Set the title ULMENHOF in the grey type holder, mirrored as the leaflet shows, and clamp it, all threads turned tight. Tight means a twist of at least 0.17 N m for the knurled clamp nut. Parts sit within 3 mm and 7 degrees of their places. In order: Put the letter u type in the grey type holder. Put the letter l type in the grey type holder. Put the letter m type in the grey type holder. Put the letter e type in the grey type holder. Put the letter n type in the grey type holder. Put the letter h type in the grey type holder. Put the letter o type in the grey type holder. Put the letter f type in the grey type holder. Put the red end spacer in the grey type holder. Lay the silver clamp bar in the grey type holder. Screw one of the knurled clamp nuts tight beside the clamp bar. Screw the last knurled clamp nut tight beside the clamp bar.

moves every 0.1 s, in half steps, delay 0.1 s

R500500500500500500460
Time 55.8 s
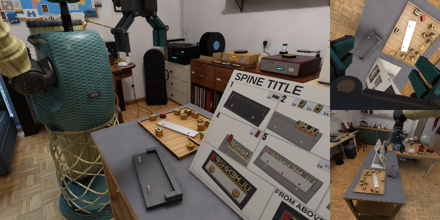C524 R482514392499600500574501567112e364436391

R504508503500496500460
R509522509500488500460
R518546516500478500460
R528570522500466500460e538526473
R532586527500458500460e546534467
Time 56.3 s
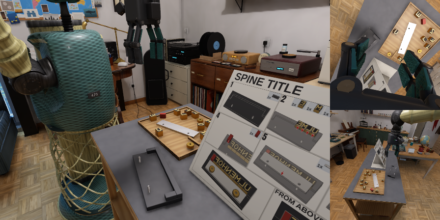C524 R485522394499600500566501575072e367437389

R534590530499456498500e551536467
R535590532499456498500e554538470
R535590532500454500500e557542471
R534590530502454499500e558544473
R533590529501456497500e556544474
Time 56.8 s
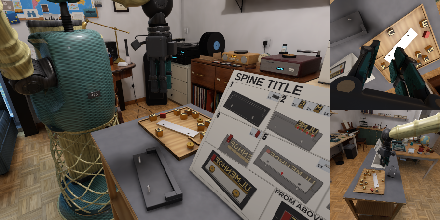C524 R495546402499600500529501596032e382447381

R527574525499464498500e548538480
R519550517499476498500
R509526509502488499500
R502508504
R500500500500498500500
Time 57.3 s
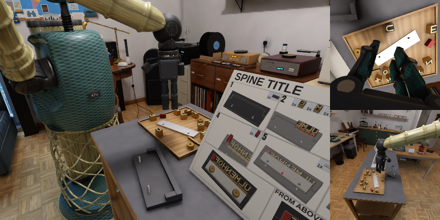C524 R500561407500600500505500600032e393456377

hold
hold
R495506503500492500500
R486518504499478498500
R477540507499458498500
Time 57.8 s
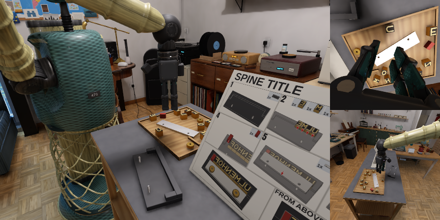C524 R499562407500600500499500600032e393456376

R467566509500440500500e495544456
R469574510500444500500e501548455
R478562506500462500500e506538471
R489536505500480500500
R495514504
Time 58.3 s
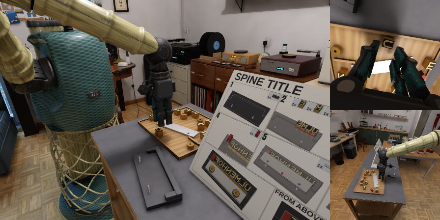C524 R492577409500600500458500591032e393465367

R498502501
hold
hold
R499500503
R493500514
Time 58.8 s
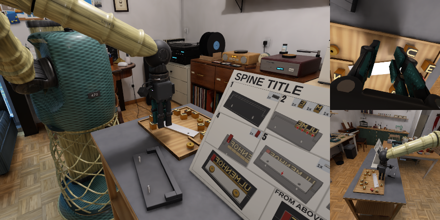C524 R492578409500600500457500590032e393466367

R486500531
R477502550
R473506559e508484516
R478516548e511494510
R486528527e516504506
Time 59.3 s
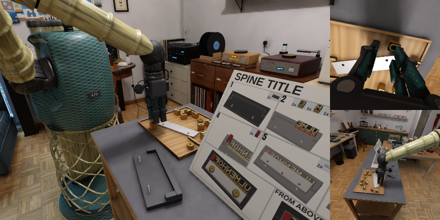C524 R487579420500600500457501590032e394463370

R494530511e514508502
R499524503e513510499
hold
R500504500
hold
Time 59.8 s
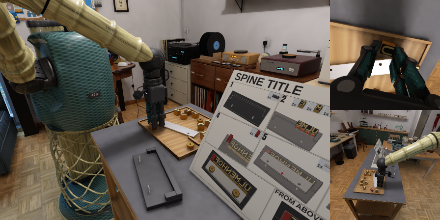C524 R486585422500600500457500590032e397464371

R501500502500500500484
hold
hold
R500498500
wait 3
R500480500
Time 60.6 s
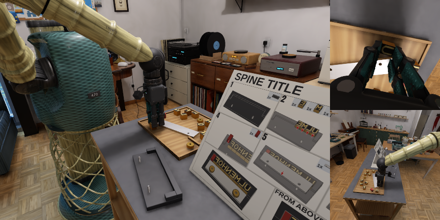C524 R486585423500600500457500590025e397464371

R499458498500502500500
R500444482500512500500e469482499
R504444461500524500500e463484497
R508458432501538502500e463486496
R509476412501550502500e469492495
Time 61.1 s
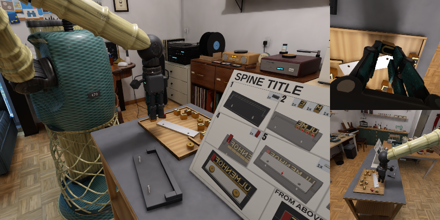C524 R486573414500600500473500596025e389460371

R512486404500558500500e473494495
R511492402498558501500e479494499
R511494402498558501500e487494500
R511496402498558501500e490496498
R510500400499558498500e495498498
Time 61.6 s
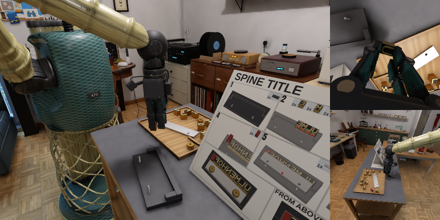C524 R489571390500600501522499598025e384459369

R511502402499558498500e497502499
R511502402498558501500e504504498
R511504402498558501500e510506498
R512506404500558500500e513508499
R512508404499558498500e516510497
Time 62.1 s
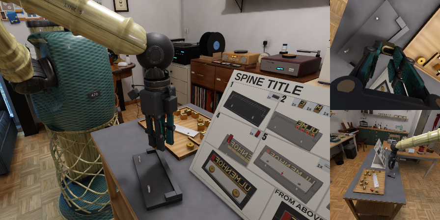C524 R492572363500600500570500571025e384460368

R510510405497558499500e521514497
R509514412498554501500e522516496
R508518432498540501500
R506518457497524499500
R502510481497512499500
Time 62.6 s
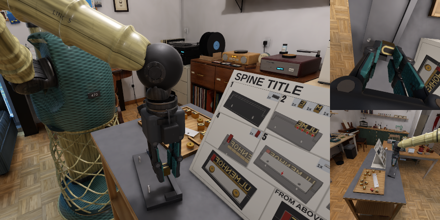C524 R494576341500600500595500533025e389465366

hold
R499498503500500500500
hold
hold
hold
R504510489
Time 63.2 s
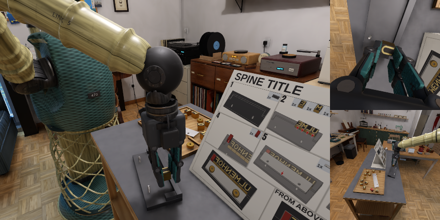C524 R495576339500600499596500529025e390465367

R506522480
R507530481
R506528490
R505520497
R504512500
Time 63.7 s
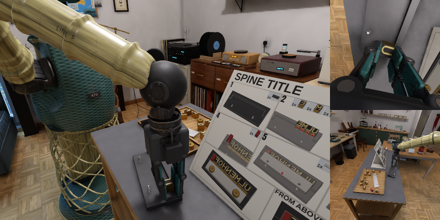C524 R496583336500600500596500530025e392469365

R502508499
R500506500
hold
hold
R500500500500500500510
R500500500500500500507
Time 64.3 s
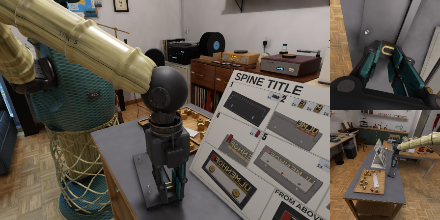C524 R496584336500600500596500530025e394470364

hold
hold
R501490502e494502496
R501474502
R501460517503500501500
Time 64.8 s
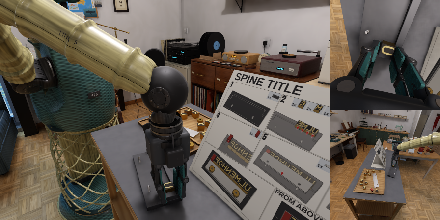C524 R496584336500600500596500530032e393470364

R505454548508500503500
R509462584512500503500
R513472607515500504500e505482515
R514480619519500507500e513490514
R516486623521500508500e519494513
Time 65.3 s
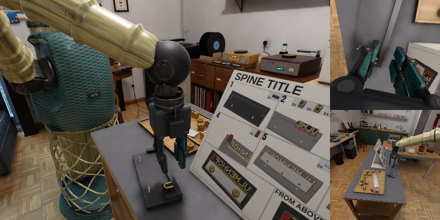C524 R498574352498600507596500529032e392465368

R519490624520500506500e522498514
R519490626520500506500e526500512
R519492626521500508500e529506511
R521496625523500507500e531508510
R521500625522500505500e534512511
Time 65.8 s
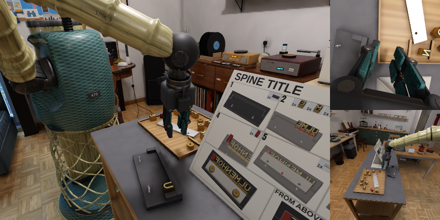C524 R503571385492597525596500529032e398463372

R521498625522502505500e536514510
R521500625521502508500e540518510
R523504624521500508500e544522510
R524508621522500505500e546528509
R523512620522502505500e548532508
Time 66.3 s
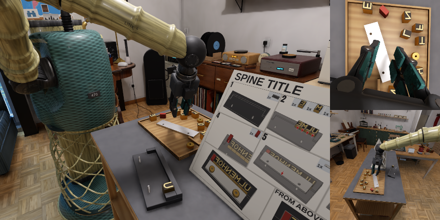C524 R509571418486590542596501529032e409466376

R518516600518502505500e543532506
R515522570512500503500
R509520538509500500500
hold
hold
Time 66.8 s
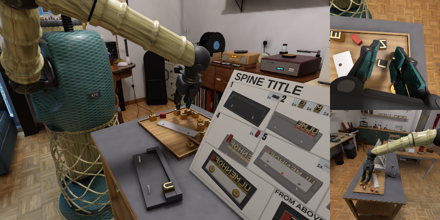C524 R513575441483583554596501529032e419473378

hold
hold
R504516498
R504530498
R504534498500502500500
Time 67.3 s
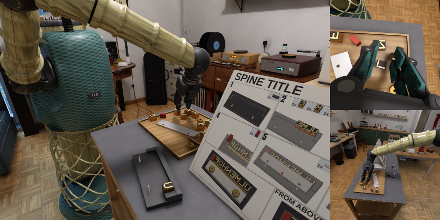C524 R513577441484582554596500529032e421475378

R502528499
R500516500
hold
hold
R498500501500500500484
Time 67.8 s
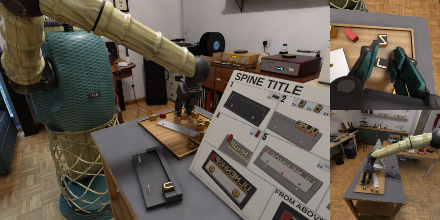C524 R514582441484582555596500528032e422477377

hold
hold
hold
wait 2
R501480502
R498458496
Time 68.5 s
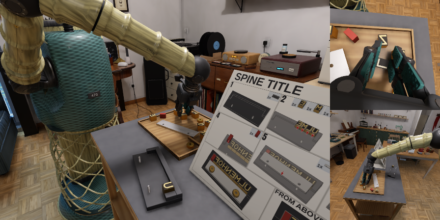C524 R514582441484582555596500528025e422477377

R494442474e471476494
R488442446e459482479
R480458410500498500500e451494466
R473476387e447504458
R469488378e448512456
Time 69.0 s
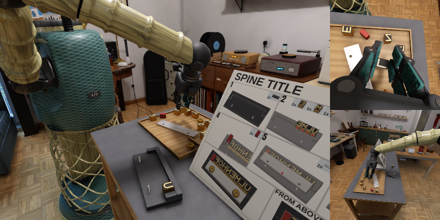C524 R511570429485583554596500528025e413472374

R470492375e452516459
R470496375e457518461
R470500375e461520465
R471504377e467522467
R470506375498498501500e469526468
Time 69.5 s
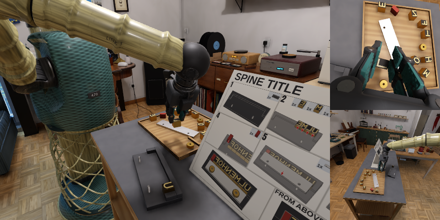C524 R503568396484582555596499528025e399476362

R472506374e475528470
R472510374e478532473
R471514377500498500500e484534475
R472518385e489534476
R479520413e496528482
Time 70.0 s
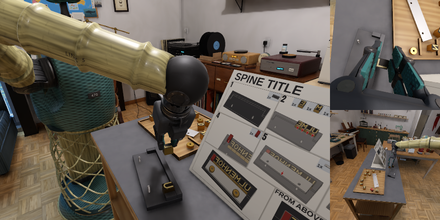C524 R495570362484582555596499529025e392485354

R488520446e501522488
R496512478
R500504496
hold
hold
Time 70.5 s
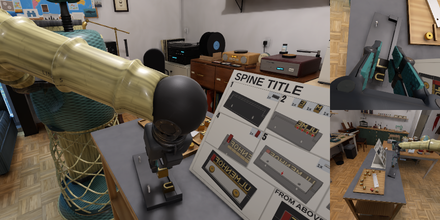C524 R491574348483582554595500530025e391489351

R503510496
R506520490
R506526490
R506526495
R505520497
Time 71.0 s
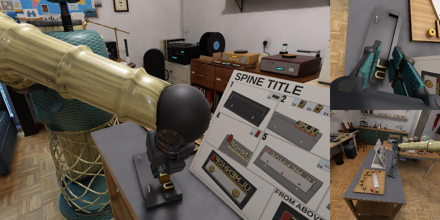C524 R493578346483582555595500530025e394493351

R505514497
R503508496
R502504499
R500502500
hold
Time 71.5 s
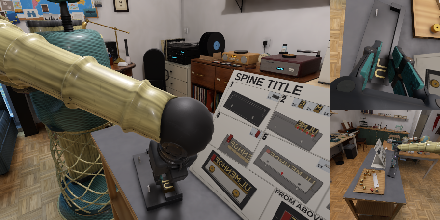C524 R493581346483582554596500530025e395494351

hold
R501500502500500500510
R501500502500500500507
hold
hold
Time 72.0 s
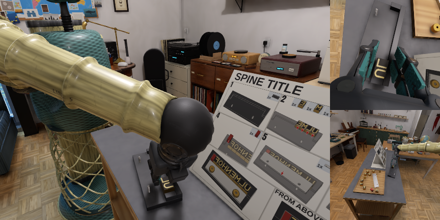C524 R493582346483582554595500530033e395494351

R500488500
R500470500
R500458518496494500500e493476508
R498458552490484498500
R503466582486474493500
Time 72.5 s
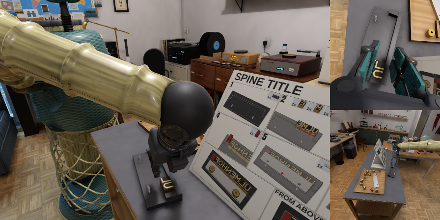C524 R493575348482583552595500533032e394491352

R515474601481464491500
R526484607477458489500e528446544
R539492606478458486500e534456544
R549496599482458484500e545464548
R558500594482458484500e552472550
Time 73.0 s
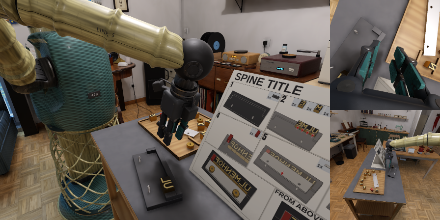C524 R500570375477593528577500563032e398476362

R569502591483458482500e556480549
R579504582486458480500e560488547
R588508574488460479500e563500545
R595512566488464479500e567510544
R603516560491466480500e569520543
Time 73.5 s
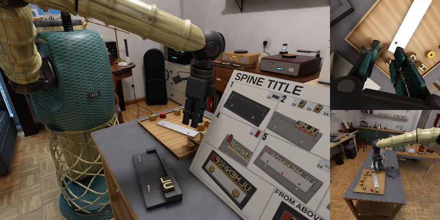C524 R521572398487599507547500588032e415472375

R606518552493468481500e570530540
R593524538495474485500e561534531
R567524521497484488500e542530520
R537518509498492492500
R513508500
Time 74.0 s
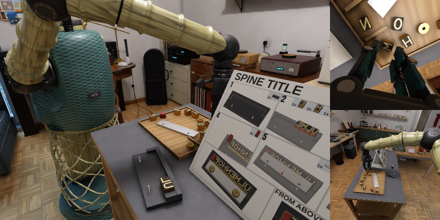C524 R544578409499600500525501597032e433480386

hold
R499500498
hold
R500508500
R500522500
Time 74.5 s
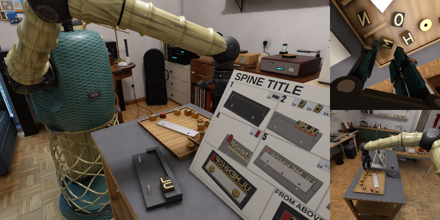C524 R545578408500600500525500597032e433481386

R500532500
R500532500
R500522500
R498510501
hold
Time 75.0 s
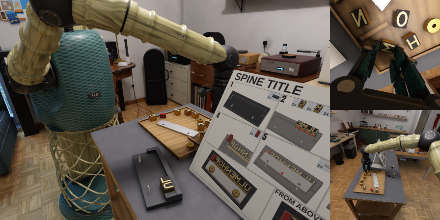C524 R545585408500600500525500597032e435483385

hold
R500500500500502500484
hold
hold
hold
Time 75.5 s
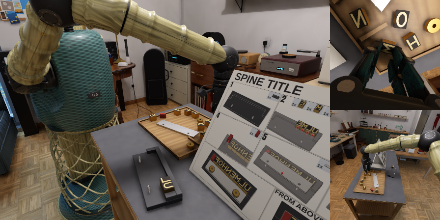C524 R544585408500600500526500597025e435483385

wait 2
R500478500
R497456499500496500500e487486495
R482442491500484500500
R464444479500468500500
R446458466500448500500
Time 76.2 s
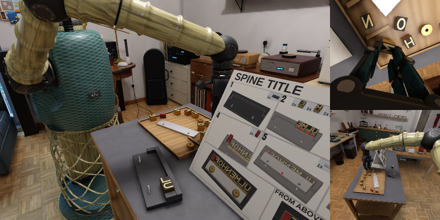C524 R542576407500600500517500598025e431480384

R435474456500434500500e431500438
R429488447501428502500e427512430
R429494443501428502500e428518432
R433496441498428501500e428520437
R434498440498428501500e430524440
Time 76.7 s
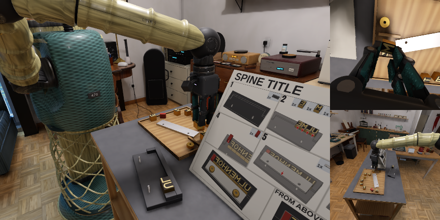C524 R524571394501600500456500590025e413480368

R435500438499428503500e430526445
R437502437499428503500e430528449
R439504436500428500500e431528453
R440504433500428500500e430530455
R442506432498428501500e432532459
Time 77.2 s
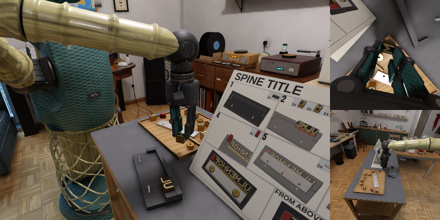C524 R507571377501600500409501542025e393487353

R443510432498430501500e434534463
R444512429498432501500e435534466
R448516432498434501500e439536469
R462518447500450500500
R478516466500468500500
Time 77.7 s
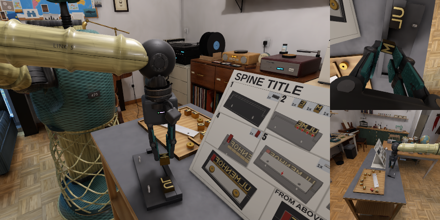C524 R492575358501600500402501480025e375496343

R491510485498484501500
hold
hold
hold
hold
R499510498
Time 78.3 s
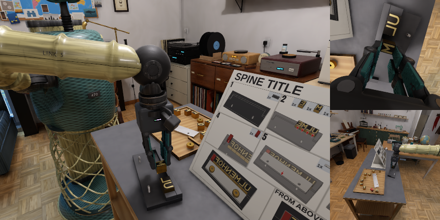C524 R490577355501600500405500470025e371499342

R500522496
R504526494
R506524495
R505518497
R505512497e505512497
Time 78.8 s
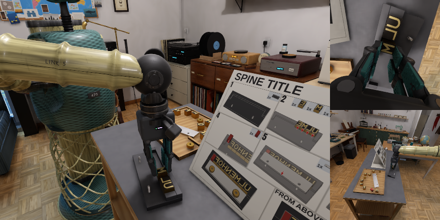C524 R490582354500600500405500470025e372501341

R504508498
R500506500
hold
hold
R500502500500500500510
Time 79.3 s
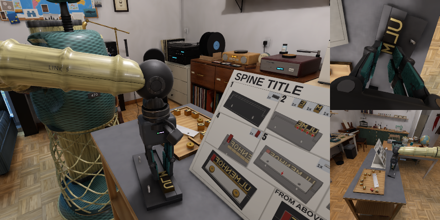C524 R491584353501600500405501470025e373502341

R500502500500500500507
R500500500
hold
R500490500
R500474500
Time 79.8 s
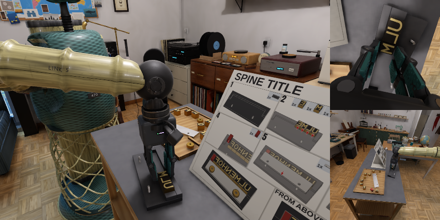C524 R491584353501600500405501470032e373502341

R497460517500498500500
R495454546e497476508
R492460577500496500500e500474509
R489472603501494502500e506472513
R485482618501494502500e513474514
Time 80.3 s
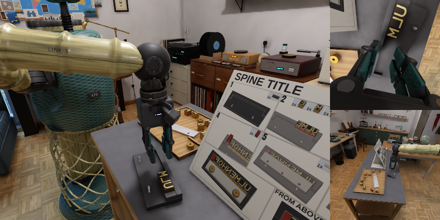C524 R490575362501600500405501468032e372497343

R486488621500494500500e518474516
R486492621500494500500e523474516
R485496622501494502500e531476519
R485498622503494501500e536478521
R485502624503492501500e542478522
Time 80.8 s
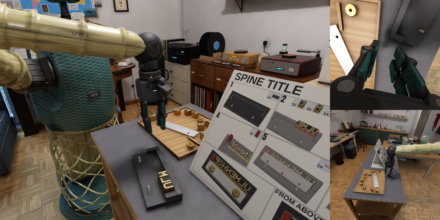C524 R486572394500600499407500463032e378489347

R485504622503492501500e548478526
R485506622501494502500e554478530
R486510621500494500500e559480532
R487516619502494499500e563484535
R489522598503494501500e557492531
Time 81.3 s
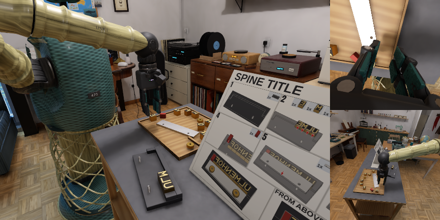C524 R482573427500600499410500457032e391483355

R491524566e542500520
R496520535
hold
hold
hold
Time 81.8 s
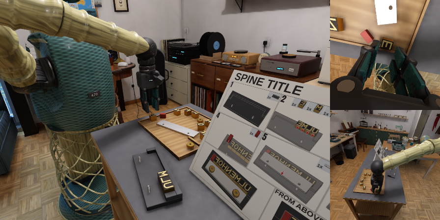C524 R480578443500600500411500455032e401481360

R499514503
R500530504
R499534503
R500528500
R500516500e505514496
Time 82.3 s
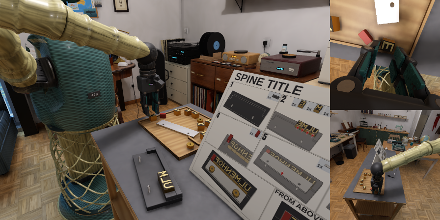C524 R480583443500600500411500455032e403483360

Re503510496
hold
R500498500500500500484
hold
R500500500
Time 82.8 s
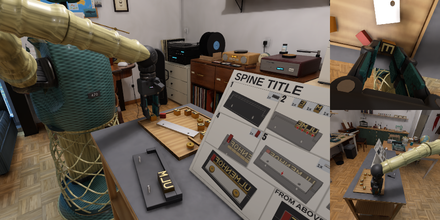C524 R480585443500600500411500455026e404485360

hold
hold
hold
R500478500
R500456496
R502442472e463482491
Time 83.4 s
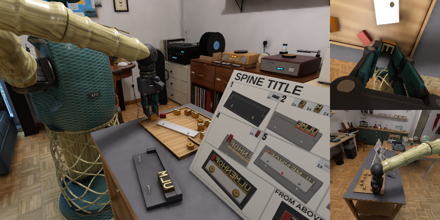C524 R480582443500600500411500455025e403484360

R506442442500504500500e448494478
R511456406500506500500e434506467
R511476382500506500500e432516463
R513490372500508500500e435522464
R513496368498508501500e443524467
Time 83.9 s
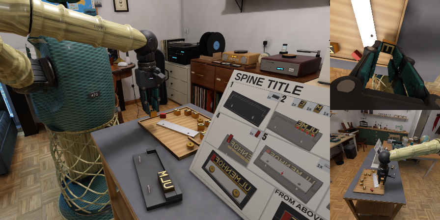C524 R482571417500600501409500459025e385485351

R513500368498508501500e449526471
R514500370497508499500e455524475
R514506370497506499500e461526479
R516508369497506499500e469526481
R515514372498508501500e477526484
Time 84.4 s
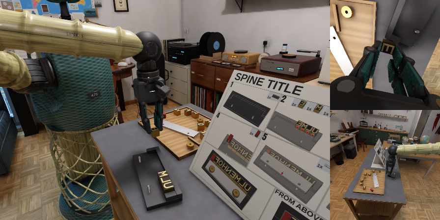C524 R485572385500600501406500465025e375491345

R514518379498508501500e484526485
R509520407497506499500e490524489
R506520442
R503512474
R504504494
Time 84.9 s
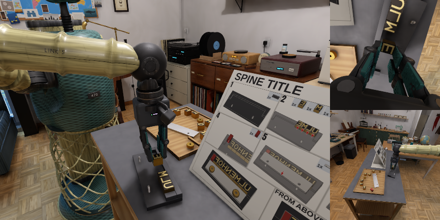C524 R488576360500600501405500469025e370498342

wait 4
R501498502
hold
R501498502
hold
hold
R503510496500502500500
R505522491
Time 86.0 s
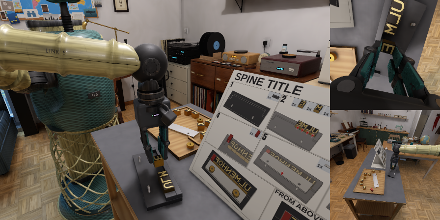C524 R488577360500600500405500469025e371498342

R505528491
R506526495
R505518497
R505512497
R504508498
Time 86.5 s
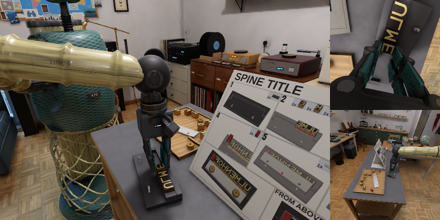C524 R489583358500600500405500470025e373500341

R500504500
R500502500
hold
hold
R501500502500500500510
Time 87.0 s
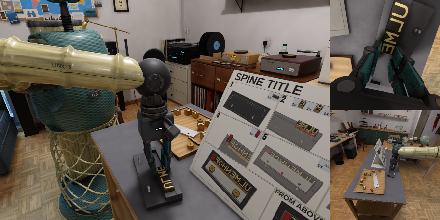C524 R490584358500600500405500470025e373501341

R501500502500500500507
hold
hold
R500496500e498506496
R500480500e497500499
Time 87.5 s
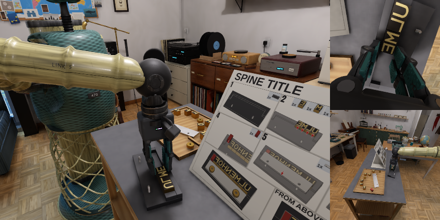C524 R490584358500600500405500470032e373501341

R501464502500504500500
R509456515500526500500
R521458530500550500500
R530470541500570500500e534466521
R535482546500582500500e542468524
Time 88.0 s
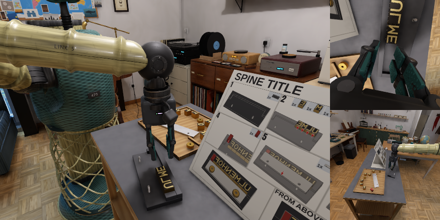C524 R493575362500600500400500496032e375495344

R537488547503588501500e544464528
R537490547502590499500e546462532
R537490547500590500500e545462534
R536494547500590500500e547462538
R539496546500590500500e547462540
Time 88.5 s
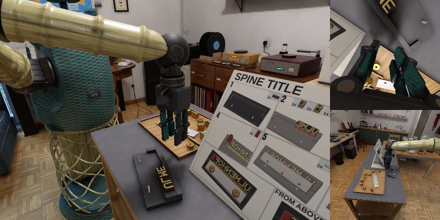C524 R502572375500600500429500571032e386486351

R537498547500590500500e548462541
R539498546502590499500e547462544
R537500547502590499500e547464549
R538502544500590500500e549464552
R538502544500588500500e550466554
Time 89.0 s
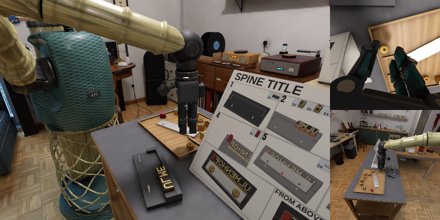C524 R513572387500600500507500600032e400475364

R538504544502588499500e549466557
R539508546502590499500e550470560
R540512543500588500500e552474564
R537516542500582500500e551478562
R530520530500562500500e539486546
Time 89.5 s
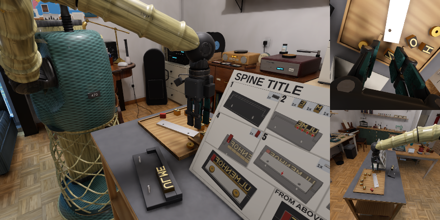C524 R524575399500600500579500562032e414467380

R517520518500540500500e526494527
R506514508502520499500e512500512
Re502500504
R500498500499500498500
hold
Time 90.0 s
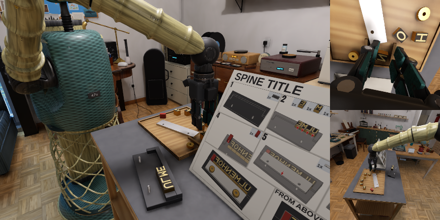C524 R527578402500600500592500539032e421465387

R500504500
R499516498500498500500
R497528499
R497532499
R500528500e507516492
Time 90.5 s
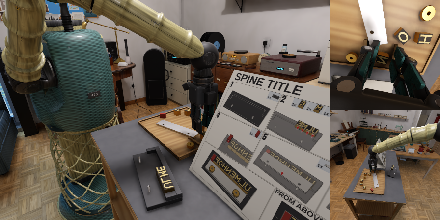C524 R527582402500600500592500540032e422466387

R500516500
R500506500
hold
R501498502500500500484
hold
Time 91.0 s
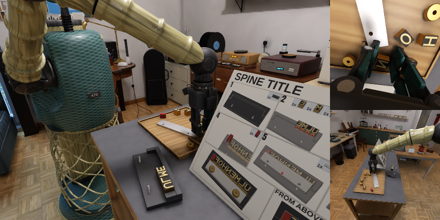C524 R527585402500600500592500540032e423468386

R500500500
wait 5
R497500499
hold
hold
hold
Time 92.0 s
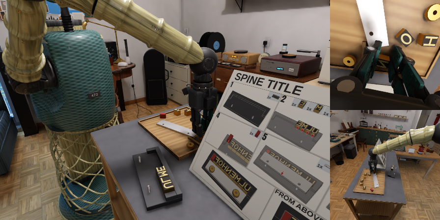C524 R527585402500600500592500540025e422468386

R500480500
R496456497
R481438483
R458436462500502500500e442468481
R430454436500506500500e420472462
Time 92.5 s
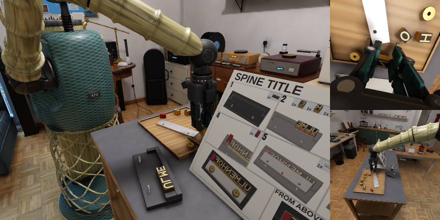C524 R524575399500600500592500540025e414462385

R412478417500508500500e410476454
R403494411500508500500e407484453
R403502411501506502500e409490457
R404510413501506502500e413498457
R410518416498508501500e420502461
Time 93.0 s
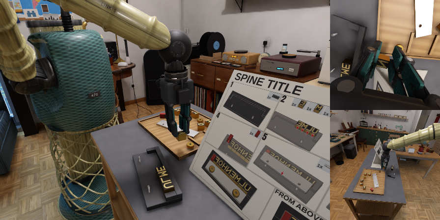C524 R502571379501600500594499535025e394458375

R431524438498506501500
R458524462
R483514484
hold
R500500500
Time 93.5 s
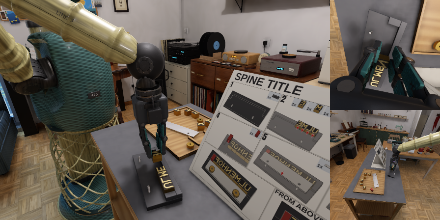C524 R486577365501600500595499531025e381460368

hold
R500502500500502500500
R502508495
R504518489500502500500
R506524489
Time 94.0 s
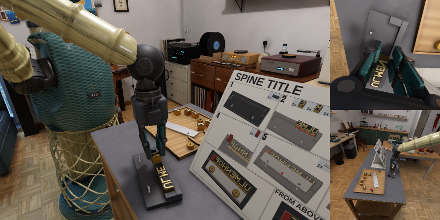C524 R486577364501600500595499530025e381460368

R506526493
R506520495
R505512497
R504508498
R502506499
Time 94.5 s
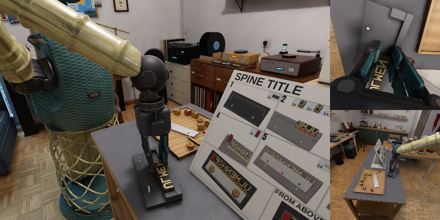C524 R488583363500600500595500530025e385463366

hold
R500502500
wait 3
R500500500500500500510
R500500500500500500507e497506495
hold
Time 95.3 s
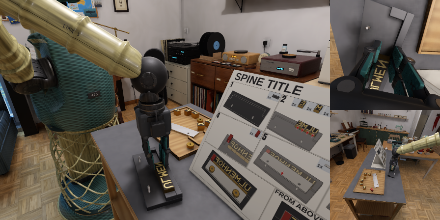C524 R488584362501600500596499530032e385463366

hold
R500496500
R501482502
R503466505
R516454525500496500500
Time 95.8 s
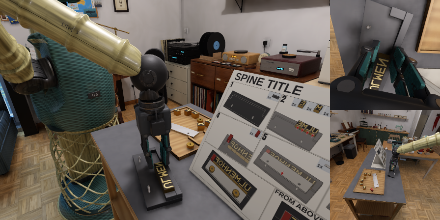C524 R488580363501600500596499530032e384462367

R536454549500492500500e521484521
R555466576501488502500e544488528
R568480592501484502500e563494535
R573488598498484501500e571498537
R574492600500484500500e572500539
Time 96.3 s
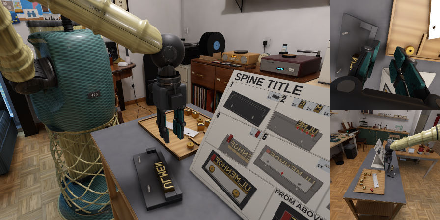C524 R501573380500600500592500539032e392459373

R573496598500484500500e572504541
R573500598500484500500e573510543
R571504599502484499500e573512543
R573506598501484497500e574516545
R572512597499484498500e575522547
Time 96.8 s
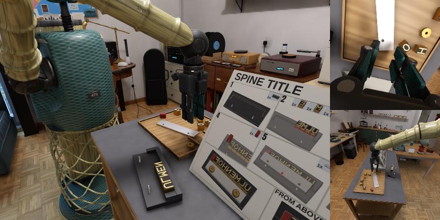C524 R523572409500600500584500554032e417461387

R565520591500486500500
R549526566502490499500
R529524537501494497500
R511516515
hold
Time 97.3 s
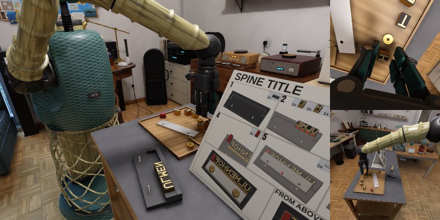C524 R534578424500600500579500561032e430466396

hold
hold
hold
hold
R500514500500498500500
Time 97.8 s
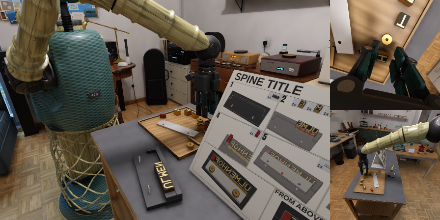C524 R534578425500600500580500561032e430466396

R502530499e510518493
R502536499
R502530499
R500516500
hold
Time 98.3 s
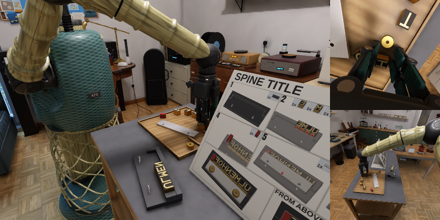C524 R535585424500600500579500561032e432470395

hold
R500498500500500500484
hold
hold
hold
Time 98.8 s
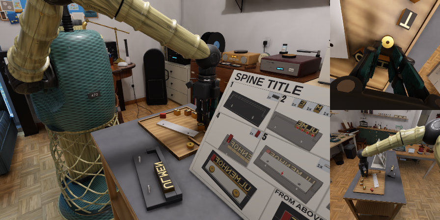C524 R535585424500600500579500561025e433470395

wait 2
R498480501
R497460499
R487444486500502500500e471476489
R469440468500506500500e454470477
R448454441500512500500e435466466
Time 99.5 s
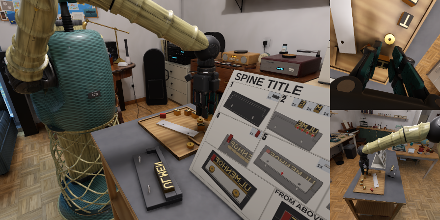C524 R533576422500600500580500560025e429467394

R428474421501514502500e425470458
R421488411501516502500e421476453
R420494410500516500500e419478454
R421498411500516500500e420482458
R419500412499516503500e422486461
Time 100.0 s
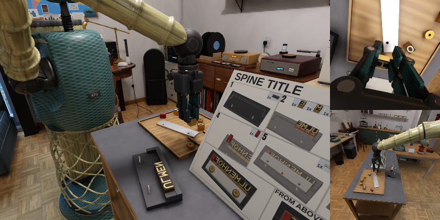C524 R513571400501600500587499549025e409459383

R418504410499518503500e423492463
R420508410500518500500e423494463
R422514413500516500500e428498465
R429516419498514501500e437502470
R448520441499510503500
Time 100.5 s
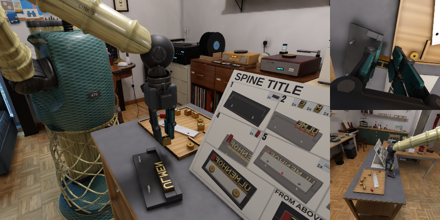C524 R491574376501600501594499534025e387457373

R468518464499508503500
R487512486
R496502497
hold
hold
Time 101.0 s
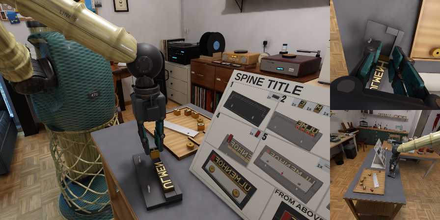C524 R485577370500600500595500530025e381458370

R503510496
R505520491
R506526490
R506524495499502498500
R505518497e507512492
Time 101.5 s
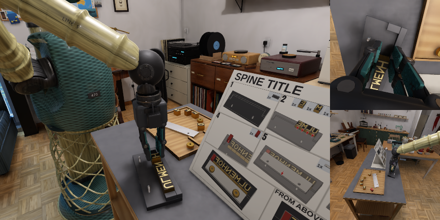C524 R486581368500600500595500530025e383459369

R504512498e505512491
R503508496e504508494
R502504499e502502499
Re501500502
R500500500
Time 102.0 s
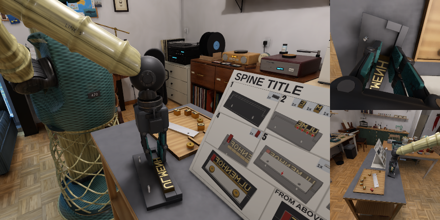C524 R487584367500600500596500529025e385462367

hold
hold
R500500500500500500510
R500500500500500500507
hold
hold
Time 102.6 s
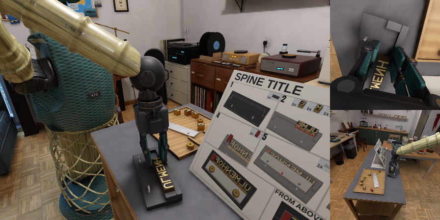C524 R487584367500600500596500529032e385462367

R501490502
R499472503
R509456515500502500500
R529452539500508500500
R554460563501512502500e543478539
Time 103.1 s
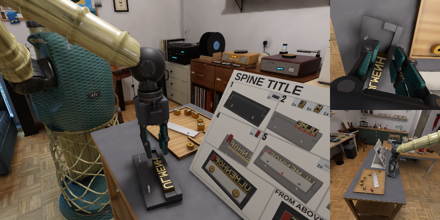C524 R488578369501600500596499528032e383459369

R570472584501516502500e564482547
R577484594500520500500e577486555
R579490598500520500500e582488561
R579496598500520500500e583494563
R579502598502520499500e583500565
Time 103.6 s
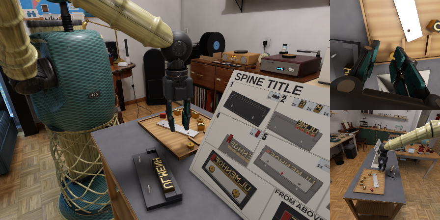C524 R510572395500600500600500509032e406454387

R579510598502520499500e582506565
R577516594499518498500e580512566
R563522578499516498500e568516554
R542526551502510499500e547516535
R520522524502506499500e527512516
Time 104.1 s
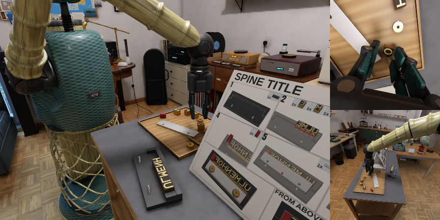C524 R527576417499600500600501494032e423456401

R506512508
hold
hold
hold
hold
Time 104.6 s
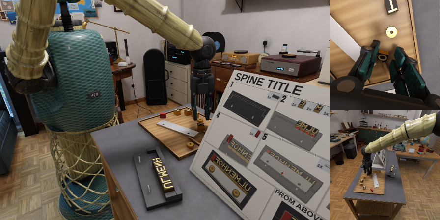C524 R529578418500600500600500493032e427458403

R500514500499498498500
R498528501
R498534501500498500500
R500528500
R500516500
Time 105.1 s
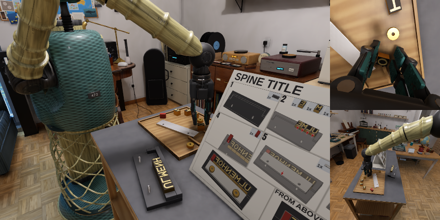C524 R528584418500600500600500494032e428459403

hold
hold
R500498500500500500484
hold
hold
hold
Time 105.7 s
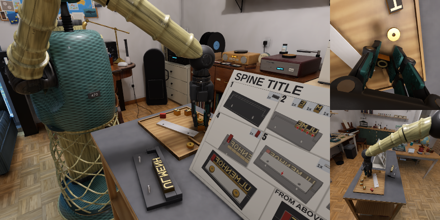C524 R528585418500600500600500494025e429460403

R500500500
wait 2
R500480500
R496458497e481486493
R484442485500496500500
R465438468500492500500
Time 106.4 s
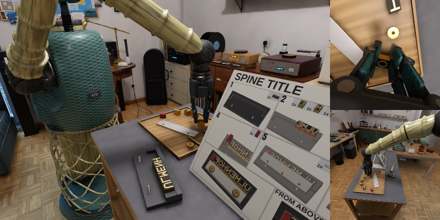C524 R528579418500600500600500495025e427459402

R441454441500486500500e429474456
R421474422500482500500e417482437
R414490412500480500500e414490434
R413496413501480502500e415496436
R412502416499480503500e416502438
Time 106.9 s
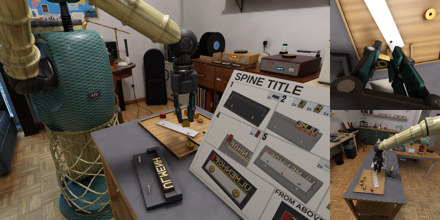C524 R507571397501600501599499512025e403452386

R413506413498480501500e415504441
R415514414498480501500e418510443
R420518420499480503500e425514449
R441522441499486503500e447516463
R464522466500492500500e472512478
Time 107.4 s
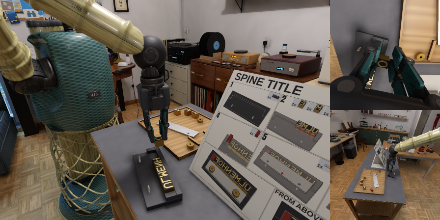C524 R486575376501600500596499528025e382455372

R485514487e489506492
hold
R499500498498500501500
hold
hold
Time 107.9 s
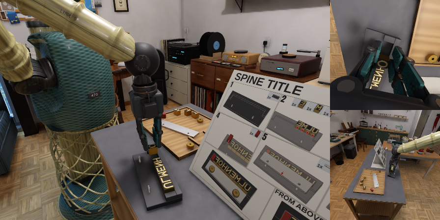C524 R483577374500600500595500530025e380456371

R502508495
R505518491
R506526490
R506526493
R505520497
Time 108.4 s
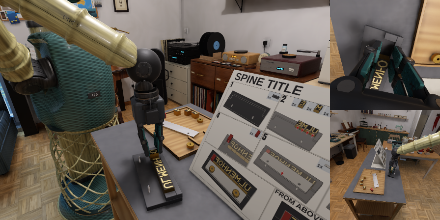C524 R484582372500600500595500530025e383458370

R506512499
R504508498
hold
R500502500
R500502500
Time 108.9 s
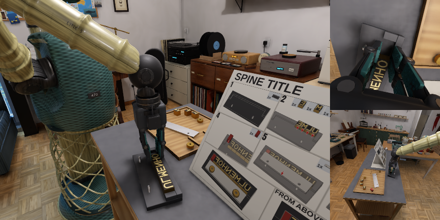C524 R485584372500600500595500530025e384459369

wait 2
R500502500500500500510
R500502500500502500507e499504494
hold
R500498500500500500500
R501490502
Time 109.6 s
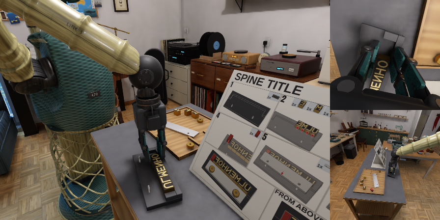C524 R485584372500600500596500529032e384460369

R501474502
R504460514503498501500
R514454535508498503500
R527458562513496505500e513502505
R539470588517494508500e532512503
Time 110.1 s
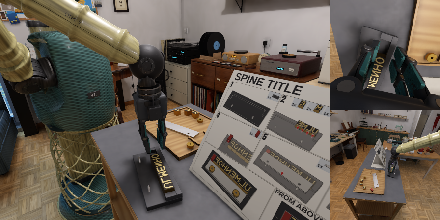C524 R486577375499600503595500530032e383457370

R544480603521492508500e548520504
R547486608523492507500e555524503
R546490607524492509500e559528503
R546494607524492509500e564532505
R547496608522492509500e566534509
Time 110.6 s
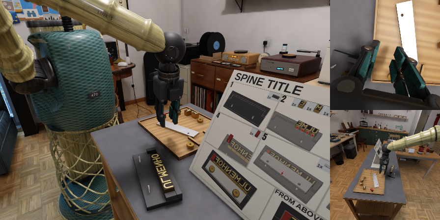C524 R498571402492597521593500537032e396462372

R547498608522492509500e569538510
R544500608524494509500e570542511
R546504607524494509500e573546514
R545508605522492509500e577550517
R544514603520492510500e576554520
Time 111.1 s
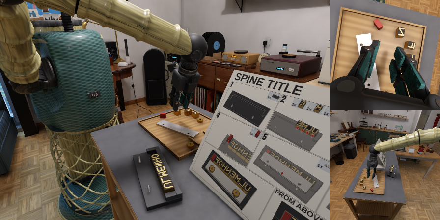C524 R510570431481590539590500543032e415472376

R536520587518494509500
R522524556513498505500
R511518528507500501500
R504510509
hold
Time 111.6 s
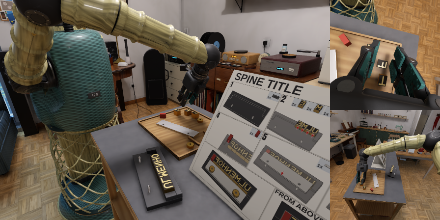C524 R518575450473583549588500547032e429482380

hold
hold
hold
R502514499
R504528498
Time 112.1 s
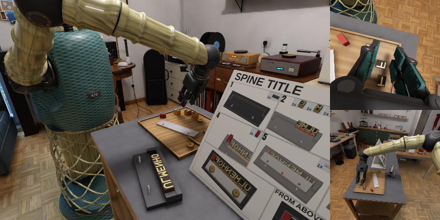C524 R519576450474583549588500547032e430483380

R502534499
R500530500
R501518502
hold
hold
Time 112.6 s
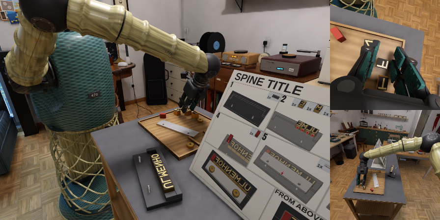C524 R519582450473583550588500547032e432486380

R498498501500500500484
hold
hold
hold
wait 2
R500478500e494496496
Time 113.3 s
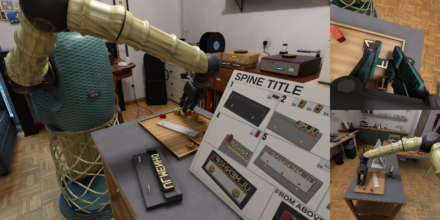C524 R519582450473583550588500547025e432486380

R498456496
R488442475500502500500
R474442450500504500500
R459456418500506500500e432480455
R447476397501508502500e421492440
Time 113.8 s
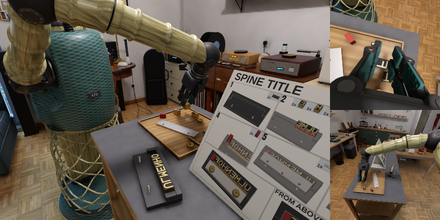C524 R516572444475583550589500546025e425480378

R444490385501508502500e417496442
R443494383500508500500e417498446
R442498386500508500500e419502450
R441502384500506500500e423504454
R443506383499506503500e425510458
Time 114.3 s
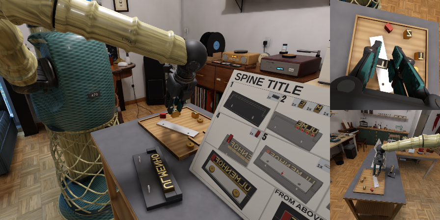C524 R500568412479583553593499538025e398479360

R444508385498508501500e426514460
R445514387498508501500e430516464
R447518392498508501500e437516470
R460522419e458516478
R474520450500502500500
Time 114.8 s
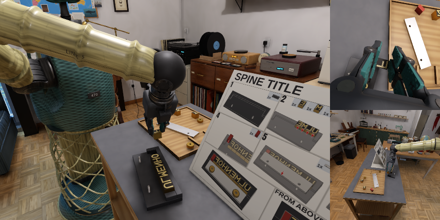C524 R486571384483583554595500531025e382483352

R490514478
hold
R503500501498500501500
hold
R500500500
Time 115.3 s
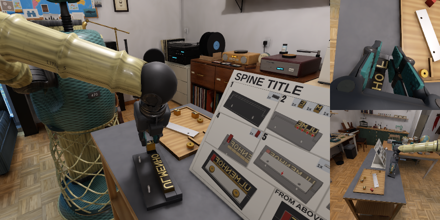C524 R483574377483583554595500530025e379485350

R502508495
R506518490
R507526492
R506526495
R505520497
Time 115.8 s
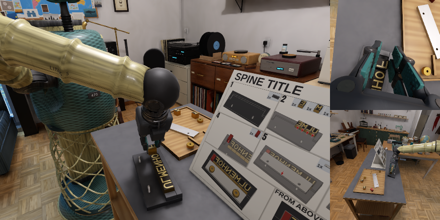C524 R484578375483583554595500530025e381487349

R505514497
R504508498
R502504499
R500502500
hold
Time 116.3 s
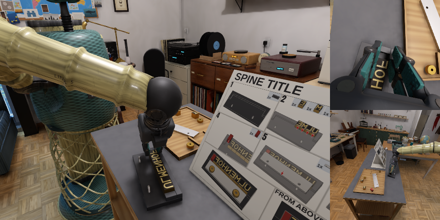C524 R484581375483583554595500530025e382488349

hold
R501500502500500500510
R501500502500500500507
hold
hold
R500490500
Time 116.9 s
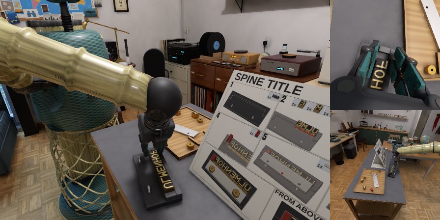C524 R485581375483583554595500530032e383488349

R500472500e492492502
R501460517497504499500e488478508
R504456547490510498500e487456519
R510462577482514495500e491436533
R515474601478518495500e501422548
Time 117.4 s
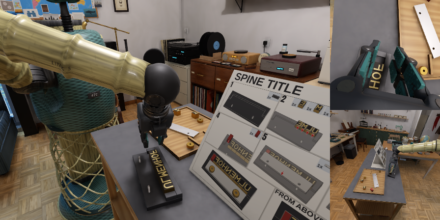C524 R485574379486584552596500527032e380483351

R514486615475522494500e514416562
R514494615473524495500e523412573
R515496617474524497500e537408589
R515500617473522499500e550408607
R513504618473522499500e558410623
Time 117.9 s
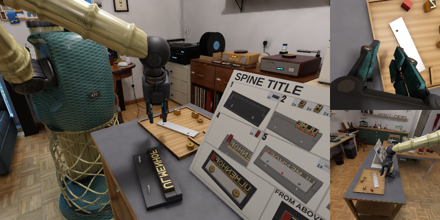C524 R489571408498595532600500507032e386460369

R513508618473522499500e564414640
R512512616474522501500e569424656
R513520613475522503500e571438665
R511524594478518501500e561460644
R507528561487512500500e545482596
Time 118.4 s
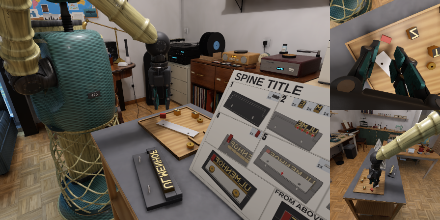C524 R493574442500600504599501484032e407437416

R502522528496506500500e527494549
R502510508e510500517
R501500502500500500500e501502502
R500498500
hold
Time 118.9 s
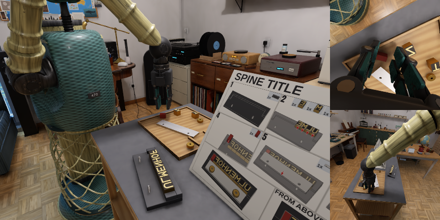C524 R494578448500600500598500480032e411436423

R500508500
R498522501
R497532499
R497532499
R498522501
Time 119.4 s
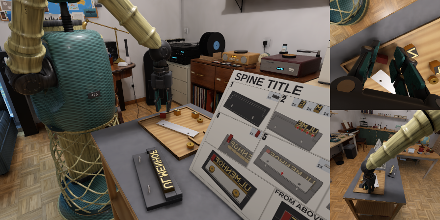C524 R493582448500600500598500480032e413437424

hold
R500500500
R500500500500500500484
R500500500
hold
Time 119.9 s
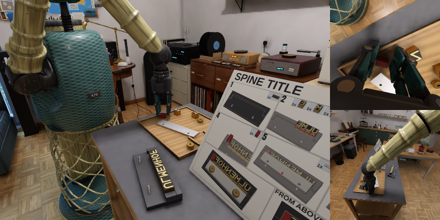C524 R493585448500600500598500480029e415438424

hold
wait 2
R500478500e486494489
R500456496500498500500
R494442474500494500500
R489442448500488500500
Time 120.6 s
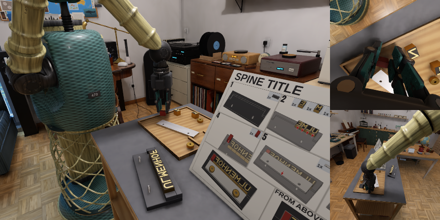C524 R493580448500600500598500481024e412437423

R483456413500480500500e439502423
R480476388500476500500e442516406
R477492376500474500500e446522404
R477498376498472501500e449526411
R478504378498472501500e452532417
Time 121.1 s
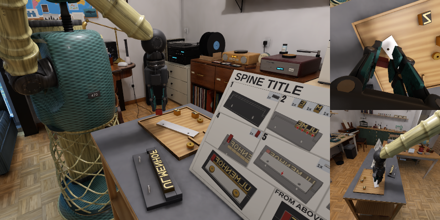C524 R488571424501600501600499499024e396438402

R477508376498474501500e452536421
R478514378498474501500e453538425
R478518387498474501500e461540430
R484522415497480499500e474532450
R491524447497488499500e489522472
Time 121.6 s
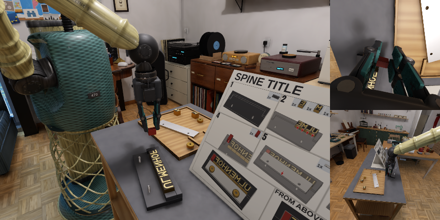C524 R482573391500600501597500524024e382448380

R496514478e499510489
hold
R501500502
hold
hold
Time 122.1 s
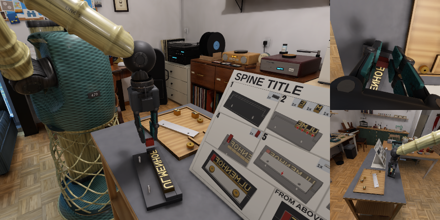C524 R481577384500600500596500530024e381451376

hold
R503506492500502500500
R504514485500504500500
R505516487
R505512491
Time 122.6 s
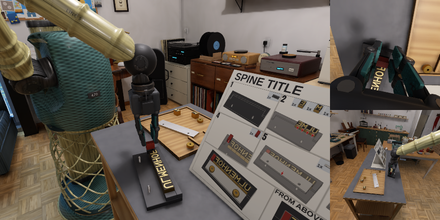C524 R481579382500600500596500528024e382453375

R503510496
R502512499
R503516501
R504516503
R502512504
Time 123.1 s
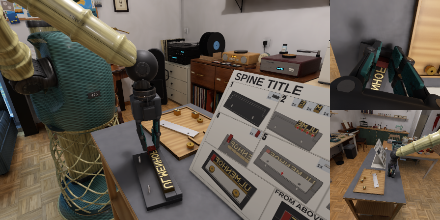C524 R482582381500600500596500528024e384454375

R502510504
hold
hold
hold
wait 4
R503498501500500500510
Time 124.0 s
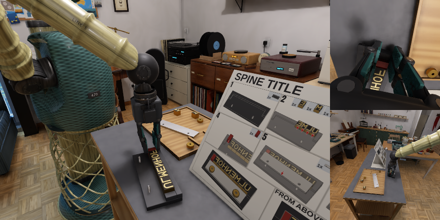C524 R482584382500600500596500528024e386454375

R503498501500500500507e498504496
Re497504495
hold
R498492501
R499476503
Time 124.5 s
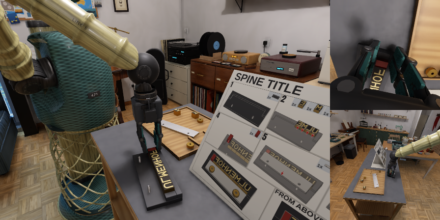C524 R482584382500600500596500528032e386455374

R506460513500496500518
R518452529500486500500
R532460554500476500500e514496511
R545476576500466500500e535504512
R550492587500460500500e552508516
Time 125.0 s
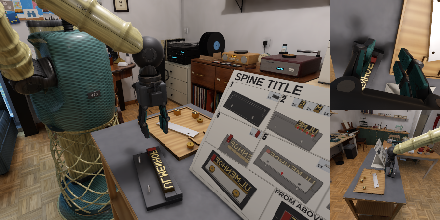C524 R487574390500600500592500540050e385452377

R554500592500458500500e561512518
R552510591500458500500e566518518
R550518587500460500500e568524517
R540526572500468500500
R526528545502480499500
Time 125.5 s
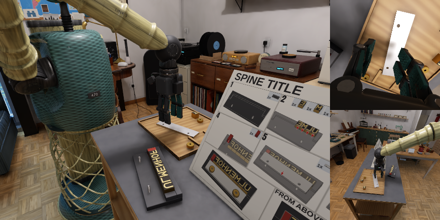C524 R501576414500600499570501571050e401455382

R512522521502490499500
R504510505
hold
hold
hold
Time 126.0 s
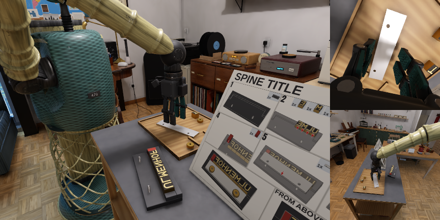C524 R504580418500600500565500576050e408458383

hold
R499516503
R499534503
R499538503e515516495
R500532500
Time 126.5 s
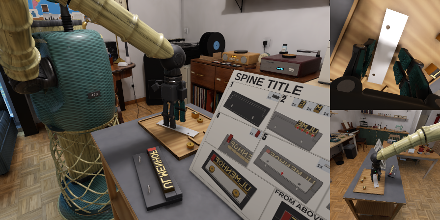C524 R504585418500600500565500576050e409459384

R498518501
hold
hold
R500500500500500500480
hold
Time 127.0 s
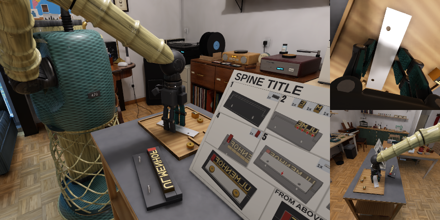C524 R503588419500600500565500576049e411461383

hold
hold
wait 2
R501480502
R499460498
R491444480500504500500
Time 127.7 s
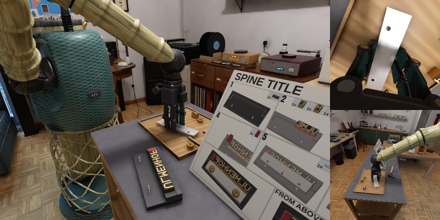C524 R504585419500600500565500576041e411461383

R478442457500510500500e445480482
R464454428500518500500e433486470
R454472407500524500500e427490468
R450486400500526500500e429494467
R450492398500526500500e432496468
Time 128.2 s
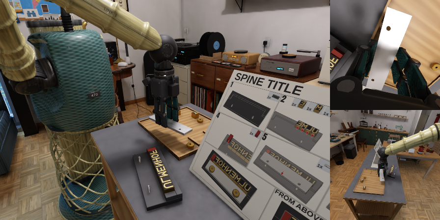C524 R494574399500600500577499564041e392456376

R449494396498526501500e435500471
R449498396498526501500
R449502396500526500500
R450504398500526500500e446508475
R450510400499526503500e452512474
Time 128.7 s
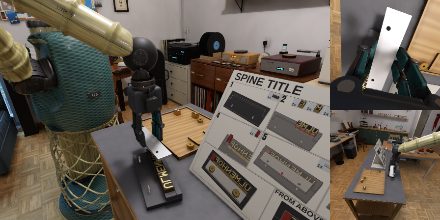C524 R481574373501600501589499545041e377456370

R454514407499524503500e460514477
R468518431498518501500e473512484
R480518458498510501500
R491510482498504501500
hold
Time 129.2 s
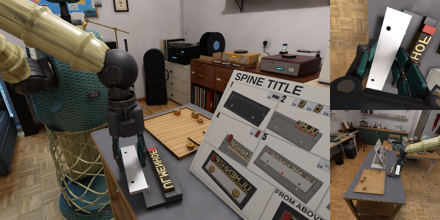C524 R472578354500600501595500530041e368460364

hold
hold
R516498506502500490500
R530500512506500480500
R535504514507500472500
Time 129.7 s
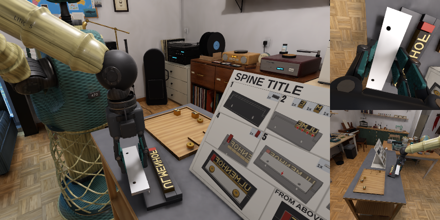C524 R474578355504600501595495530041e367460363

R535510514507500472500
R522514509505500482500e485524478
R509514505
R503514501
R501512502
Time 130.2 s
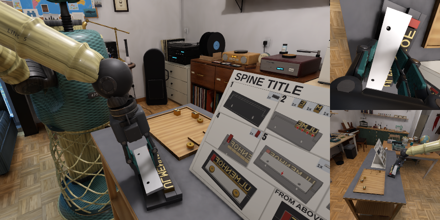C524 R480582357519598506593480529041e364465359

R501508502
hold
hold
R500500500500500500510
R500500500500500500506
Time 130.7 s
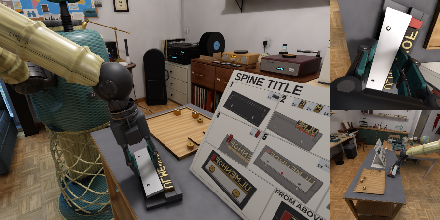C524 R480583357519598506594480529041e364466359

hold
hold
hold
hold
R501480502
R504462505500498500486
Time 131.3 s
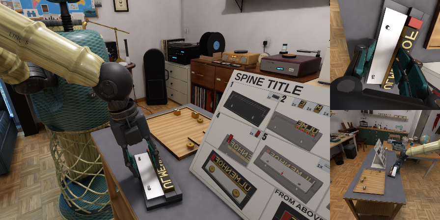C524 R480583357519598506594480529047e364466358

R518450520499488503500
R538454539497474508500e531496510
R560470556494460511500e564504510
R572486568494452511500e588508514
R575498575493450512500e600510519
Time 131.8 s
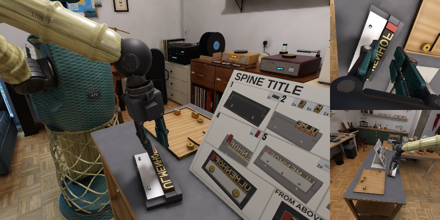C524 R489572367512599507585486550033e370464361

R575506575492450511500e602512525
R574516573491450509500e602516529
R569526567490454507500e596520530
R549532548492466506500e572520521
R528530527495480503500
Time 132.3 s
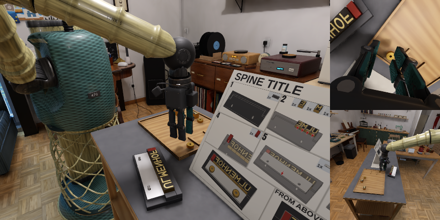C524 R509576385500600501555499583033e398468368

R511518510
hold
hold
hold
hold
R499514503
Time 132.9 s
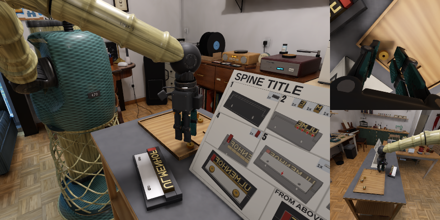C524 R511580388500600500550500586033e404470370

R498530505
R498536505
R498530501
R500516500
hold
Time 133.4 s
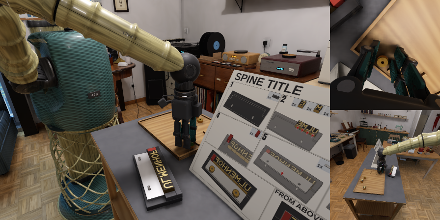C524 R511587388500600500551500586033e406472370

R501500502500498500483
hold
hold
hold
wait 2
R500478500e489498496
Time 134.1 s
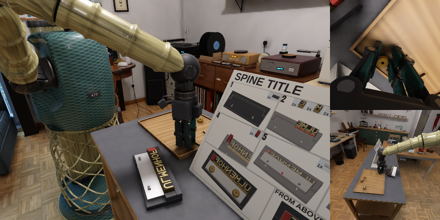C524 R511587388500600500550500587024e406472370

R497456499500498500500
R489444494500480500500
R479444488500458500500
R466458480500434500500e447512463
R458476476500416500500e443528449
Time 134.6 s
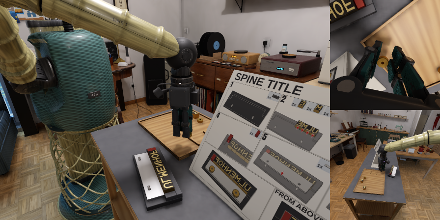C524 R508575387500600500530500595024e400469368

R454490473500410500500e443534449
R454494473498408501500e446534455
R455498475498408501500e447536458
R454498473499408503500e448536460
R454500473501406502500e449538462
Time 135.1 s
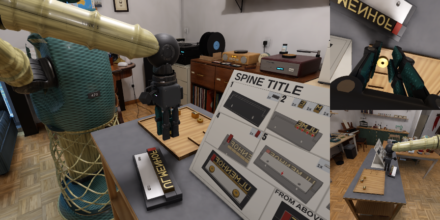C524 R495573379501600500447501585024e384478355

R455504475500406500500e448538465
R454508473500408500500e447538467
R454510473498408501500e448538469
R456512472498410501500e450538473
R458514476500414500500e453538476
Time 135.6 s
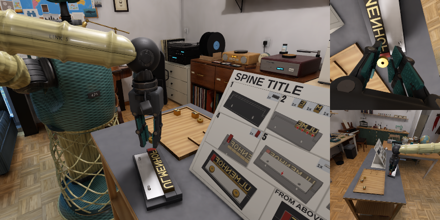C524 R483574372500600500401500514024e370488346

R467518482500434500500e465532481
R480518490500458500500
R492514497498478501500
hold
hold
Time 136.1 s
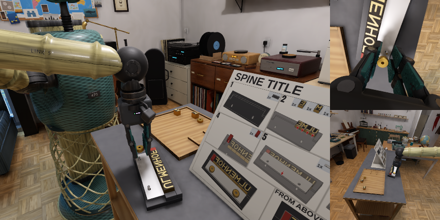C524 R477578368500600500405500470024e362495341

R500498500
hold
hold
R499504489
R498508481
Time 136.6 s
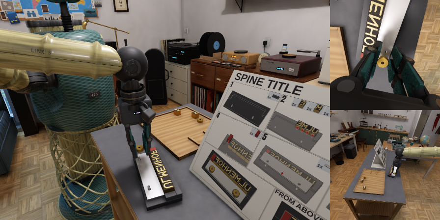C524 R476578368500600500405500470024e362495342

R499512483
R500512491
R499512498
R500512500
R500510500
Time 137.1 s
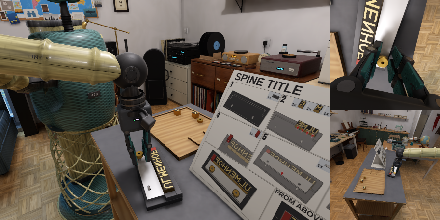C524 R476582365500600500405500470024e361497341

R500508500
R500506500
hold
hold
R500500500
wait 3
R500500500500500500510
R500500500500500500504
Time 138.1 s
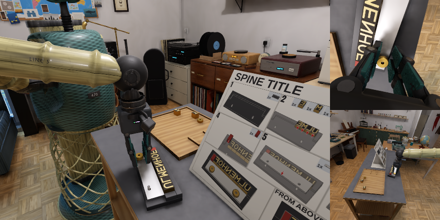C524 R476583365500600500405500470024e361497341

R503500501
R505502502
R504504509
R499502525
R493502541
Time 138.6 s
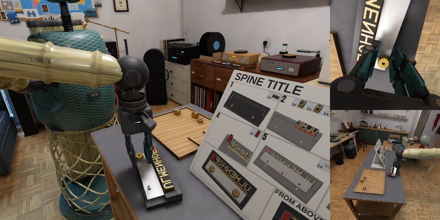C524 R477583366500600500405500470029e362497341

R489500547
R486500540e496498500
R486500522502500499500
R489500496
R502500471
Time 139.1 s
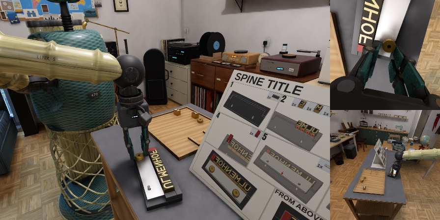C524 R473584375500600500405500470028e361496341

R510500456
R513500448
R514500456e503512496
R516500477
R511500504
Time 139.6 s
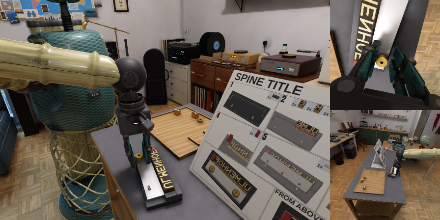C524 R476584365500600501405500470029e361498340

R501500530
R491500546
R487498552
R486498546e496494502
R485500525e490502498
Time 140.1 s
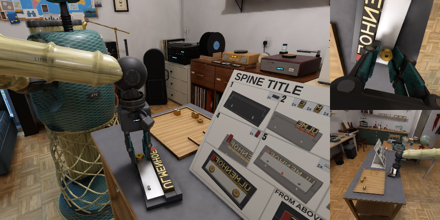C524 R475584371500600500405500470029e362496342

R488502497e487508495
R500500471
R512500455
R515500447
R514500456
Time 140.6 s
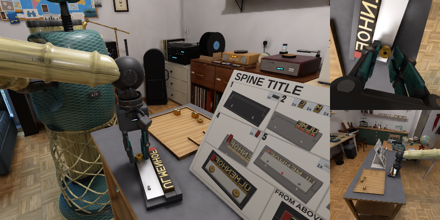C524 R474584369500600500405500470028e361497341

R515500480
R511500506e513504500
R501498530e507500501
R491498546e502492504
R487498552e500490504
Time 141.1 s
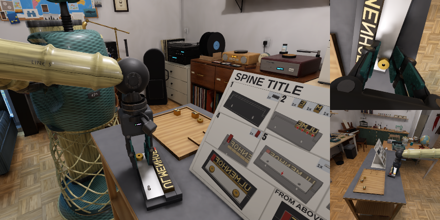C524 R476584366500600500405500470029e362498341

R486500544
R485500525
R488500499
R500498471
R509500454
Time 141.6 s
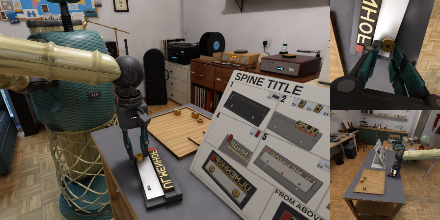C524 R473584374500600500405500470029e361496341

R515500447e499512494
R514500456e505512496
R517500479
R511500506
R501498530
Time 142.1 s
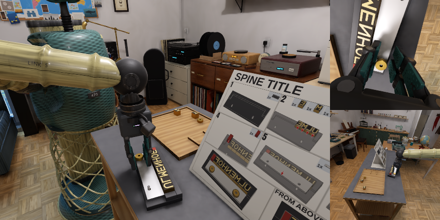C524 R476584364500600501405500470028e362498340

R491498546
R486498555e499492503
R486500544e496496500
R486500522e490500498
R490500498
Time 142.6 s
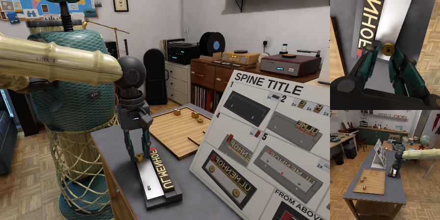C524 R474584374500600500405500470028e362496341

R500500471
R510500456
R514500449
R514498456e503512496
R516498477
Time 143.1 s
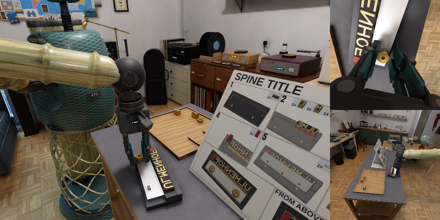C524 R475584367500600501405500470029e361497341

R511500506
R501500530
R491498546
R486498555
R486500546
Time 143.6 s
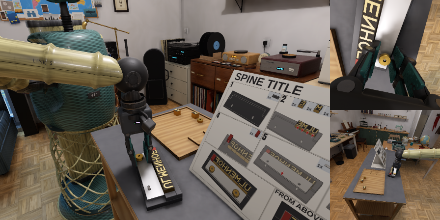C524 R476584369500600500405500470029e362497341

R484500523e490502498
R488500497
R499500474
R510500460
R514500454
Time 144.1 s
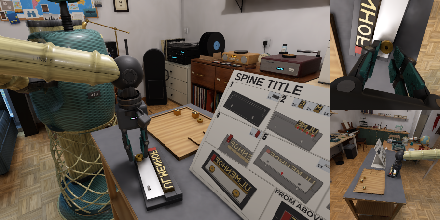C524 R473584372500600500405500470029e361496341

R512500459e501508497
R510498480e504506498
R506498495e506504499
hold
hold
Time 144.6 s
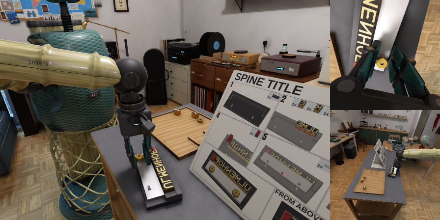C524 R476584365500600501405500470028e361498340

hold
R504500503
R507502506
R501502522
R491500537
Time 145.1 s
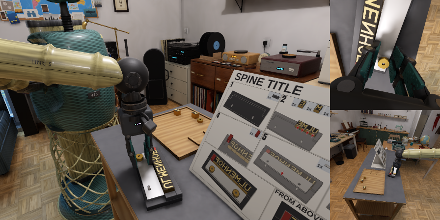C524 R477584365500600500405500470029e362498341

R489500547
R487498544
R486498527
R486498504e485506496
R498500477e489512494
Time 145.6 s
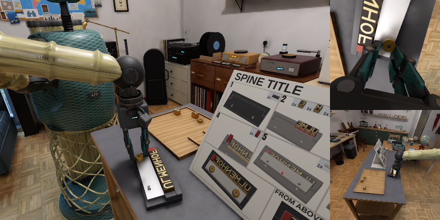C524 R473584375500600500405500470028e362495342

R509502458e496512495
R513500448e500510496
R515500451e503510496
R515500471
R514500496
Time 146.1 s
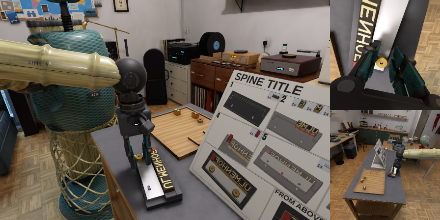C524 R476584364500600501405500470028e361498340

R505498524
R494498538
R490498531500494500500
R493500512500488500500
R496500500500478500500
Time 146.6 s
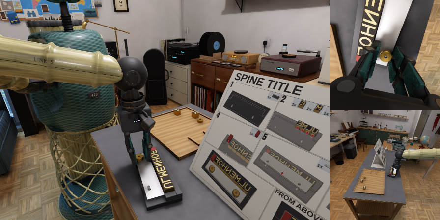C524 R475584369500600500406500467028e362496341

R497500499500472500500e495514494
R500500500500482500500
R500502500500494500500
hold
R501498502500500500472
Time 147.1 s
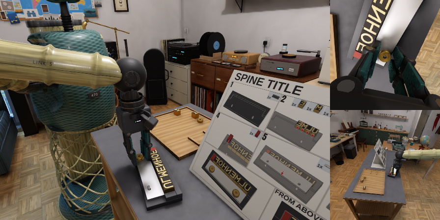C524 R475584369500600500411500454028e361498340

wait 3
R500500500
hold
hold
R500500500500510500500
R500500500500518500500
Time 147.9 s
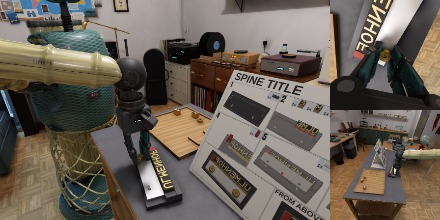C524 R475584369500600500411500454021e361498340

R500500500500522500500
R500500500500524500500
R500500500500524500500
R500500500500524500500
R500500500500522500500e500500500
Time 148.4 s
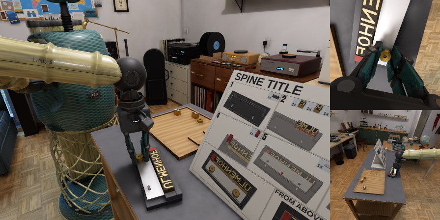C524 R475584369500600500404500472021e362496341

R500500500500522500500
R500500500500518500500
R500500500500512500500
R500500500500508500500
R500500500500508500500
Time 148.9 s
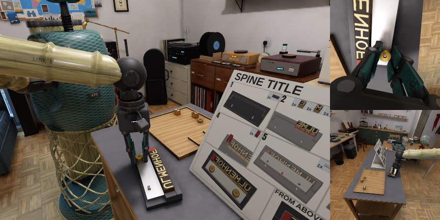C524 R475584369500600500401500488021e362495341

R500500500500510500500
R500500500500510500500
hold
hold
R500500500500502500510
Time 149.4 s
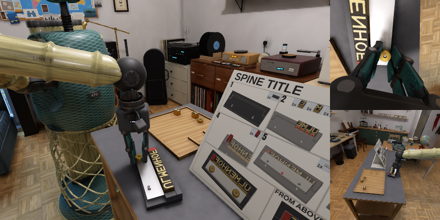C524 R475584369500600500400500494021e362495342

R500500500500502500505
hold
hold
R501496502
R501482502
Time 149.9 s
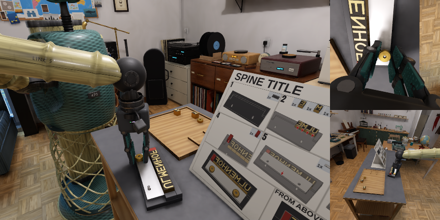C524 R475584369500600500400500495026e362495342

R504464505500500500506e497490504
R522456523e518484509
R544458546500498500500e545476516
R567468568e575474524
R581478583500498500500e596478530
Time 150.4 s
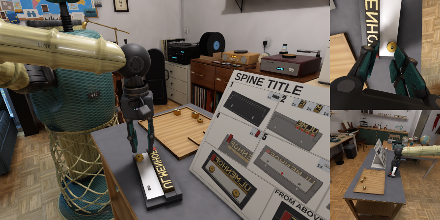C524 R480576374500600500400500494032e366491344

R586490590e605484535
R588494589500498500500e606488538
R586498590e604494542
R586502590502496499500e604498546
R588508589e601502550
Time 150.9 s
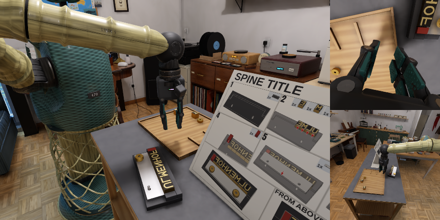C524 R503573397499600500400499493032e394486354

R588510589499498498500e601506554
R585516586499498498500e596512554
R580522580e589516553
R559526559e565518540
R534526535
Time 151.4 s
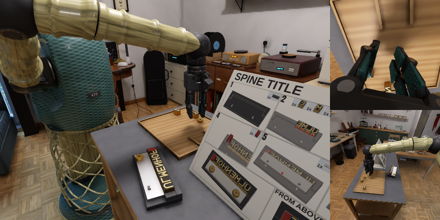C524 R526576421499600500400499490032e421489369

R513516514
hold
hold
hold
hold
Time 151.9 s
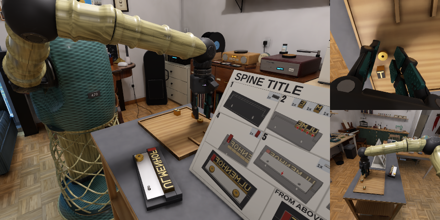C524 R530580425500600500400500490032e427491372

R500500500500498500500
hold
hold
R499516498
R501530497
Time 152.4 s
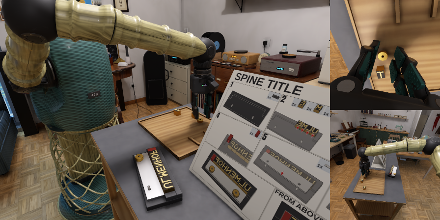C524 R530580425500600500401500489032e427491372

R502534499
R500528500499502498500e505514496
R498516501
hold
hold
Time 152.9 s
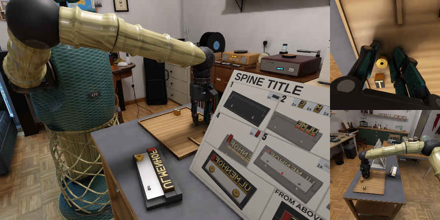C524 R530587425500600500400500490032e428494371

R500500500500500500484
R500500500
hold
hold
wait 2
R500478500500500500490
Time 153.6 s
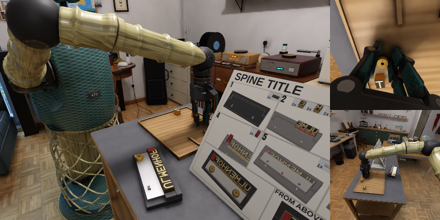C524 R530587425500600500400500490024e428494371

R498456496
R483442477500498500500e470476488
R464444453500496500500e449478471
R446460424500494500500e427486453
R434476403501494502500e414496443
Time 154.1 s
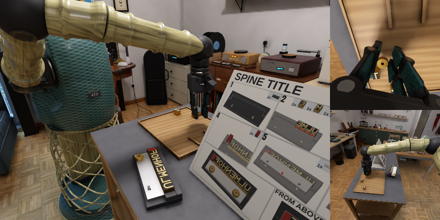C524 R527577420501600500401501489024e421489368

R433486390501492502500e408502441
R434492387501492502500e410508445
R436498387498492501500e413512451
R436502387498492501500e414516454
R439502385498492501500e417516460
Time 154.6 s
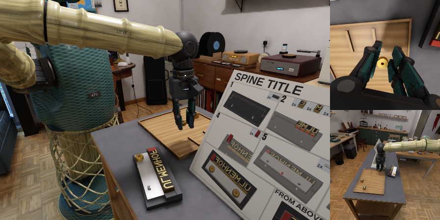C524 R509573391501600500402501482024e396490353

R439502385501492502500e419516465
R442506386499492503500e423522468
R444508385498494501500e426524471
R445512384498494501500e431524475
R447516392498492501500e437524479
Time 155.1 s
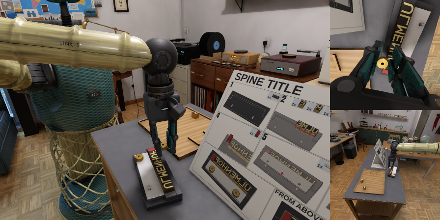C524 R492574360500600500403500475024e374496343

R462520419e457522485
R478518448500496500500
R492512477
R497502495
hold
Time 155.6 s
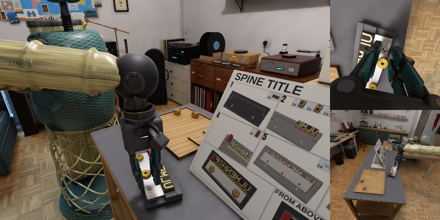C524 R483579340500600501405500470024e364501340

hold
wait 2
R501498502
R502498504
hold
hold
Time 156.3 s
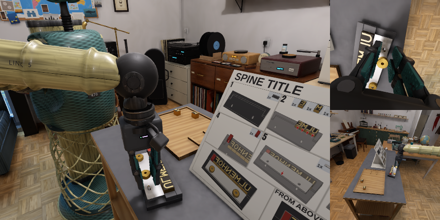C524 R483578341500600500405500470024e364501340

hold
R506502489
R508506479
R508512479
R504514485
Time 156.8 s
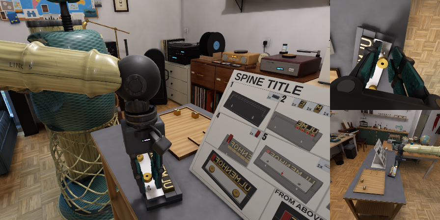C524 R484579338500600501405500470024e365501340

R501514493
R500512500
R501510502
R501510502
R500506500
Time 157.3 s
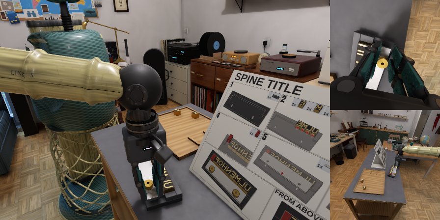C524 R485583336500600500405500470024e366503339

hold
hold
R500502500500500500510
R500502500498500501504
R501500502
R505498506
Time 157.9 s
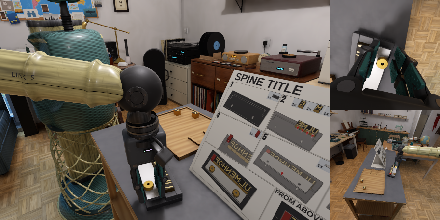C524 R485584336500600500405500470028e367503339

R502500514e499506498
R496500529
R489500543
R487500548
R486500535
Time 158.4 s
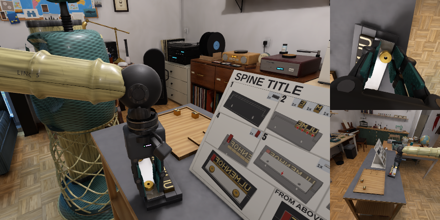C524 R484584342500600499405500470029e366502339

R484500514
R490500489
R504500467e498512496
R511500453e506518495
R513500448e510512498
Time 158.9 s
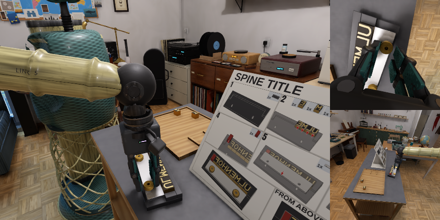C524 R482584343500600500405500470029e364502339

R514500460
R516502482
R511502508
R498500534
R487498548
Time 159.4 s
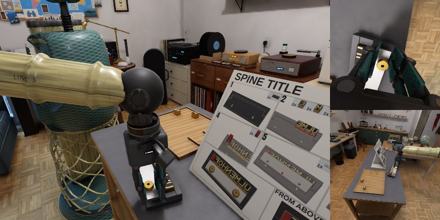C524 R485584336500600500405500470029e367504339

R485498553e487494500
R485498538
R485500516
R491500491
R503500468
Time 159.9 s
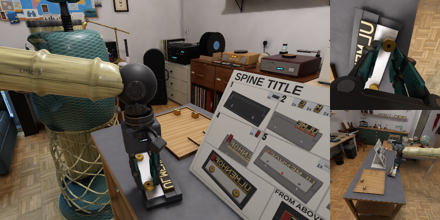C524 R482584346500600499405500470028e364502339

R511500453
R513500448
R514498460e513512499
R516498482
R511500508
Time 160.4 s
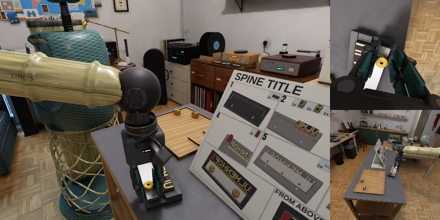C524 R484584336500600500405500470029e366504339

R498498534
R487498548
R484498552
R485500538
R485500516e485504496
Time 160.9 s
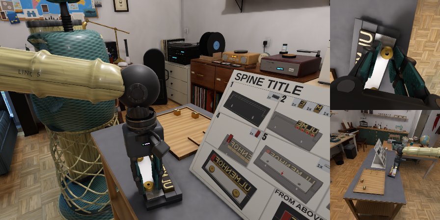C524 R483584345500600499405500470028e365501340

R491500491
R503500468
R511500453
R513500448
R514500460
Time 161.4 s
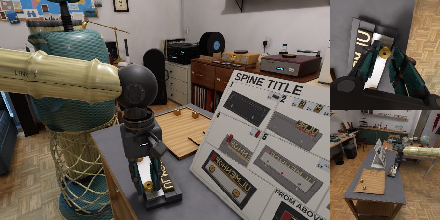C524 R483584340500600500405500470029e364503339

R516500482
R509500509e506504499
R498500534e493500499
R489500547e489494501
R485498553e487490501
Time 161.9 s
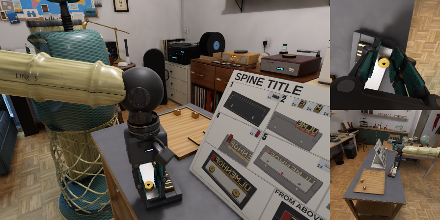C524 R485584338500600500405500470029e366503339

R484498541
R484498518
R490500489
R504500465
R511500453
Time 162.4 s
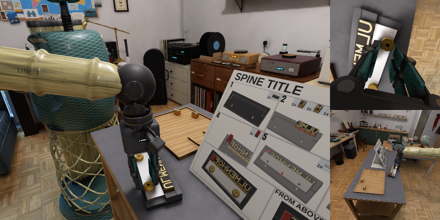C524 R481584345500600499405500470029e363502339

R513500448e510514498
R514500460
R516500482
R509500509
R498498534
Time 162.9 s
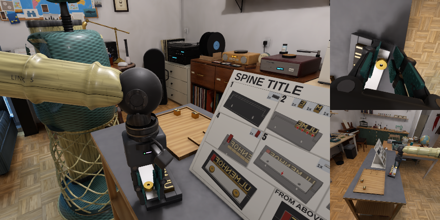C524 R485584336500600500405500470028e367504339

R489498547
R487498552
R484500541e484498499
R484498518
R489498492
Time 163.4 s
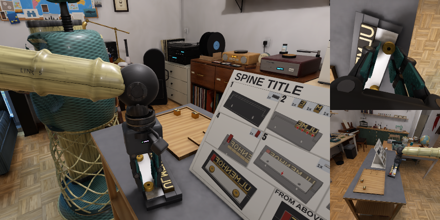C524 R482584346500600499405500470028e365502340

R502500471
R511500457
R513500452
R512500464
R509500482
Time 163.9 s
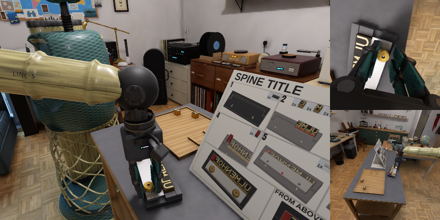C524 R483584339500600500405500470030e365503339

R505500497
hold
hold
hold
R505496502
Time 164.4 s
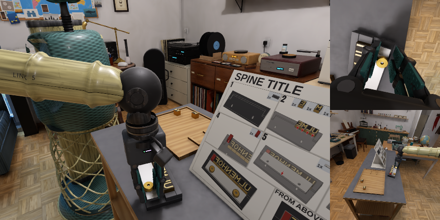C524 R484584337500600500405500470028e366503339

R507496506e504506498
R500496520
R491498537
R489498547
R487500544
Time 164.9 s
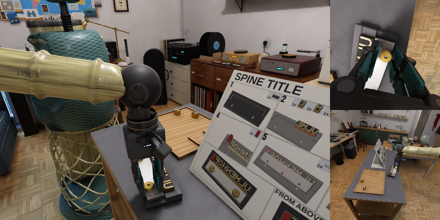C524 R484584343500600499405500470029e365502340

R486500527
R486498504
R496498478e491510495
R507500459e502516495
R514500449
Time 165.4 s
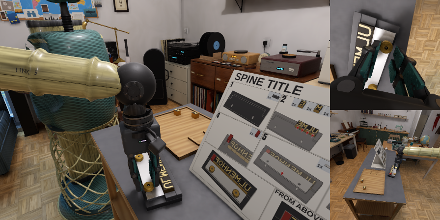C524 R482584343500600500405500470029e364502339

R515500451
R515500471
R514500496
R504500522
R492498539
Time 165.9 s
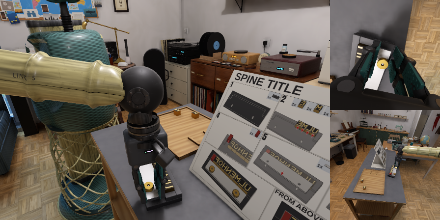C524 R485584337500600500405500470029e367503339

R488498530499494498500e486500498
R492498511500488500500
R496502500500480500500
R500502500500472500500
R501498502500480500500
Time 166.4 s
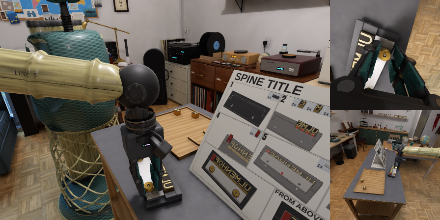C524 R483584341500600499409500459028e365503339

hold
hold
R500500500500500500472
hold
hold
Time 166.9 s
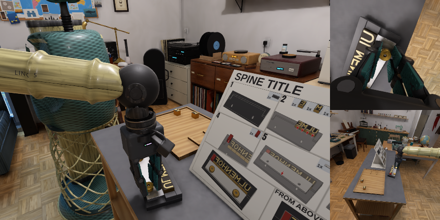C524 R484584341500600499411500453022e365503339

hold
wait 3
R499500503500510500500
R499500503502520499500
R499500503503522501500e500500500
R499500503501522502500
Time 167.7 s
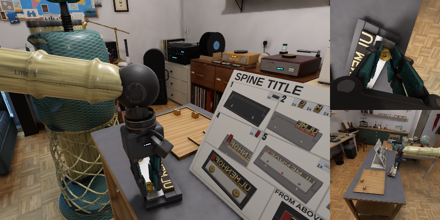C524 R483584340501600500408500460021e365502339

R499500503500524500500
R499500503500524500500
R499500503500522500500e500500500
R499500503500522500500
R499500503500524500500
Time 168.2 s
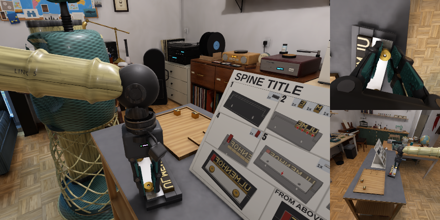C524 R483584340501600500402500482021e365501340

R499500503501522502500
R499500503501514502500
hold
hold
R501498502500500500500
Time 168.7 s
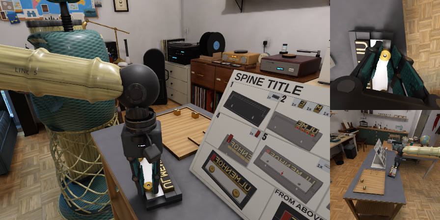C524 R484584340500600499400500495021e365500340

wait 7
R501500502500500500510
R501500502500500500505
hold
hold
hold
hold
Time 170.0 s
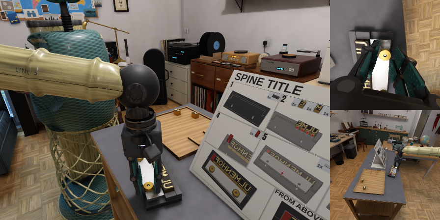C524 R483584341500600499400500495030e366500340

R500498500
R500500500500492500500
R500502500500478500500
R498502501500470500500
R498502501500466500500
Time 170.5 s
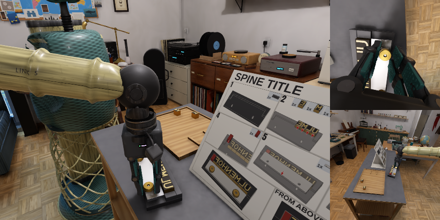C524 R484584341500600500401500487026e366501340

R498500501500474500500
R496498500e494508496
R498498486
R506498466
R512498465
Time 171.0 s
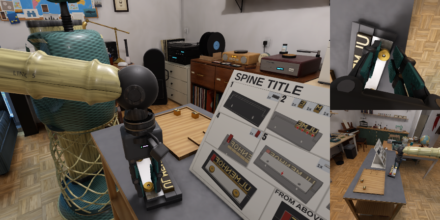C524 R483584340500600500405500470028e365502339

R516498482
R510500511
R497500537e496498500
R489500538500496500500
R490500520500492500500
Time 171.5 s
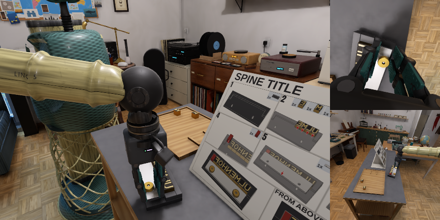C524 R485584338500600500405500470027e366502340

R494500505502484499500
R497500499502474499500
R500500500500476500500
hold
hold
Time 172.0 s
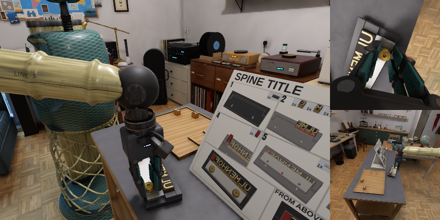C524 R483584341500600500411500454026e365503339

R500498500500500500474
hold
R501500502
hold
hold
hold
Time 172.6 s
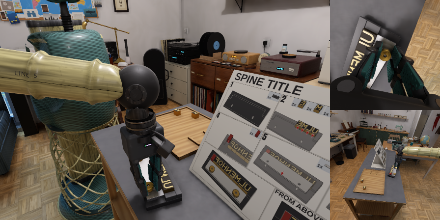C524 R483584341500600500411500454022e365503339

R500500500500510500500
R500500500500518500500e500502500
R500500500500522500500
R499500503500524500500
R499500503500518500500
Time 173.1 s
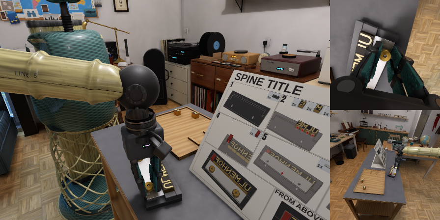C524 R483584341500600500405500468021e365502339

R499500503500512500500
R501498502501508502500
R501498502501508502500
R499498503500508500500
R499498503500510500500
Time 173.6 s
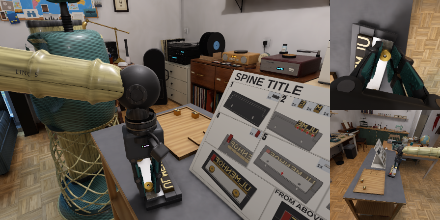C524 R483584340500600500403500475021e366501340

R499498503502516499500
R499498503502520499500
R499498503500518500500e499502498
R499498503500512500500
R501498502500498500500
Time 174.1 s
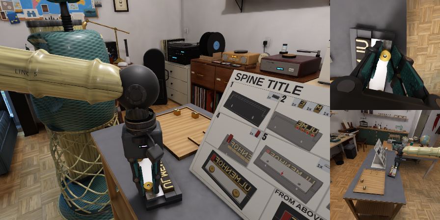C524 R483584340500600500401500487021e365501340

R501498502500494500500
hold
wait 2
R500498500500498500510
R500498500500500500505
R501500502500500500500
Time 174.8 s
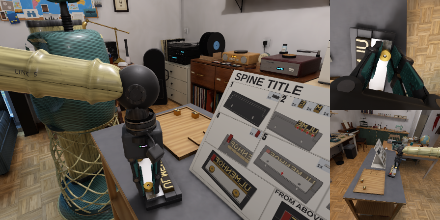C524 R483584340500600500401500485023e365501340

hold
R500496500
R500482500
R498466501500500500540
R496448500500500500540
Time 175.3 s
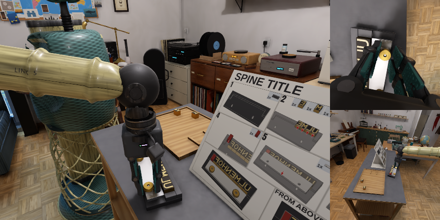C524 R484583340500600500401500485026e365500340

R490434498500500500540
R482424495500500500530
R472420493e468474508
R469418490e463478506
R469426490e466478507
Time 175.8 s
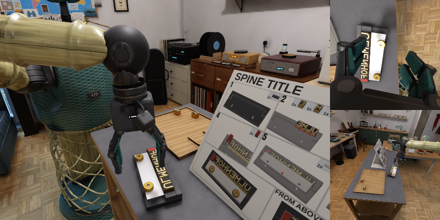C524 R480565339501600500401501485080e359493342

R474442492
R485464496501500502500
R492482497
hold
hold
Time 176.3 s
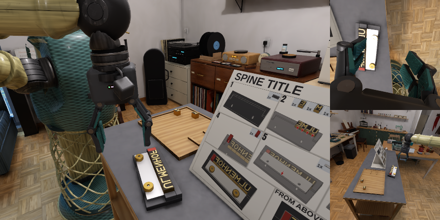C524 R474551337500600500401500485080e353488344

hold
hold
hold
hold
hold
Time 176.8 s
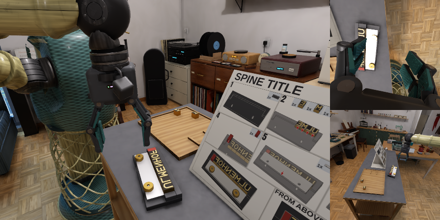C524 R474551337500600500401500485080e353488344

hold
hold
hold
hold
hold
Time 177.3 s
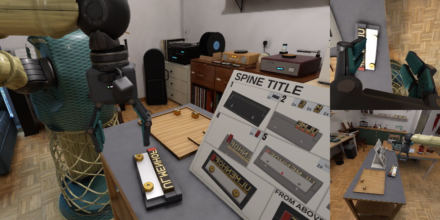C524 R474551337500600500401500485080e353488344

done
